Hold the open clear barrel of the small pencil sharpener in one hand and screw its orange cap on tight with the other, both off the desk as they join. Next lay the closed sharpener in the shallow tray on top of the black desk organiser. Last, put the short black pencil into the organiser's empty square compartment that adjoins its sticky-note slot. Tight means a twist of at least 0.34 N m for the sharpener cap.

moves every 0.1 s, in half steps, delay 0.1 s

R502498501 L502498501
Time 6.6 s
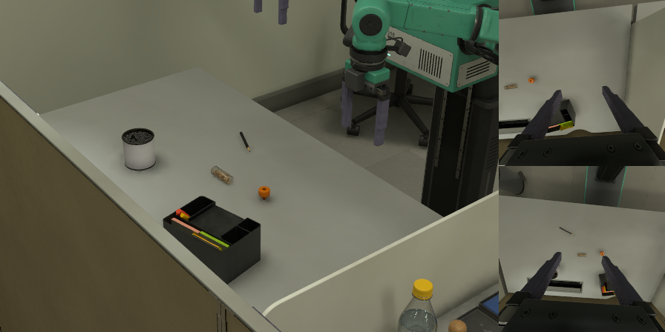C532 R508677697500600500559500419080e531637763 L551700602500600500559500419080e624651612

R502502501 L502502501
R502512501e499514497 L502512501e497514501
R502526501e499530497 L502526501e497530501
R502540501e499542497 L502540501e497542501
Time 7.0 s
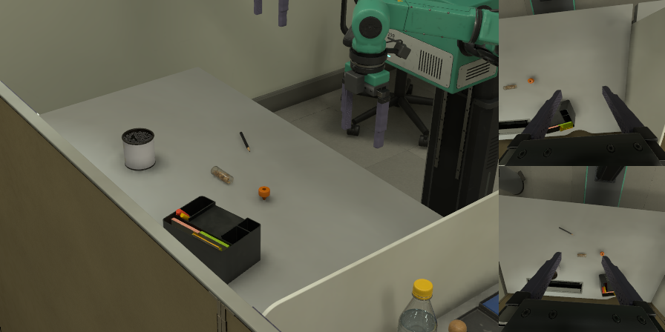C532 R508679697500600500559500419080e531638763 L551702602500600500559500419080e624652612

R502550501e498546499 L502550501e498546499
R502552501e497546501 L502552501e499548497
R503544502e498544499 L503544502e498544499
R503542502e498544499 L503542502e498544499
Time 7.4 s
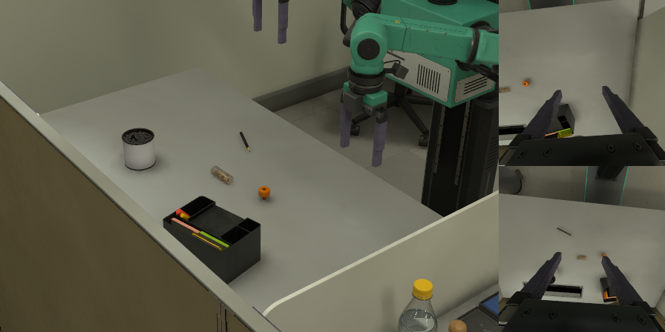C532 R508690697500600500559500419080e531648764 L551713602500600500559500419080e624662612

R503542504e498544499 L502540501e497544501
R501542503e499542497 L501540503e497542501
R502540501e499540497 L501538503e497540501
R502536501e499540497 L502538501e497540501
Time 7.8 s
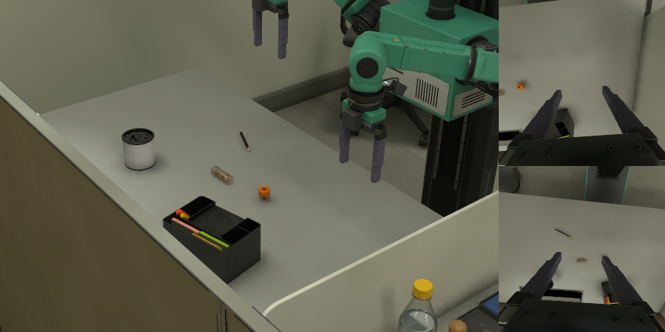C532 R508699697500600500559500419080e531657764 L551722602500600500559500419080e624671612

R502538501e499540497 L502538501e497542501
R502540501e499542497 L502540501e497542501
R502538501e499542497 L502538501e497542501
R502534501e500540496 L502534501e497540501
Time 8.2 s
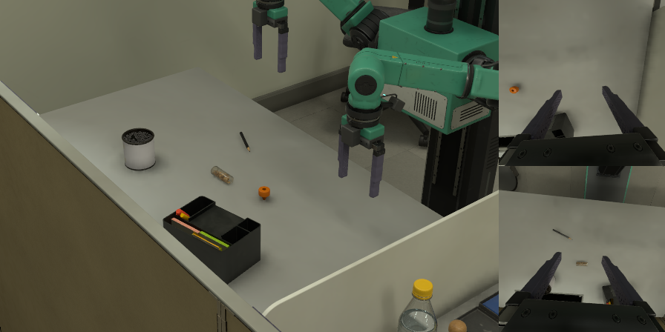C532 R509708697500600500559500419080e531666764 L551731602500600500559500419080e624680612

R502524501e503534495 L502524501e496534503
R502512501e503520495 L502512501e496520503
hold
hold
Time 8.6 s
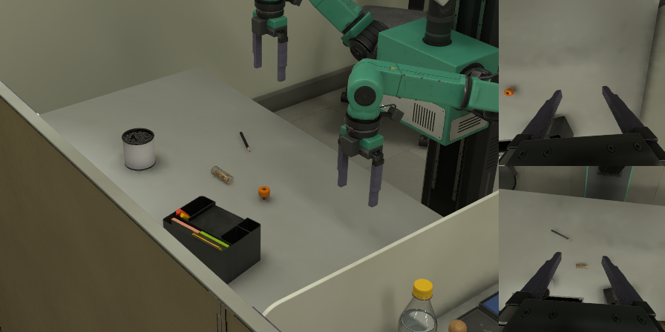C532 R508712697500600500559500419080e531672763 L551735602500600500559500419080e624687612

hold
hold
R484520491500518500490e485512489 L502500501
R468542480500540500479e473524478
R451560468498558499500e470526467
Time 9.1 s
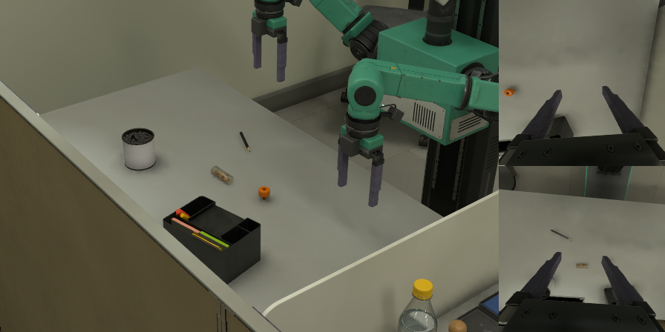C532 R507714697500600500555500417080e530673762 L551735602500600500559500419080e624686612

R442570461498568499468e470530460
R438572459498574499500e468534455
R438574459500578500490e469538448
R437574460500580500500e472544448
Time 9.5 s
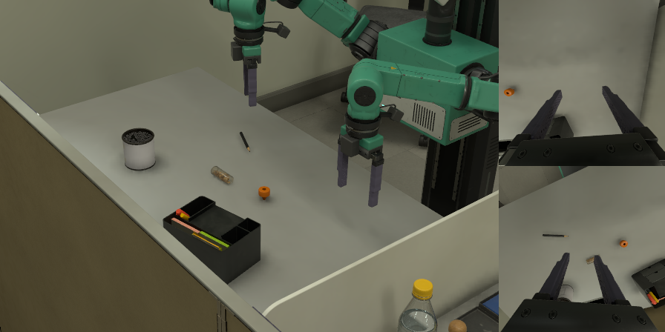C532 R495728689502600500511499401048e524679754 L551735602500600500559500419080e624686612

R437574460497582501500e476546445
R440578460497586501500e481546444
R447576463500586500500e484552443
R464564475500572500500
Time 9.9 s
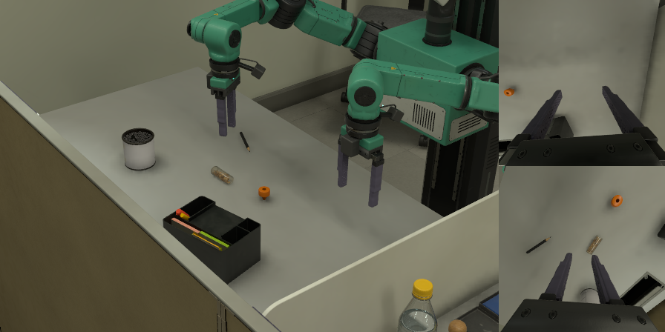C532 R482744680502600499452500412038e519689743 L551735602500600500559500419080e624687612

R478546486499552502500
R491522495497528501500
R500506500
hold
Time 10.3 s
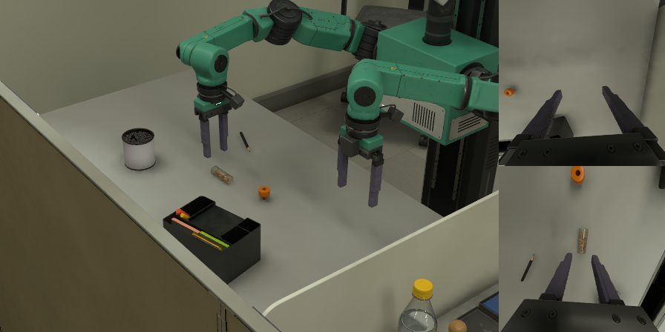C532 R476755676503600498422501438038e517695737 L551735602500600500559500419080e624686612

hold
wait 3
R503496502
hold
R503498502
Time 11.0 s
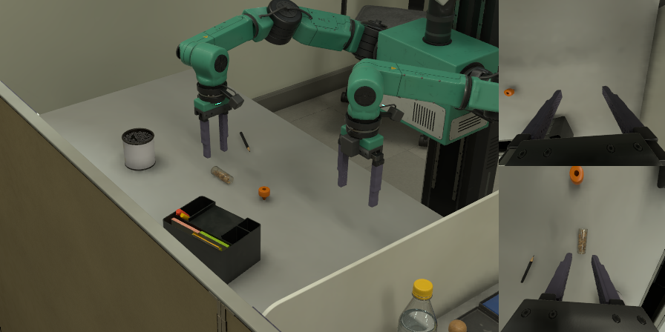C532 R476754676502600497422500438038e517695737 L551735602500600500559500419080e624686612

hold
hold
R505542498502498501497
R507580495502496501500
R506578497500496500500
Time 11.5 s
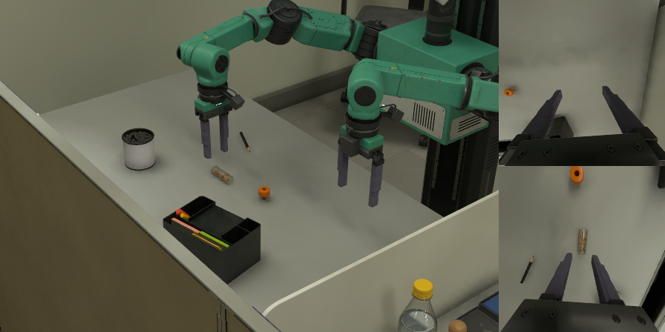C532 R477757676502600498422500437038e516696738 L551735602500600500559500419080e624686612

R503550499
R503522502499498502497
hold
hold
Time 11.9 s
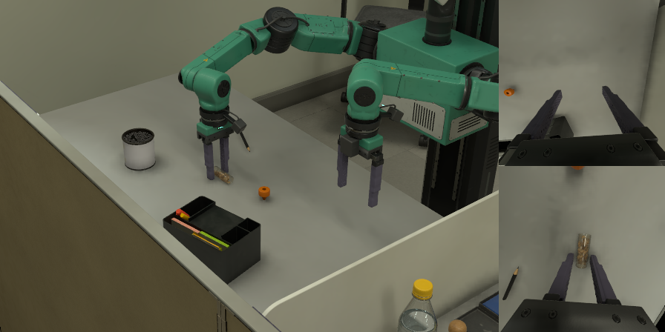C532 R477770676502600498423500436032e515701737 L551735602500600500559500419080e624686612

R500498500500500500497
hold
R502498501498500499497
hold
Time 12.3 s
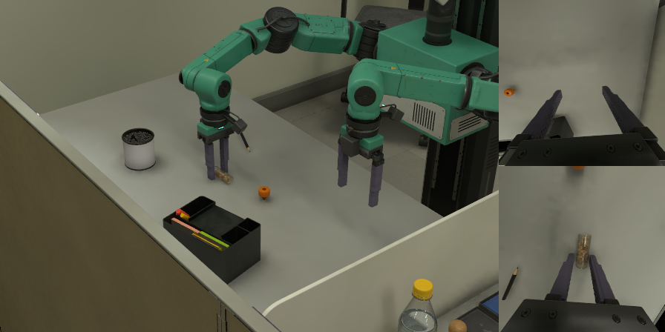C532 R477770676502600498424500435029e515701737 L551735602500600500559500419080e624686612

R503498502500500500497
hold
R502498501500500500497
hold
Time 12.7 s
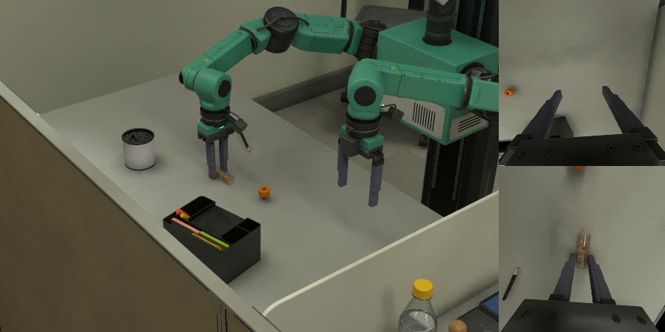C532 R478770676502600498424500435023e515701738 L551735602500600500559500419080e624686612

hold
hold
hold
R502484501499500502490 L486500517500500500491
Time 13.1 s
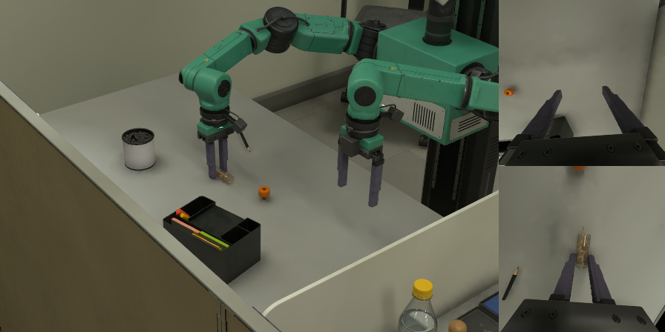C532 R478770676502600498424500435022e515701738 L551735602500600500559500419080e624686612

R502472501496500500490 L469502535500498500482
R504470500485500494490 L452498549
R507478499473498487500 L444492556499498502491
R512480500465498485500 L437488559499498502500
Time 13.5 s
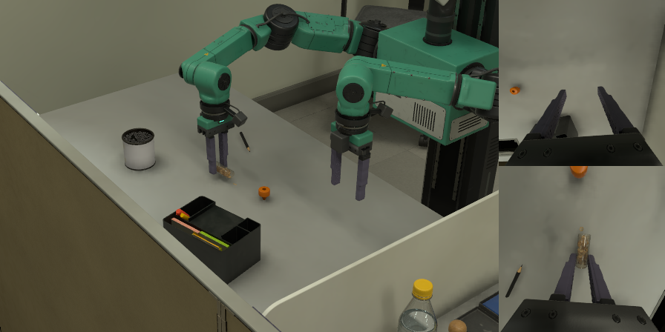C532 R478765675503600493424498435022e515700740 L545735608501600500560500420062e618685614

R514482503463498484500 L438486557500498500491e436488537
R516484504464498487500 L440488558500498500500e435490542
R519486504464498487500 L442494559499496502500e438496541
R522488506465498485500 L443504560501496503500e441504540
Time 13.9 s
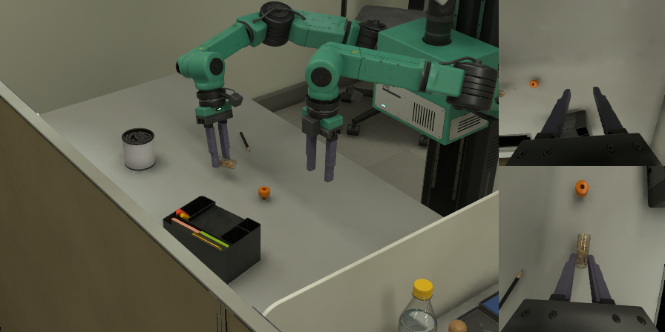C532 R480762675514594468424489436022e514703754 L531733620501600500561499421044e605683622

R521488507465496485500 L444514558501496503500e443510541
R521488507464496487500 L446522559e443514544
R523488508464498487500 L449528558499496502500
R522488510464498487500 L453534559
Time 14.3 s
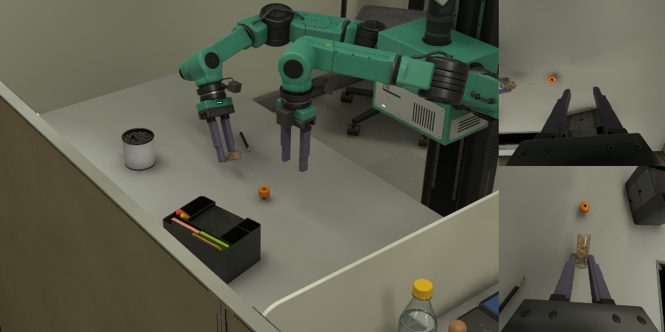C532 R484760677524581446424480438022e516709766 L519736633500600500563500422044e593684631

R522488510464498487500 L455538555502496501500
R523490508464498487500 L456544553502494501500
R522490510466498488500 L461546549499494502500
R518492508471500491500 L473542535499496502500
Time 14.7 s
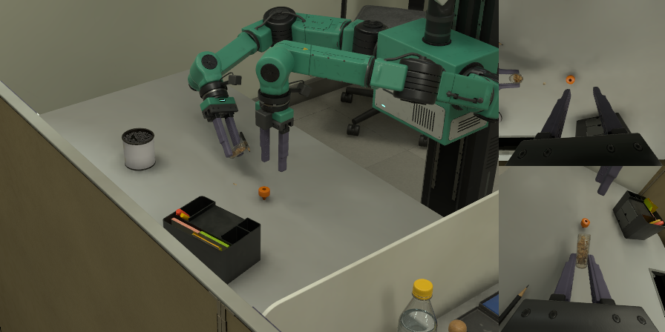C532 R488757679531561427422472444022e519715776 L509744645501600500566500425044e583690641

R515492506481500494500 L486532522
R511496501490500497500 L495516509
L502504501
R503498499
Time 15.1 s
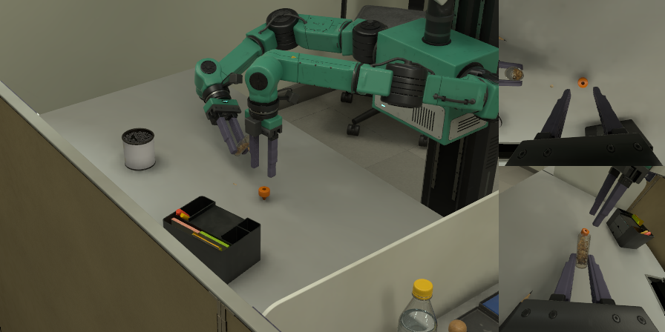C532 R491756680534547419421467448022e522718780 L504751651501600500567500426044e579695646

hold
hold
hold
L505498498
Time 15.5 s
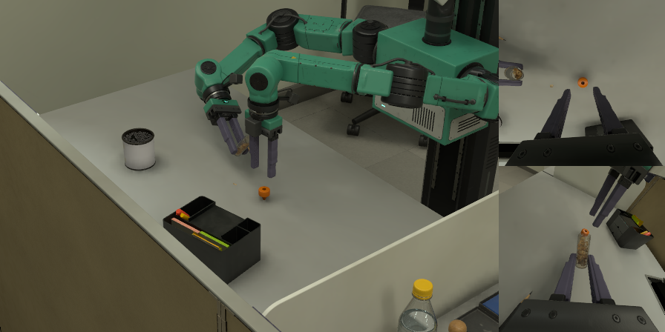C532 R491756680534547419421467448022e522718780 L504751651500600500567500426044e579695645

L507498499
hold
hold
hold
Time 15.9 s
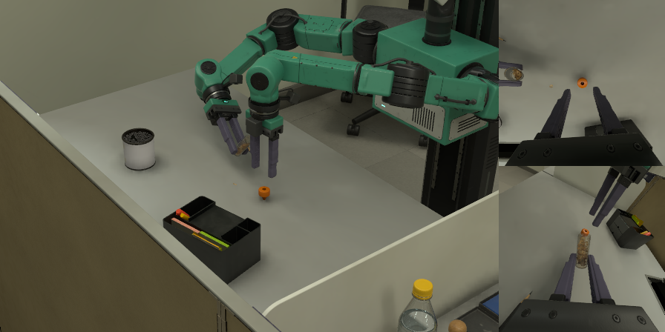C532 R491756680534547419421467448022e522718780 L505751651500600500567500426044e579694645

L505542498500498500491e501508494
L505580498
L505576498
L504548500
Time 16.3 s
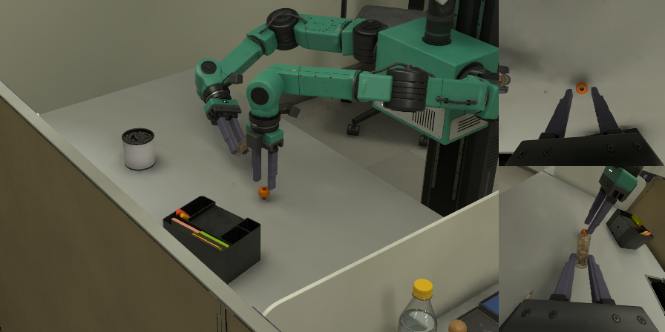C532 R491756680534547419421467448022e522718780 L505762650501600500568499426035e579696643

L504522500
hold
hold
L503496499499500502465
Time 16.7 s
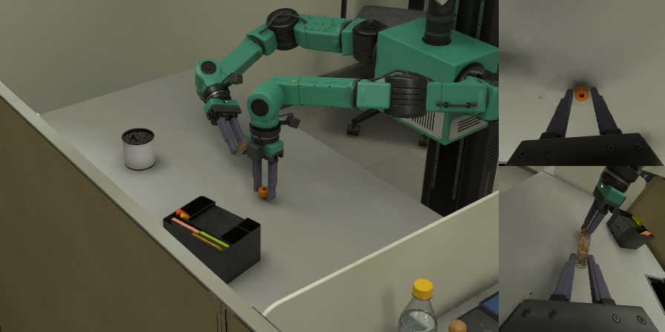C532 R491756680534547419421467448022e522718780 L505767650500600500568500426035e579699642

hold
hold
hold
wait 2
L498464508510494506500
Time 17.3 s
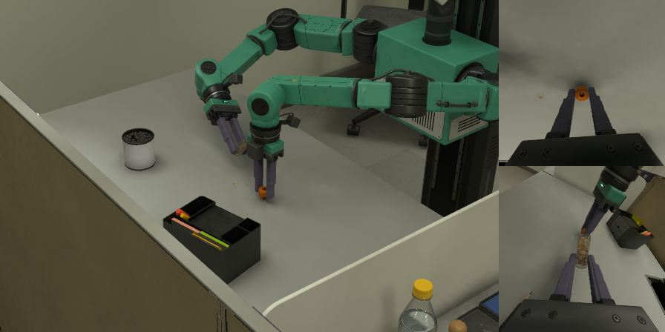C532 R491756680534547419421468448022e522718780 L505766650500600499568500426026e579699641

L493430521519486511500
L486412545532478516500
L480410569543474517500e515474490
L484408582548472517500
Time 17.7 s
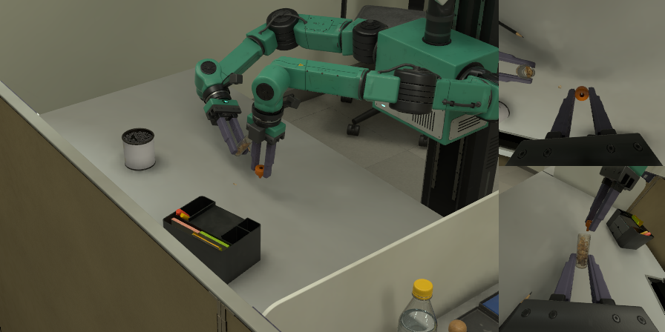C532 R491756680534547419421467448022e522718780 L502753657490598516575518437026e582695639

R502498501 L492416585547472515500
L493456574537478512500
L490498559526486507500
L494512536514494503500
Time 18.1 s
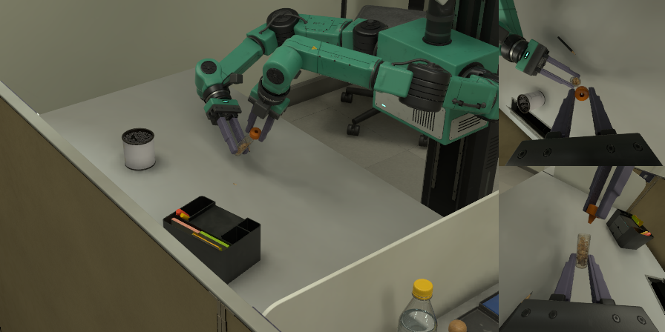C532 R491756680534547419421467448022e522718780 L500740674476588540582540459026e587690634

L499506513506498501500
hold
hold
L496510503
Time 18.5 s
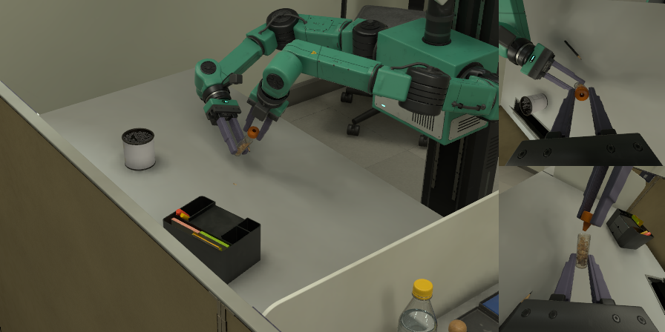C532 R491756680534547419421468448022e522718780 L499741677475586544582543463026e587692633

L490520506500498500500
L490520506504486493500
L495512504507474488500e492496514
L498506503509468484500
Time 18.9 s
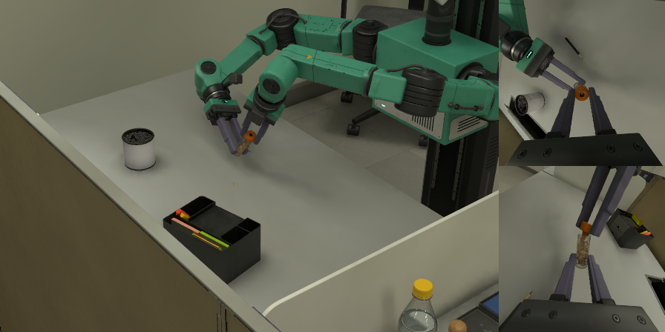C532 R491756680534547419421468448022e522718780 L496745678475587544586540469026e585694635

L501502503509466484500
L503502502509466484500
L503504502509466484500
L505504503511464485500
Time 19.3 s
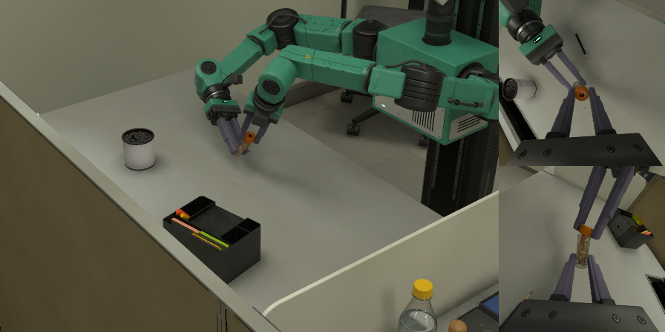C532 R491757680534547419421468448022e522718780 L496746678475587543595531494026e585692637

L505504503510464487500
L503502502508462491500
L503502502506462494500
L503502502505462498500e519468499
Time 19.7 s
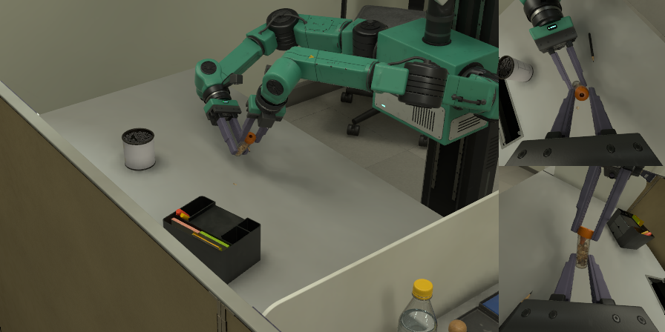C532 R491756680534547419421467448022e522718780 L496746679470586541595522522026e586690636

L504500500505462503500
L503500499505462507500
L503500499504464509500
L502500501503470511500
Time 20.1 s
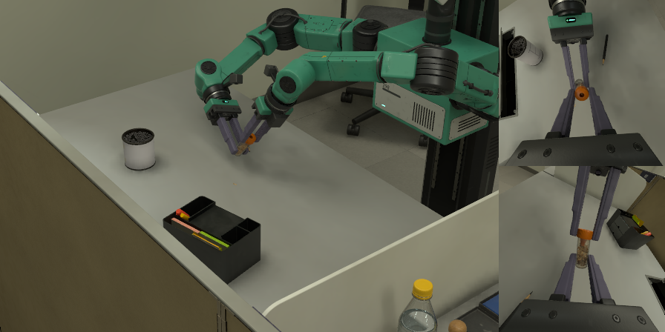C532 R491756680534547419421468448022e522718780 L496747679456583534584524549026e591682636

L500500500502478508500
L499502502500488504500
L500502500
L500502500
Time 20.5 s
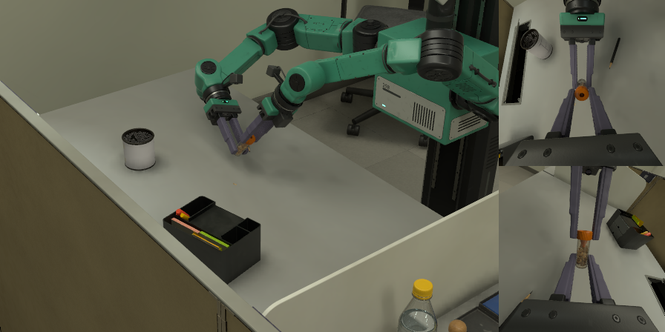C532 R491756680534547419421467448022e522718780 L496747679448581529576527559026e594675639

hold
hold
hold
hold
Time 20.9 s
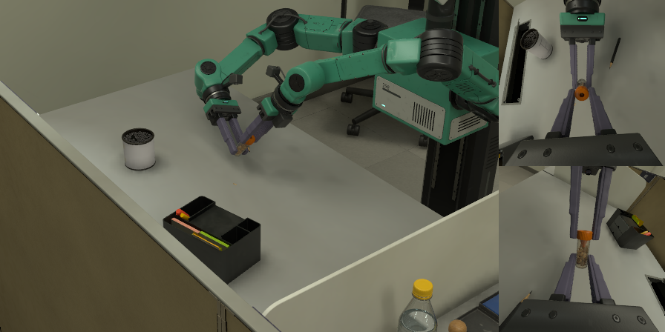C532 R491757680534547419421467448022e522718780 L495747679448581529576527560026e594675640

L500502500476536514500
L500502500453572526500e496520482
L503502499441588531500
L503500499440592533500
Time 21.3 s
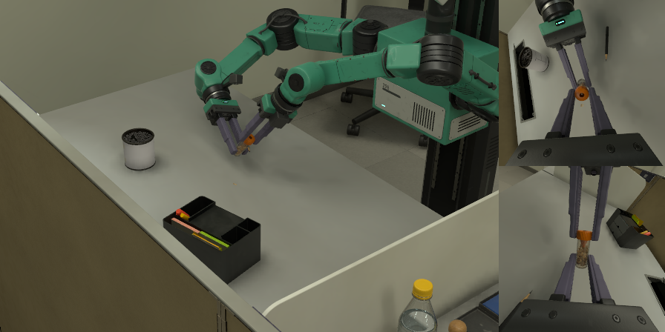C532 R491757680534547419421467448022e522718780 L495747679448580529585546525026e594677637

L502500501440592533500
L500500500440592533500e494524483
L500500500440592533500
L502500501440592533500
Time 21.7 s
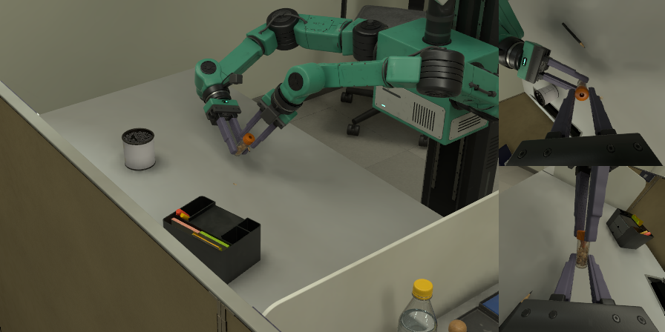C532 R491756680534547419421467448022e522718780 L495747679448580529563559449026e594682633

L503502499440592533500e496524486
L503500499440592533500
L502500501440590533500
L502500501441590531500e495520493
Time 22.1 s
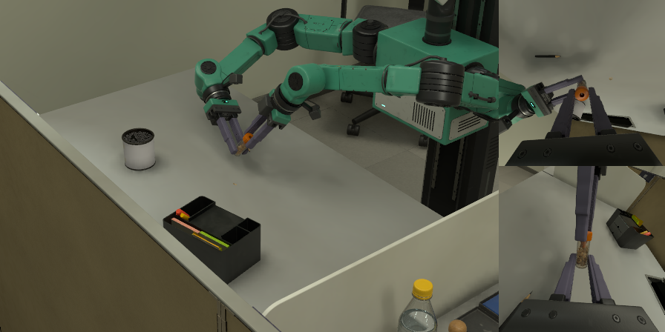C532 R491756680534547419421468448022e522718780 L496747679448580529500534406026e593686629

L502500501441592531500
L503500499441592531500e495514497
L503500499441590531500
L503500499441590531500
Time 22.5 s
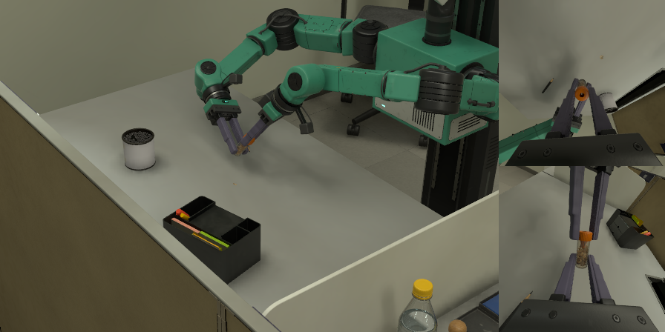C532 R491756680534547419421468448022e522718780 L495748679448580529437488423026e593689628

L502500501441590531500e494512499
L502500501443590532500
L502498501441590531500
L503500499441590531500e496510500
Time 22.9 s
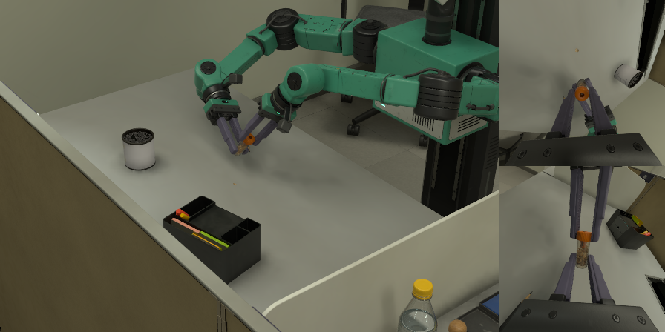C532 R491756680534547419421468448022e522718780 L495748679448581529415449489026e592692627

L503500499441590531500
L503498499443588532500
L503498499446584531500e498506499
L503500499448578528500
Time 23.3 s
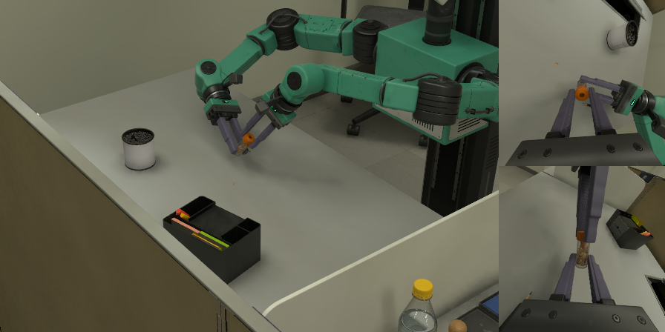C532 R491756680534547418421467449022e522718780 L495748679448581529445443561026e592694626

L503498502454572525500
R503498499501496498500 L503498502458566522500
R503498499 L503498499462558522500e497502501
L503498499467550518500
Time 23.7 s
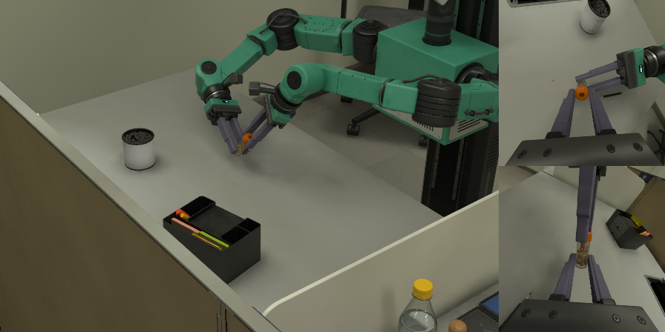C532 R491756680534547418421467448022e522718780 L495747679448581528493463593026e592695626

L503498499480532512500
hold
hold
R504500500503498499500
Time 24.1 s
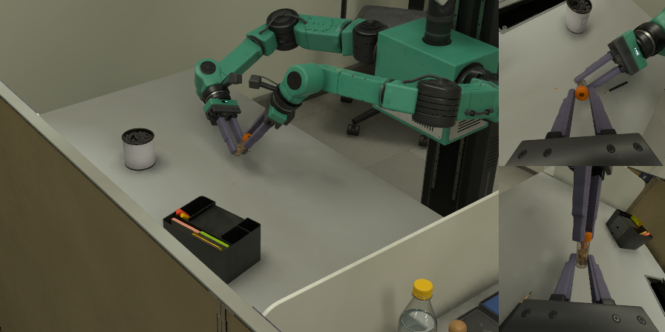C532 R491756680534547418421467448022e522718780 L495748679448581528512474596026e592695626

hold
L504498500499504502500
R504498500
hold
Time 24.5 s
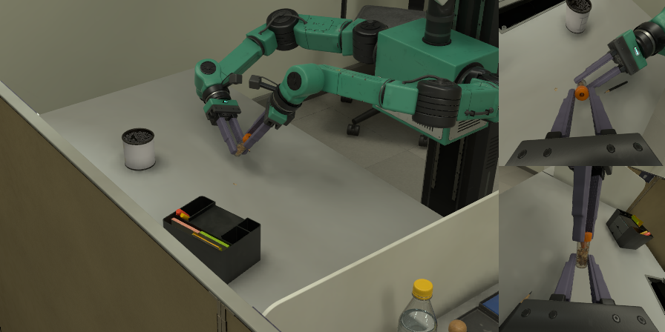C532 R491756680534547418421468448022e522718780 L495748679448581529512474596026e592695626

hold
hold
hold
hold
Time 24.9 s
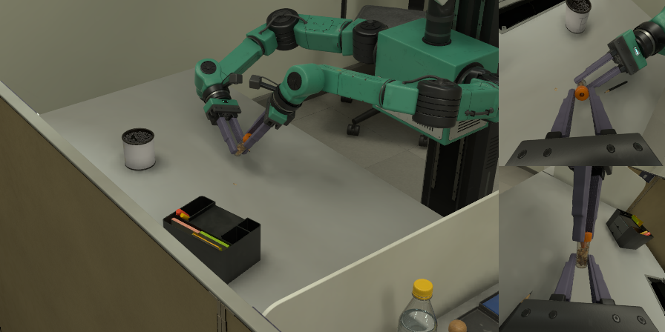C532 R491756680534547419421468448022e522718780 L495748679448581529512474596026e592695626

hold
hold
hold
hold
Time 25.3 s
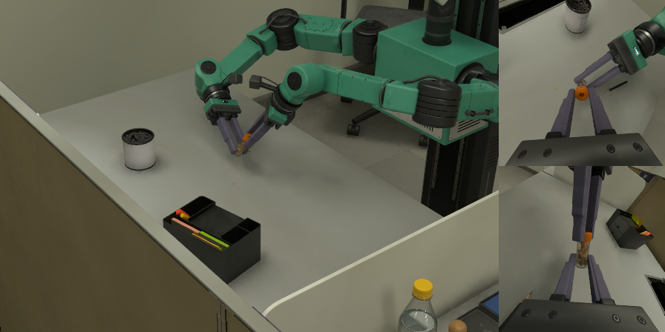C532 R491756680534547419421468448022e522718780 L495748679448581529512474596026e592695626

hold
hold
hold
hold
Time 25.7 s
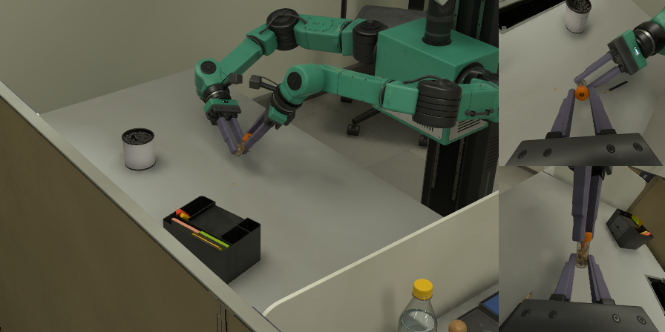C532 R491756680534547419421468448022e522718780 L495748679448581529512474596026e592695626

hold
hold
hold
hold
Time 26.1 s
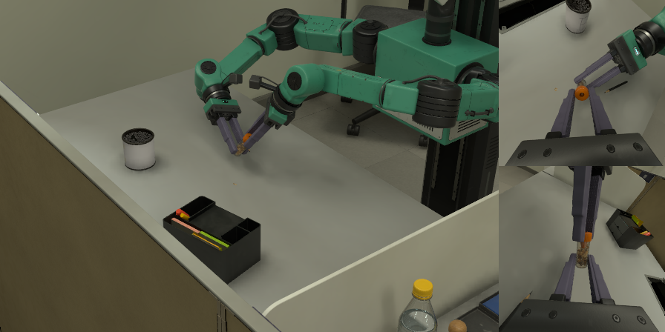C532 R491756680534547419421468448022e522718780 L495748679448581529512474596026e592695626

hold
hold
hold
hold
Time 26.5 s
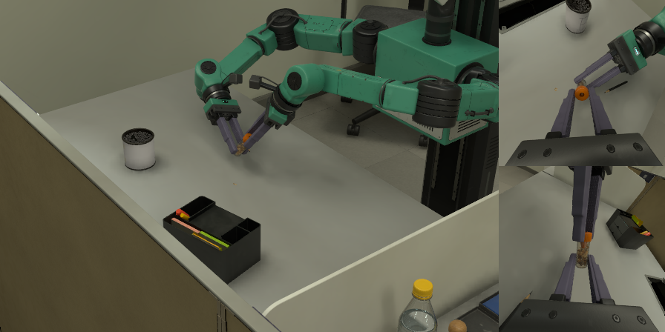C532 R491756680534547419421468448022e522718780 L495748679448581529512474596026e592695626

hold
hold
hold
hold
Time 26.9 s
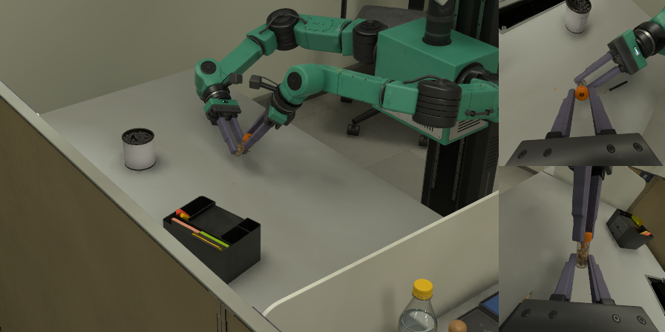C532 R491756680534547419421468448022e522718780 L495748679448581529512474596026e592695626

hold
hold
hold
hold
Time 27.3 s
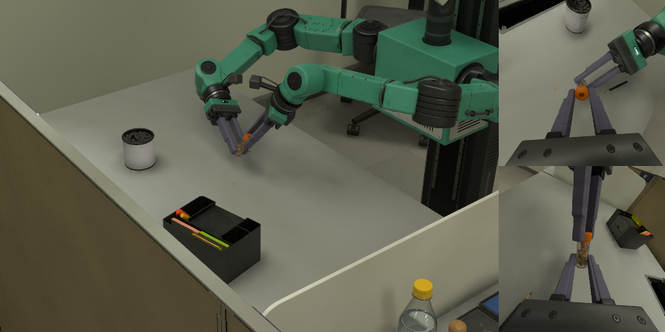C532 R491756680534547419421468448022e522718780 L495748679448581529512474596026e592695626

hold
hold
hold
hold
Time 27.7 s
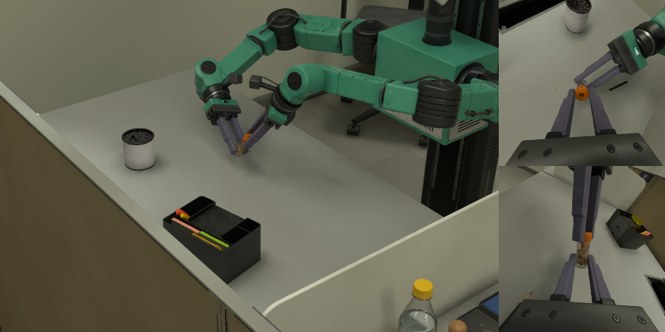C532 R491756680534547419421468448022e522718780 L495748679448581529512474596026e592695626

hold
hold
hold
hold
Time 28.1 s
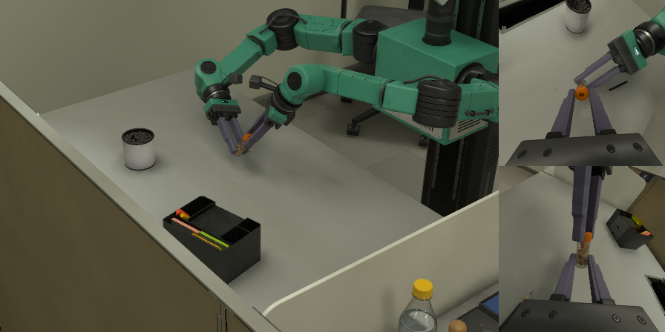C532 R491756680534547419421468448022e522718780 L495748679448581529512474596026e592695626

hold
hold
hold
hold
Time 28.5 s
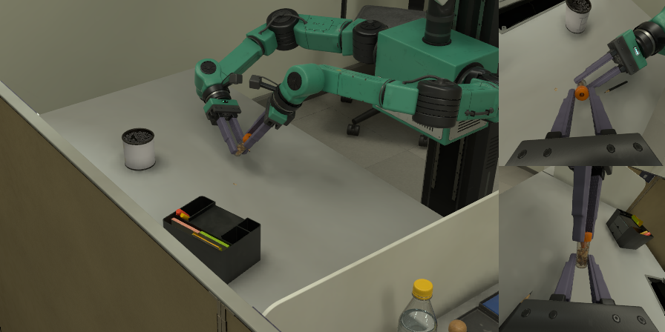C532 R491756680534547419421468448022e522718780 L495748679448581529512474596026e592695626

hold
hold
hold
hold
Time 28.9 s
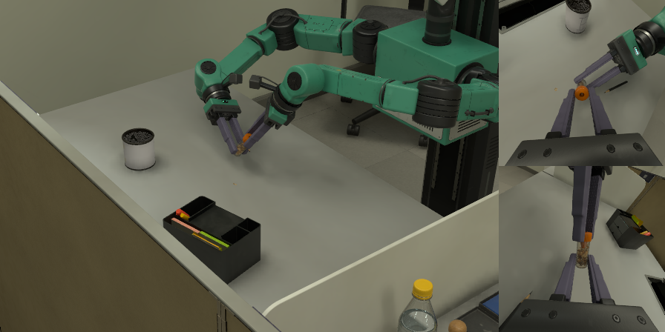C532 R491756680534547419421468448022e522718780 L495748679448581529512474596026e592695626

hold
hold
hold
hold
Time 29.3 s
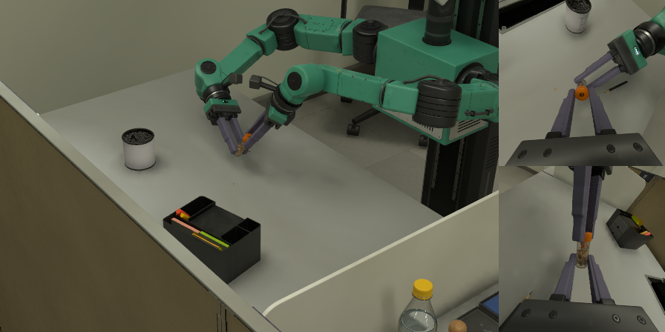C532 R491756680534547419421468448022e522718780 L495748679448581529512474596026e592695626

hold
hold
hold
hold
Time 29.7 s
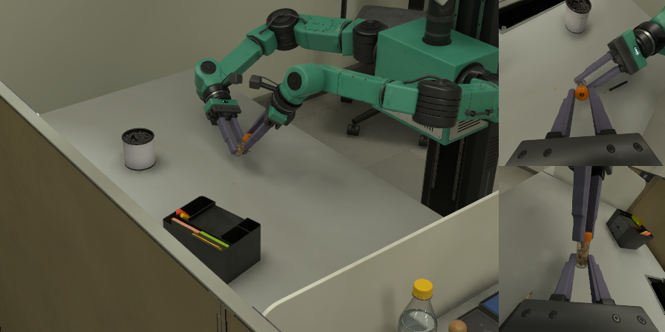C532 R491756680534547419421468448022e522718780 L495748679448581529512474596026e592695626

hold
hold
hold
hold
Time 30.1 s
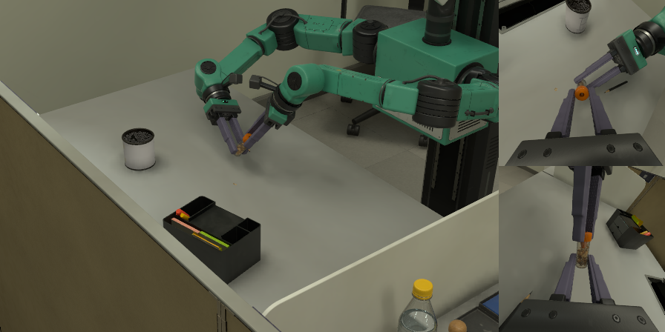C532 R491756680534547419421468448022e522718780 L495748679448581529512474596026e592695626

hold
hold
hold
hold
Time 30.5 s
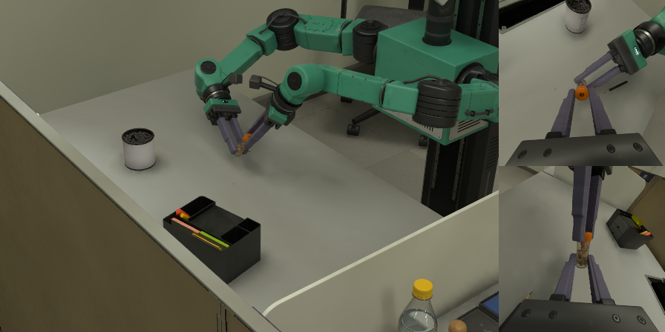C532 R491756680534547419421468448022e522718780 L495748679448581529513474596026e592695626

hold
hold
hold
hold
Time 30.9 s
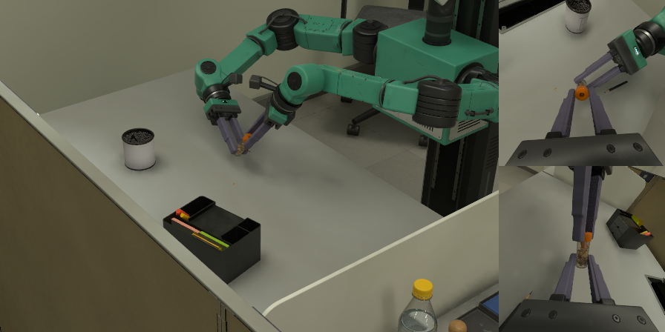C532 R491756680534547419421468448022e522718780 L495748679448581529513474596026e592695626

hold
hold
hold
hold
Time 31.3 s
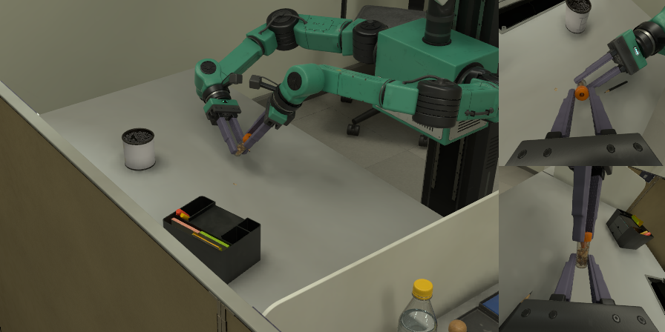C532 R491756680534547419421468448022e522718780 L495748679448581529513474596026e592695626

hold
hold
hold
hold
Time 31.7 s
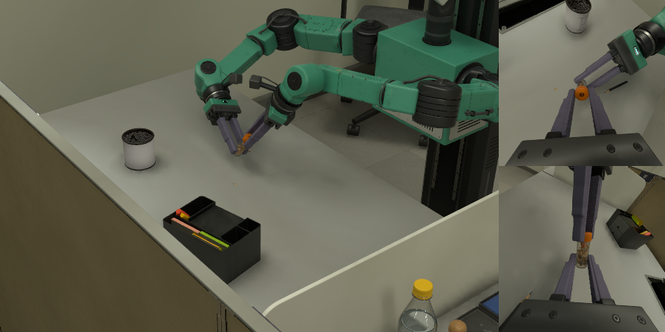C532 R491756680534547419421468448022e522718780 L495748679448581529513474596026e592695626

hold
hold
hold
hold
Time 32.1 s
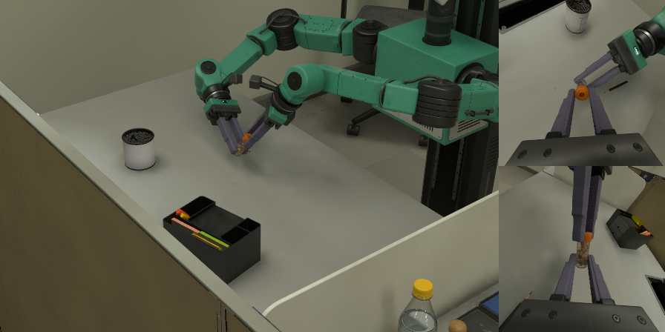C532 R491756680534547419421468448022e522718780 L495748679448581529513474596026e592695626

hold
hold
hold
hold
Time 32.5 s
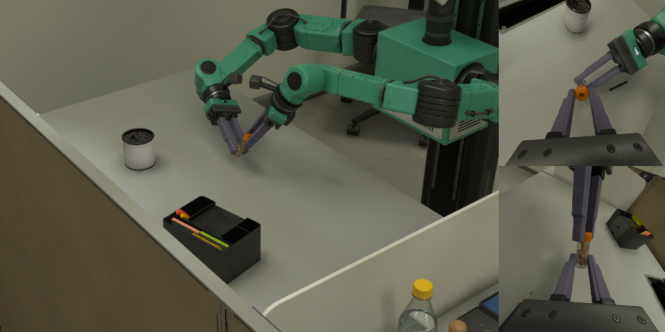C532 R491756680534547419421468448022e522718780 L495748679448581529513474596026e592695626

hold
hold
hold
hold
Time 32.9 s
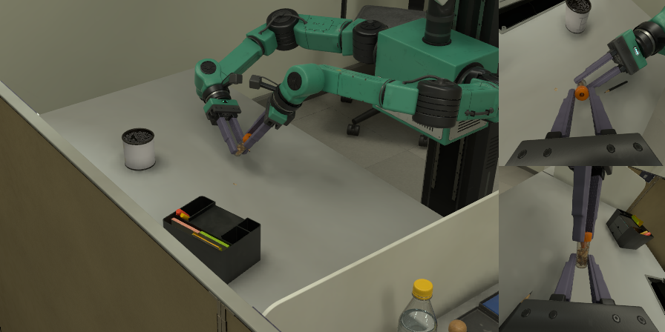C532 R491756680534547419421468448022e522718780 L495748679448581529513474596026e592695626

hold
R503498499500500500522
hold
hold
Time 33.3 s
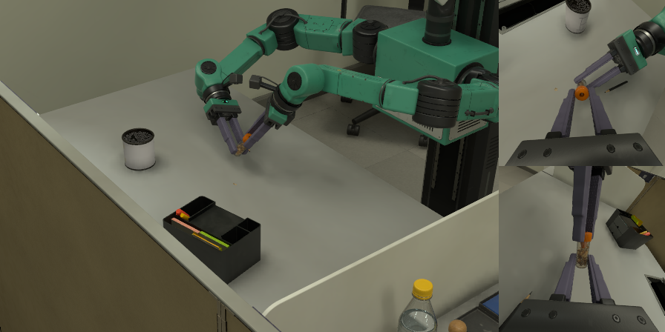C532 R491756680533547418421467449022e522718780 L495748679448581529513474596026e592695626

L502498501
hold
hold
R500494509 L509496491499496502500
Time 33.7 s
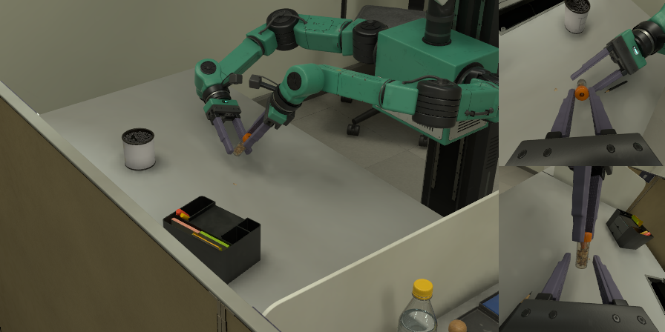C532 R491756680534547419421468448044e522718780 L495748679448581529514474596026e592695626

R493484526 L520492472496494503500
R485474547506502501500 L521484454492486507500
R485470563519504499500 L509478443485476515500
R488474574531510499500 L495472440479466521500
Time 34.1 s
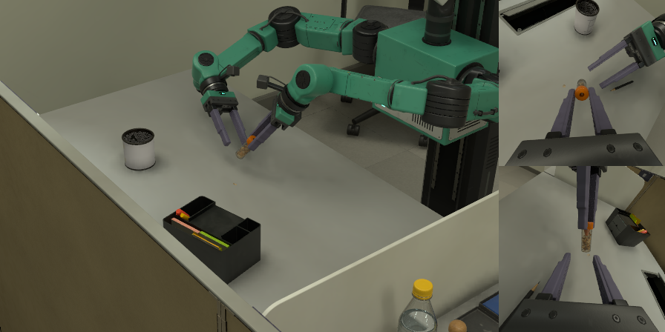C532 R488753687533550420420469448044e523717782 L498746672443580521507479597026e596694623

R494482579538514498500 L481468439477462524500e509474505
R502488579540514497497 L476466436478462527500e502480508
R506492575542516498500 L474466432477464528500
R511496570541518500500 L474468428477464528500
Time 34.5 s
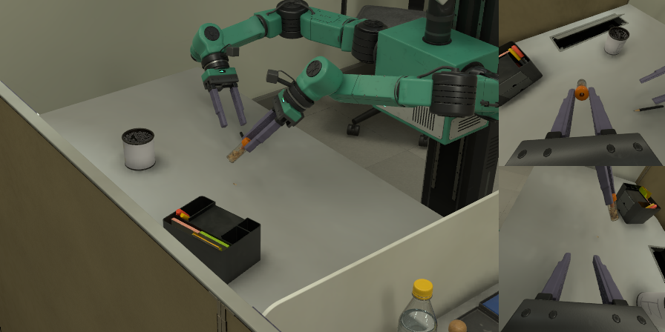C532 R487749704527569433415484450041e528714788 L494739659428569492483494598026e599689623

R512498569542518503500 L475468422479464529500
R511500566542518503496 L480474418478464531500
R512502564539520504500 L485480412478464531500
R512508560538522505497 L490490407477466533500
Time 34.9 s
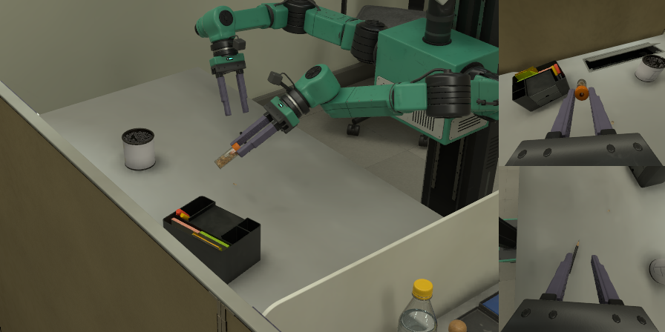C532 R489749718517586452408496460037e532713793 L488734642421549462458503591026e596690624

R513512555540522506500 L497496402479468534500
R511516543536520506500 L502506398479468534500
R507516525527516506500 L503514392479468534500
R503514511516510504500 L502518407479474529500e483564497
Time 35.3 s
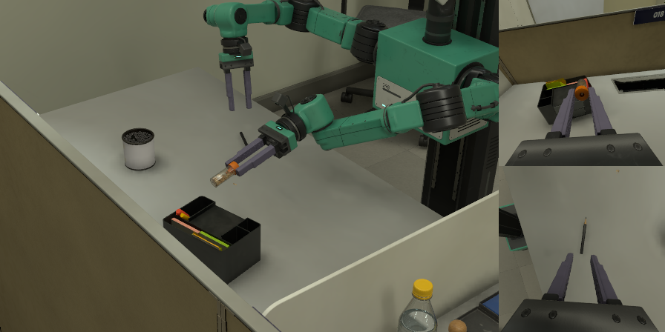C532 R491753728507596474403500475034e534713795 L487734621425523438437503577026e594697623

R503508504 L499516436486482522500e487558499
L500510463490490513500e489540503
L502502485
L502498497499498502500
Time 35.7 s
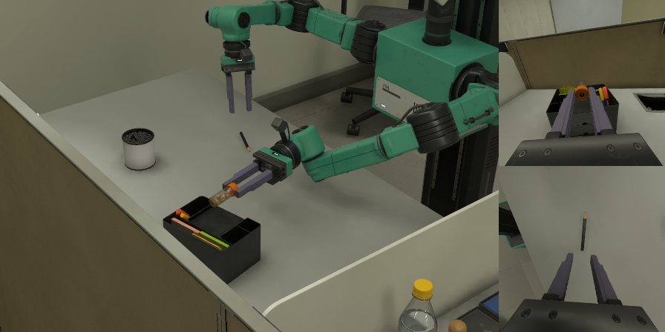C532 R491754729505598479403500478034e534713795 L486737609431506428428501569026e591708623

L503498499
hold
hold
hold
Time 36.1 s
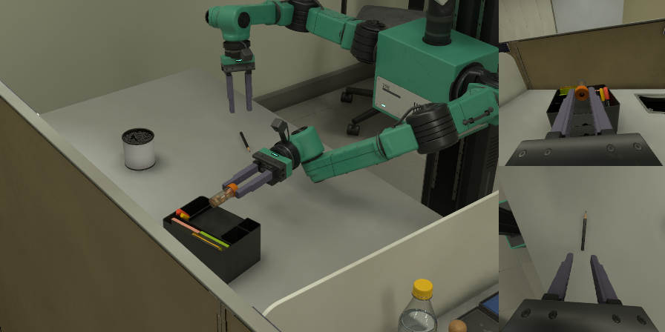C532 R491754729505598479403500478034e534713795 L486737609431506427427500569026e591709623

R504496497
hold
hold
hold
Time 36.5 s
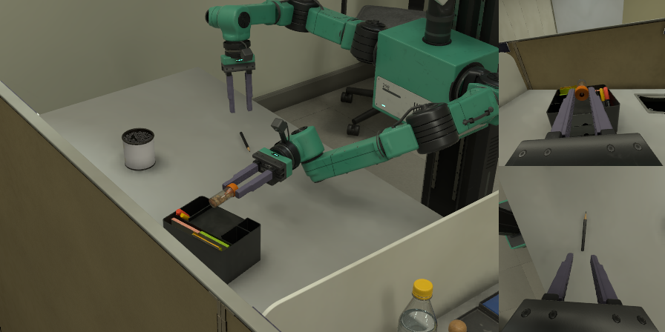C532 R491754729505598479403500478034e534713795 L486737609431506427427500569026e591708623

hold
hold
hold
hold
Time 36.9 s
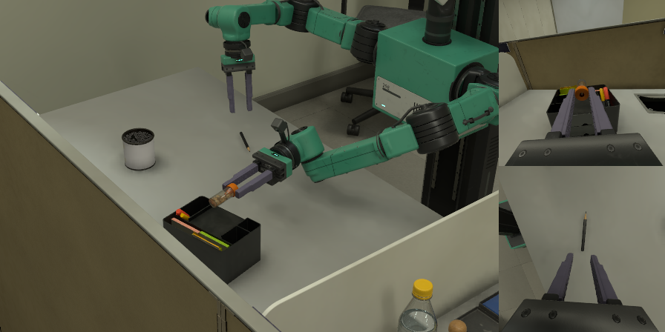C532 R491754729505598479403500477034e534713795 L486737609431506427427500569026e591708623

hold
hold
hold
hold
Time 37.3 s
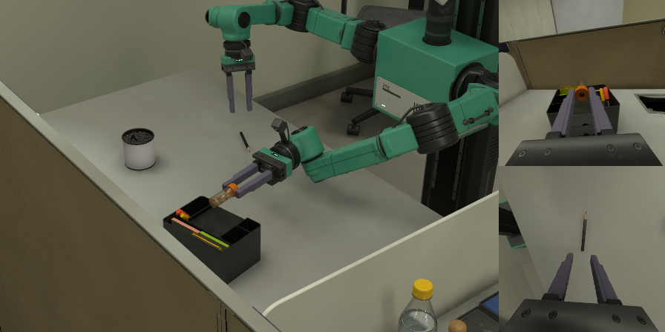C532 R491754729505598479403500477034e534713795 L486737609431506427427500569026e591708623

hold
hold
hold
hold
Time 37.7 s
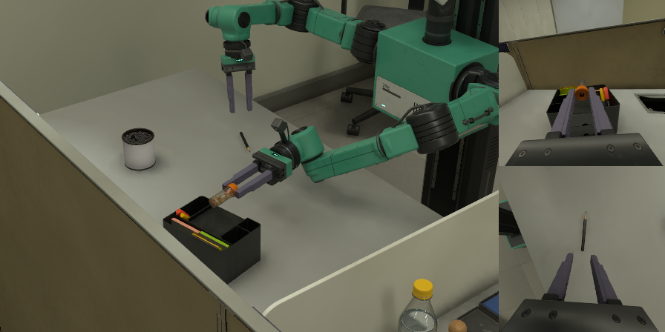C532 R491754729505598479403500478034e534713795 L486737609431506427427500569026e591708623

hold
hold
hold
hold
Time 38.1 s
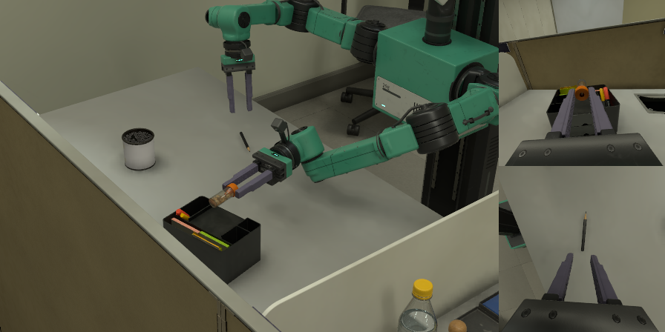C532 R491754729505598479403500478034e534713795 L486737609431506427427500569026e591708623

hold
hold
hold
L489526482
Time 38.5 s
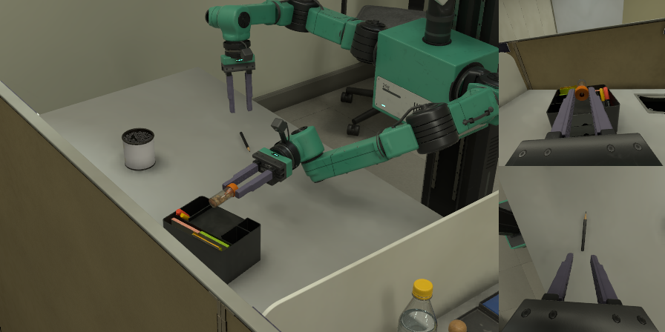C532 R491754729505598479403500478034e534713795 L486737609431506427427500569026e591708623

L477552467502502501500e490552506
L482550474e495550504
L497532489501502498512
hold
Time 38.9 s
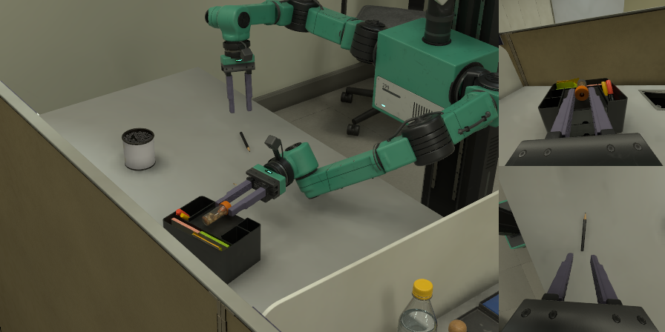C532 R491754729505598479403501478034e534713795 L483746604431506428428500569026e589716624

L503500502500500500500
L503498499
hold
hold
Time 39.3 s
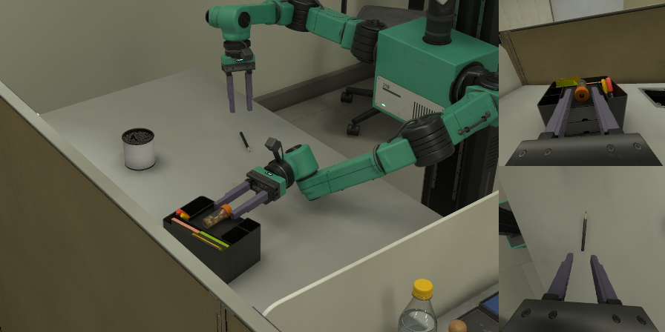C532 R491754729505598478403500478034e534712795 L483747604431507428428500569038e589716624

hold
hold
hold
hold
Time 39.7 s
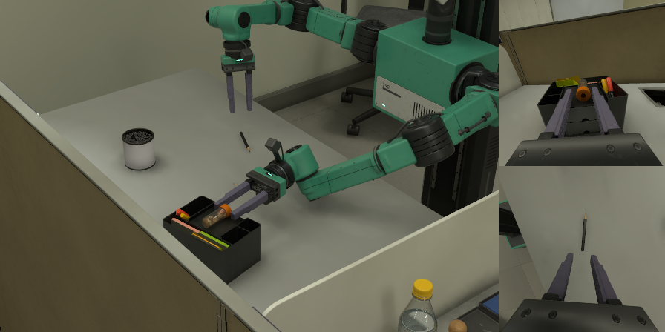C532 R491754729505598479403500477034e534712795 L483747604431507428428500569038e589716624

hold
hold
hold
hold
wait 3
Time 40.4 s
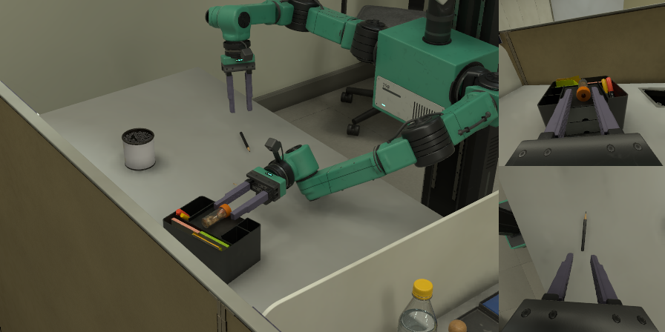C532 R491754729505598479403500478034e534712795 L483747604431507428428500569038e589716624

R503502499502500501493 L507494504
R504520493 L530474524500496500500
R503542486500500500488 L558452535500492500500
R504556484 L584450513499486502500
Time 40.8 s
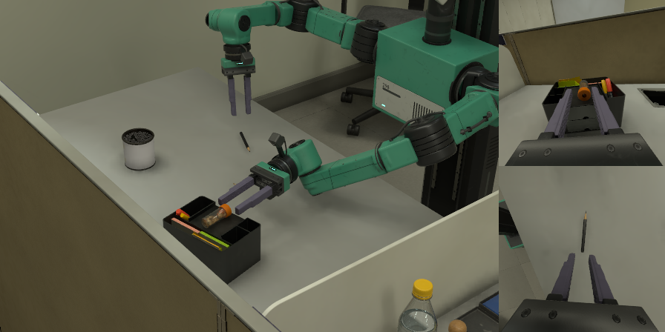C532 R491757728505598479403501478020e534712795 L487744607432507427427500568038e590715623

R504558484 L600460473499482502500
R505546487 L601472442500478500500e556478461
R502528492 L597480426500476500500
R502512497 L593488419499476502500
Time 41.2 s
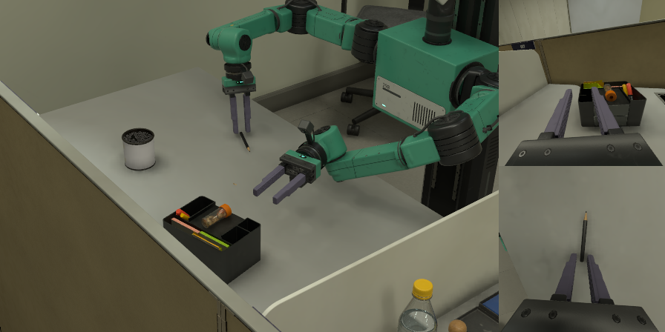C532 R492768725506598479403501477020e533713794 L506736601442507419419500558038e600710615

R503502499501500503480 L593490417499478502500
L592492414500478500500
L585494417500478500500e562496480
R502498501500500500500 L569496433500482500500
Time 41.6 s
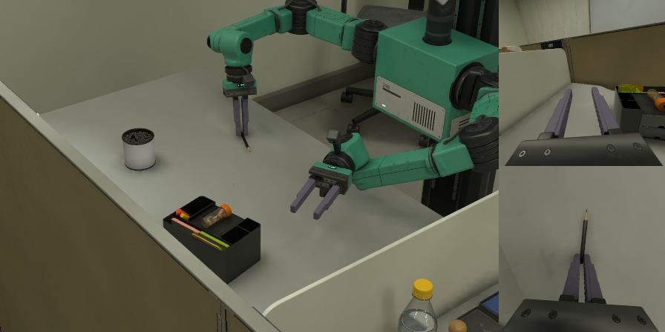C532 R492769725505598479403500477006e533714794 L525734583455506411411500545038e615709608

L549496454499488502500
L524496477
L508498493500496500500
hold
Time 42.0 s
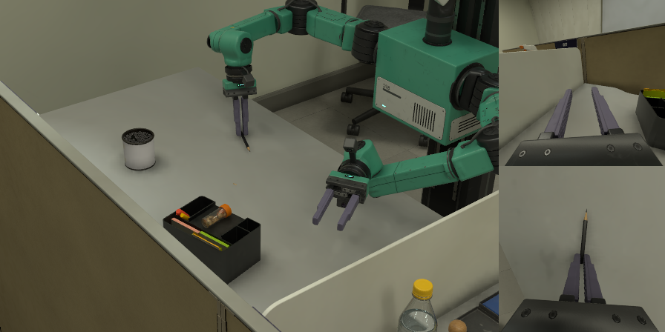C532 R492769725505598479403500477006e533714794 L533734575461506408408499539038e623709606

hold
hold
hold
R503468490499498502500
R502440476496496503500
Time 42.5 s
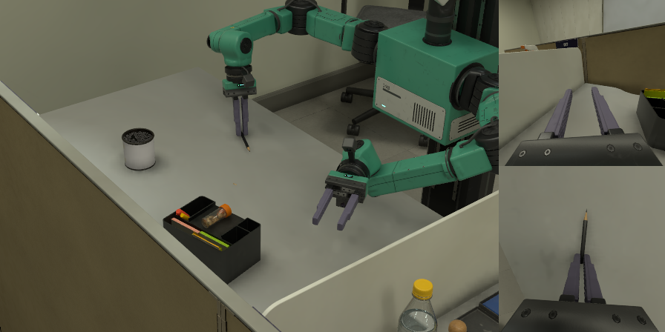C532 R492769725505598479403500477006e533714794 L533734575462506408407500538038e622709607

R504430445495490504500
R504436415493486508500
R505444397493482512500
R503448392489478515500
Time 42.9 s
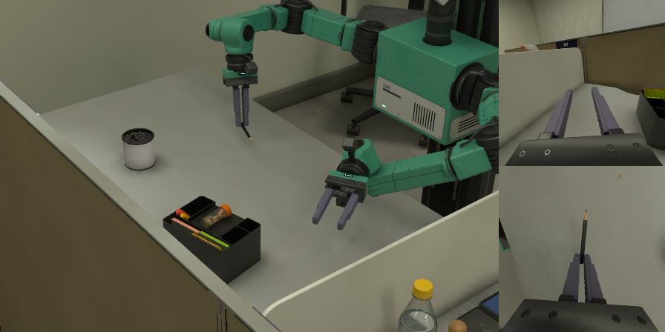C532 R492757714503597477404496471007e528712788 L533734575462506408407500538038e622709607

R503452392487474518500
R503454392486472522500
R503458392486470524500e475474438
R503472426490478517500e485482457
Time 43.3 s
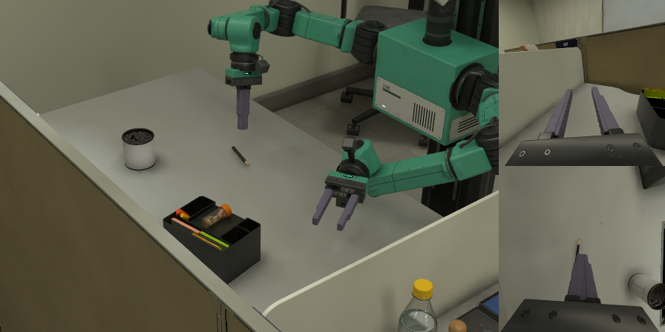C532 R492747691496595469413482455000e519708775 L533734575462506408407500538038e622709607

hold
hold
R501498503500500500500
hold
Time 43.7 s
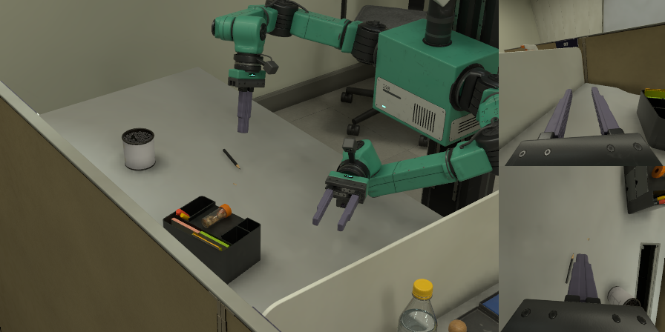C532 R492743682492593465419473448000e517705769 L533734575462506408407500538038e622709607

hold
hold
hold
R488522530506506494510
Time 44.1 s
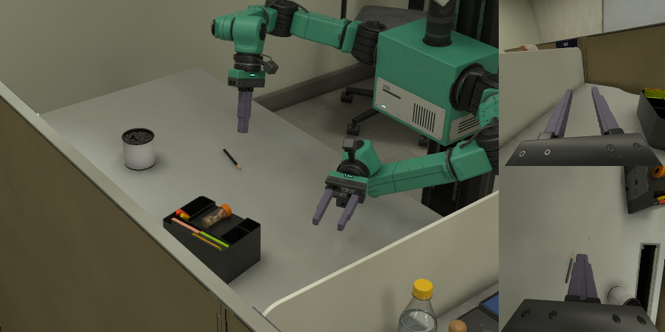C532 R492743681492594466419474448000e517705769 L533734575462506408407500538038e622709607

R473546561512510486516
R462560580514514483500
R460566583517514482518
R465576574520516481500
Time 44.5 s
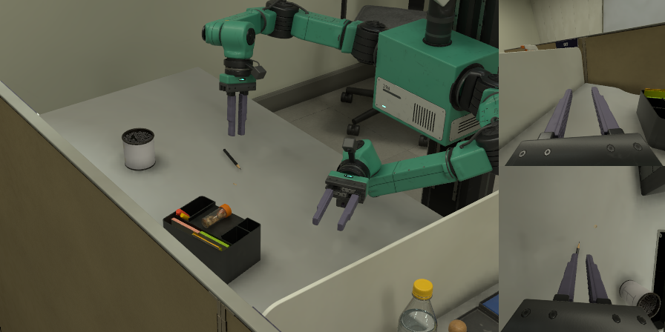C532 R487751692498596472414484451016e518708773 L533734575462506408407500538038e622709607

R474582559520516484500
R488566530514510492500
R498540508
R503518499
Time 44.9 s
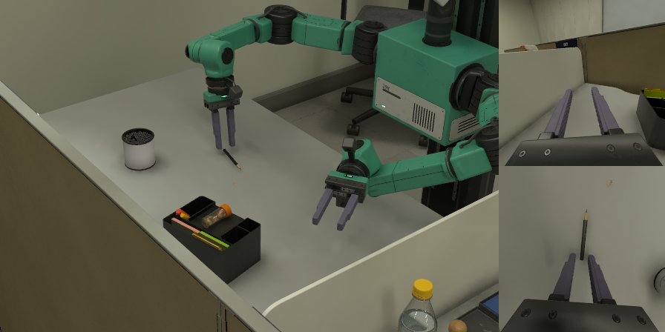C532 R481767704507598484409500459024e518712773 L533734575462506408407500538038e622709607

R504504500500500500500
hold
R503498499500500500476
hold
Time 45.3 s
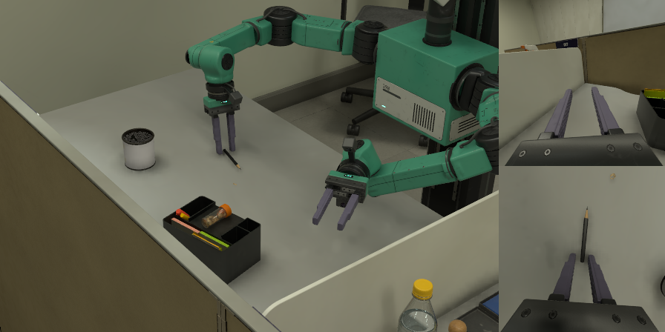C532 R482770704507599484409500459024e518713773 L533734575462506408407500538038e622709607

hold
hold
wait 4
R501498503
hold
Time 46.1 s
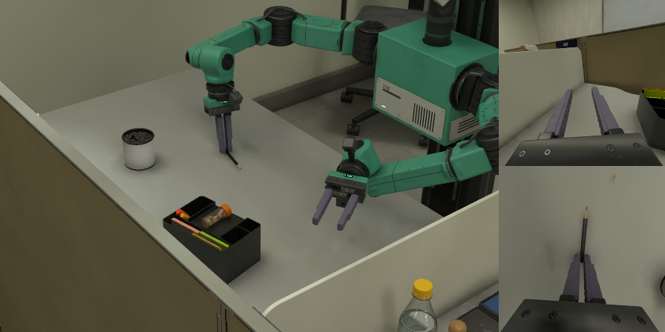C532 R482770704507599485409500459006e518713773 L533734575462506408407500538038e622709607

hold
hold
R501470494499498502500
R504442481495494504500
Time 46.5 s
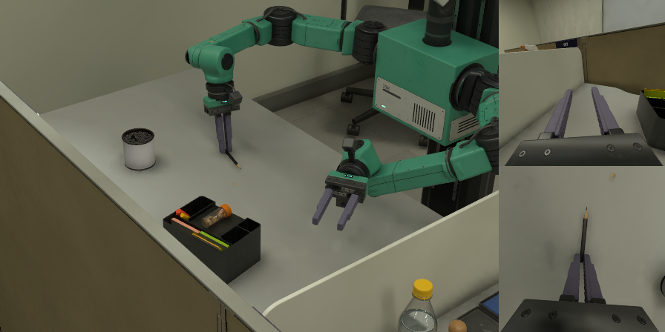C532 R482770704507599484409500459006e518713773 L533734575462506408407500538038e622709607

R509432452493488508500
R512434422489480512500
R511440403487476515500e487472449
R511446398485472519500e487476445
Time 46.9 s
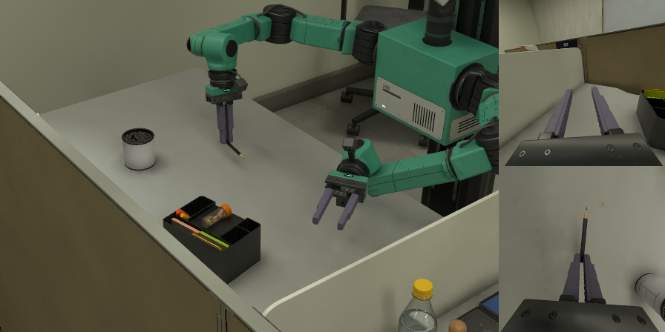C532 R483757694503598480413493452006e516709768 L533734575462506408407500538038e622709607

R511448398483470522500e490480444
R512452397484466525500
R511454394483464530500
R511456391481462533500
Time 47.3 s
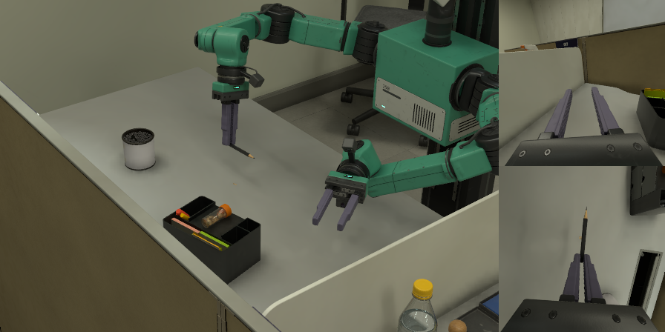C532 R485747672494595470428475435006e514704756 L533734575462506408407500538038e622710607

R508458392481460538500
R508458392482458540500
R508460392484456546500
R507460389484456553500
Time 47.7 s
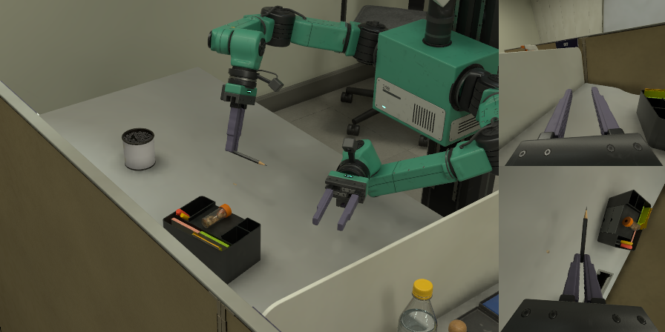C532 R486738649482587455459452423006e514702744 L533734575462506408407500538038e622710607

R505462388487456559500
R505462388489456565500
R504464387490456570500
R503466389494458577500
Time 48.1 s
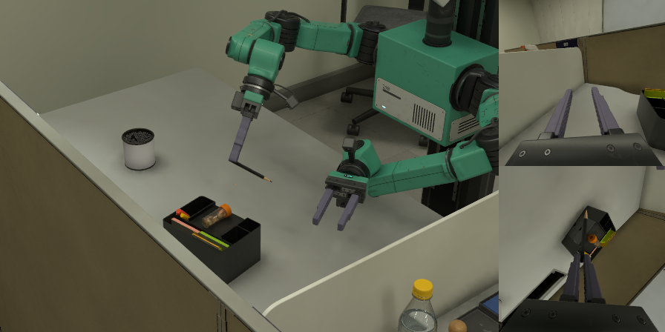C532 R487730625466572440508438422006e517700732 L533734575462506408407500538038e622710607

R503468389497462583500
R504468390498466589500
R503474396504472592500
R503478408506478588500
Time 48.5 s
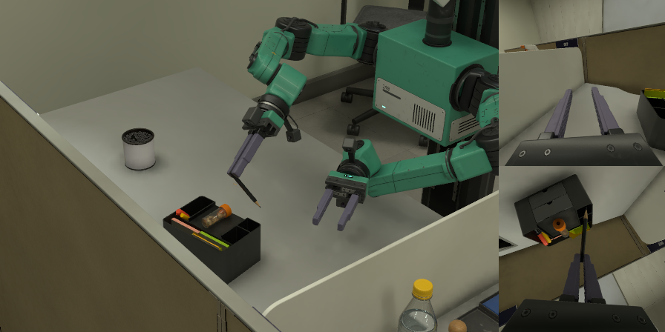C532 R488724601450546427561459433006e523699717 L533734575462506408407500538038e622710607

R504484436505486569500
R502492464502492545500
R497496489502498522500
R497500501501500507500
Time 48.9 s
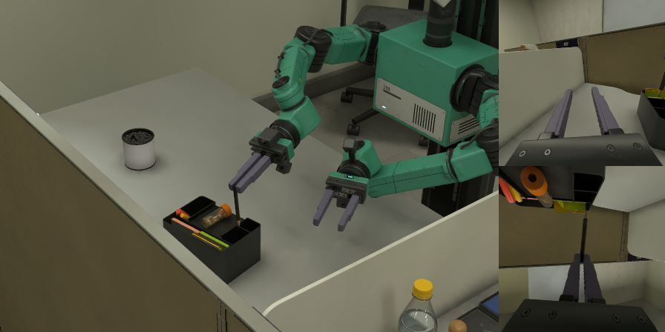C532 R489721585442522421580497440006e533700705 L533734574462506408407499538038e622710607

hold
hold
hold
hold
R501498507
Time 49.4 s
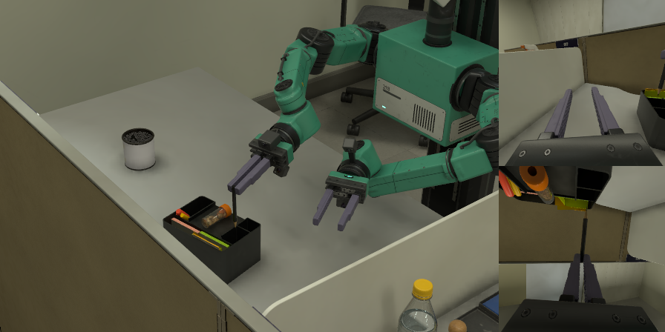C532 R488721585442520421580500440006e534700704 L533734575462506408407499538038e622710607

R500498509
hold
hold
hold
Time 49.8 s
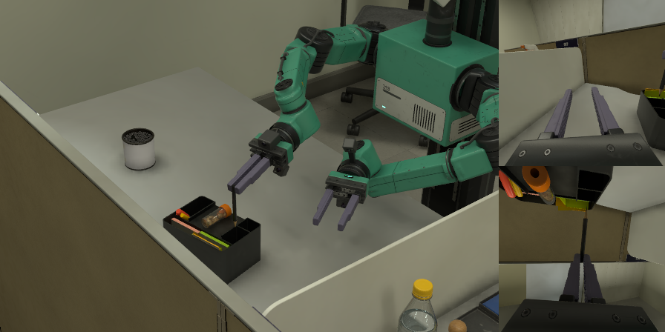C532 R488721586442520421580500440006e533700704 L533734575462506408407499538038e622710607

R503530504
R502564505
R502592505
R502600505498500499500
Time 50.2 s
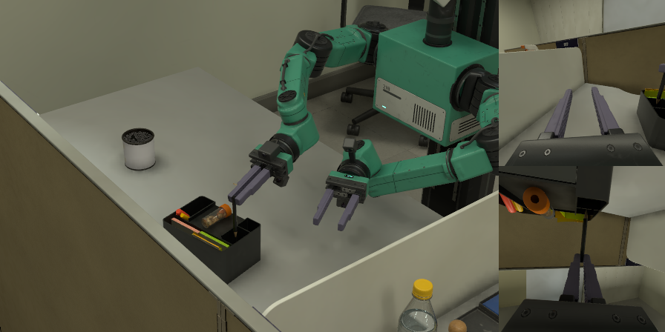C532 R488730586442520421580500440006e533702704 L533734575462506408407499538038e622710607

R504580505
R504548505500502500516
R502522505
R502506505500500500500
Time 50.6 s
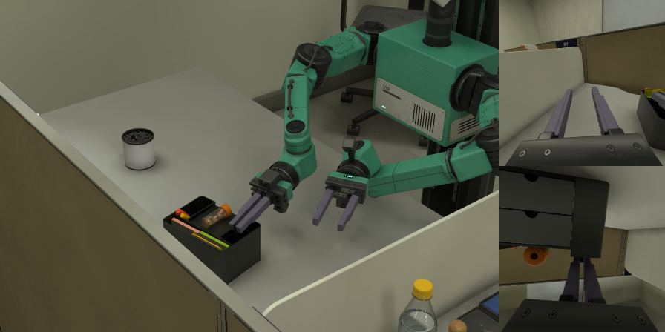C532 R489745586441520421580500440006e533710702 L533734575462506408407499538038e622710607

hold
hold
hold
R501496503
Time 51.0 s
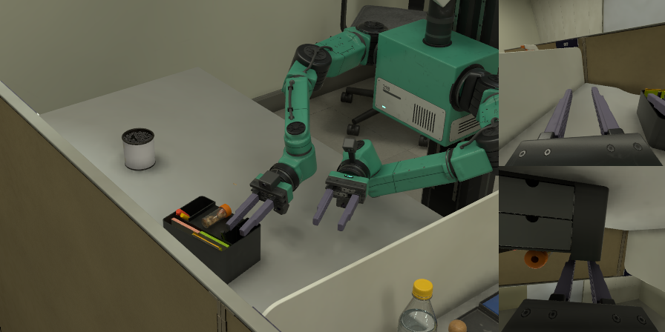C532 R489745586442520421580500440022e533710702 L533734575462506408407499538038e622710607

hold
R502494505
R513482521
R524466539
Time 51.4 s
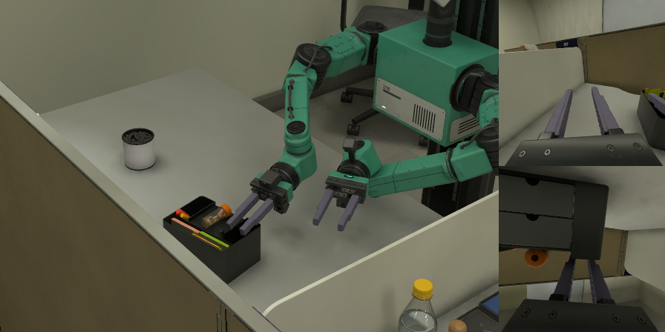C532 R489745587441520421580500440022e533710703 L533734575462506408407499538038e622710607

R531452559
R532448570
R524456564
R516468546
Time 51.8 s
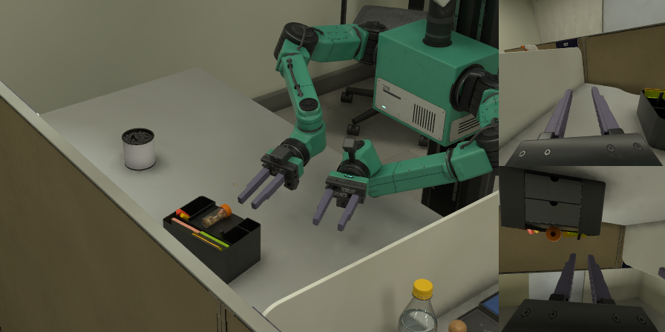C532 R495735599442520421580500440022e525701713 L533734575462506408407499538038e622710607

R508484523
R502494508
hold
hold
hold
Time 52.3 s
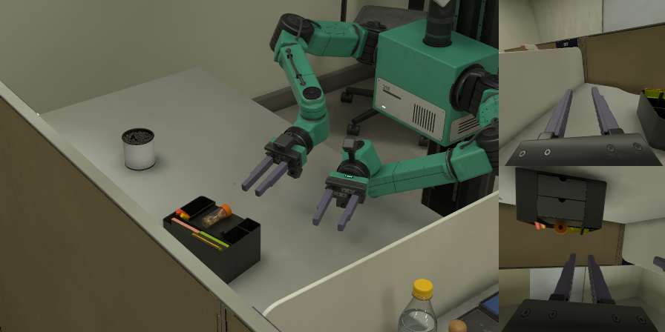C532 R496733603442520421580500440022e523698719 L533734575462506408407499538038e622710607

hold
hold
R502496501
hold
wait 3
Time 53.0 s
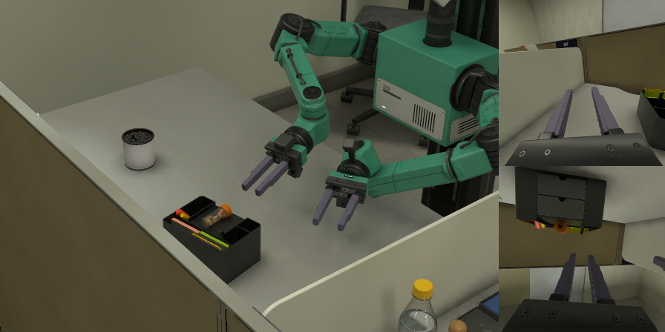C532 R497732603442520421580500440022e523697719 L533734575462506408407499538038e622710607

hold
hold
hold
hold
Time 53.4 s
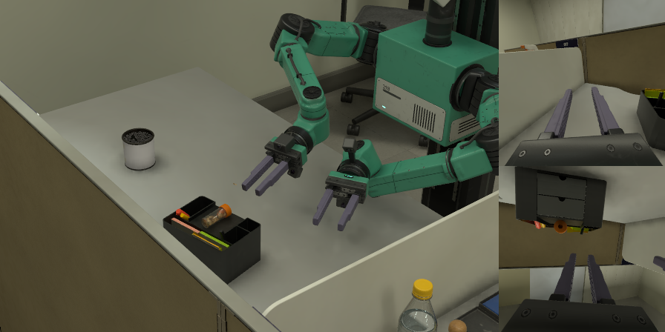C532 R497732603442520421580500440022e523697719 L533734575462506408407499538038e622710607

hold
hold
hold
hold
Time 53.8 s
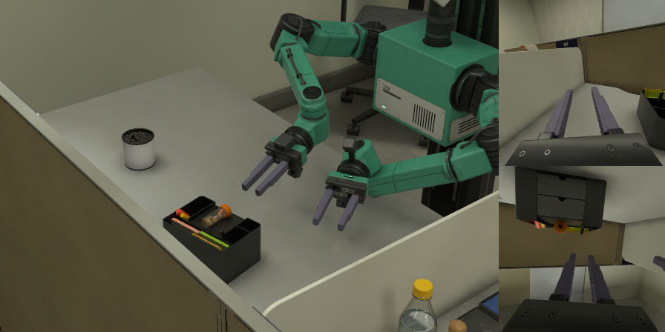C532 R497732603442520421580500440022e523697719 L533734575462506408407499538038e622710607

done
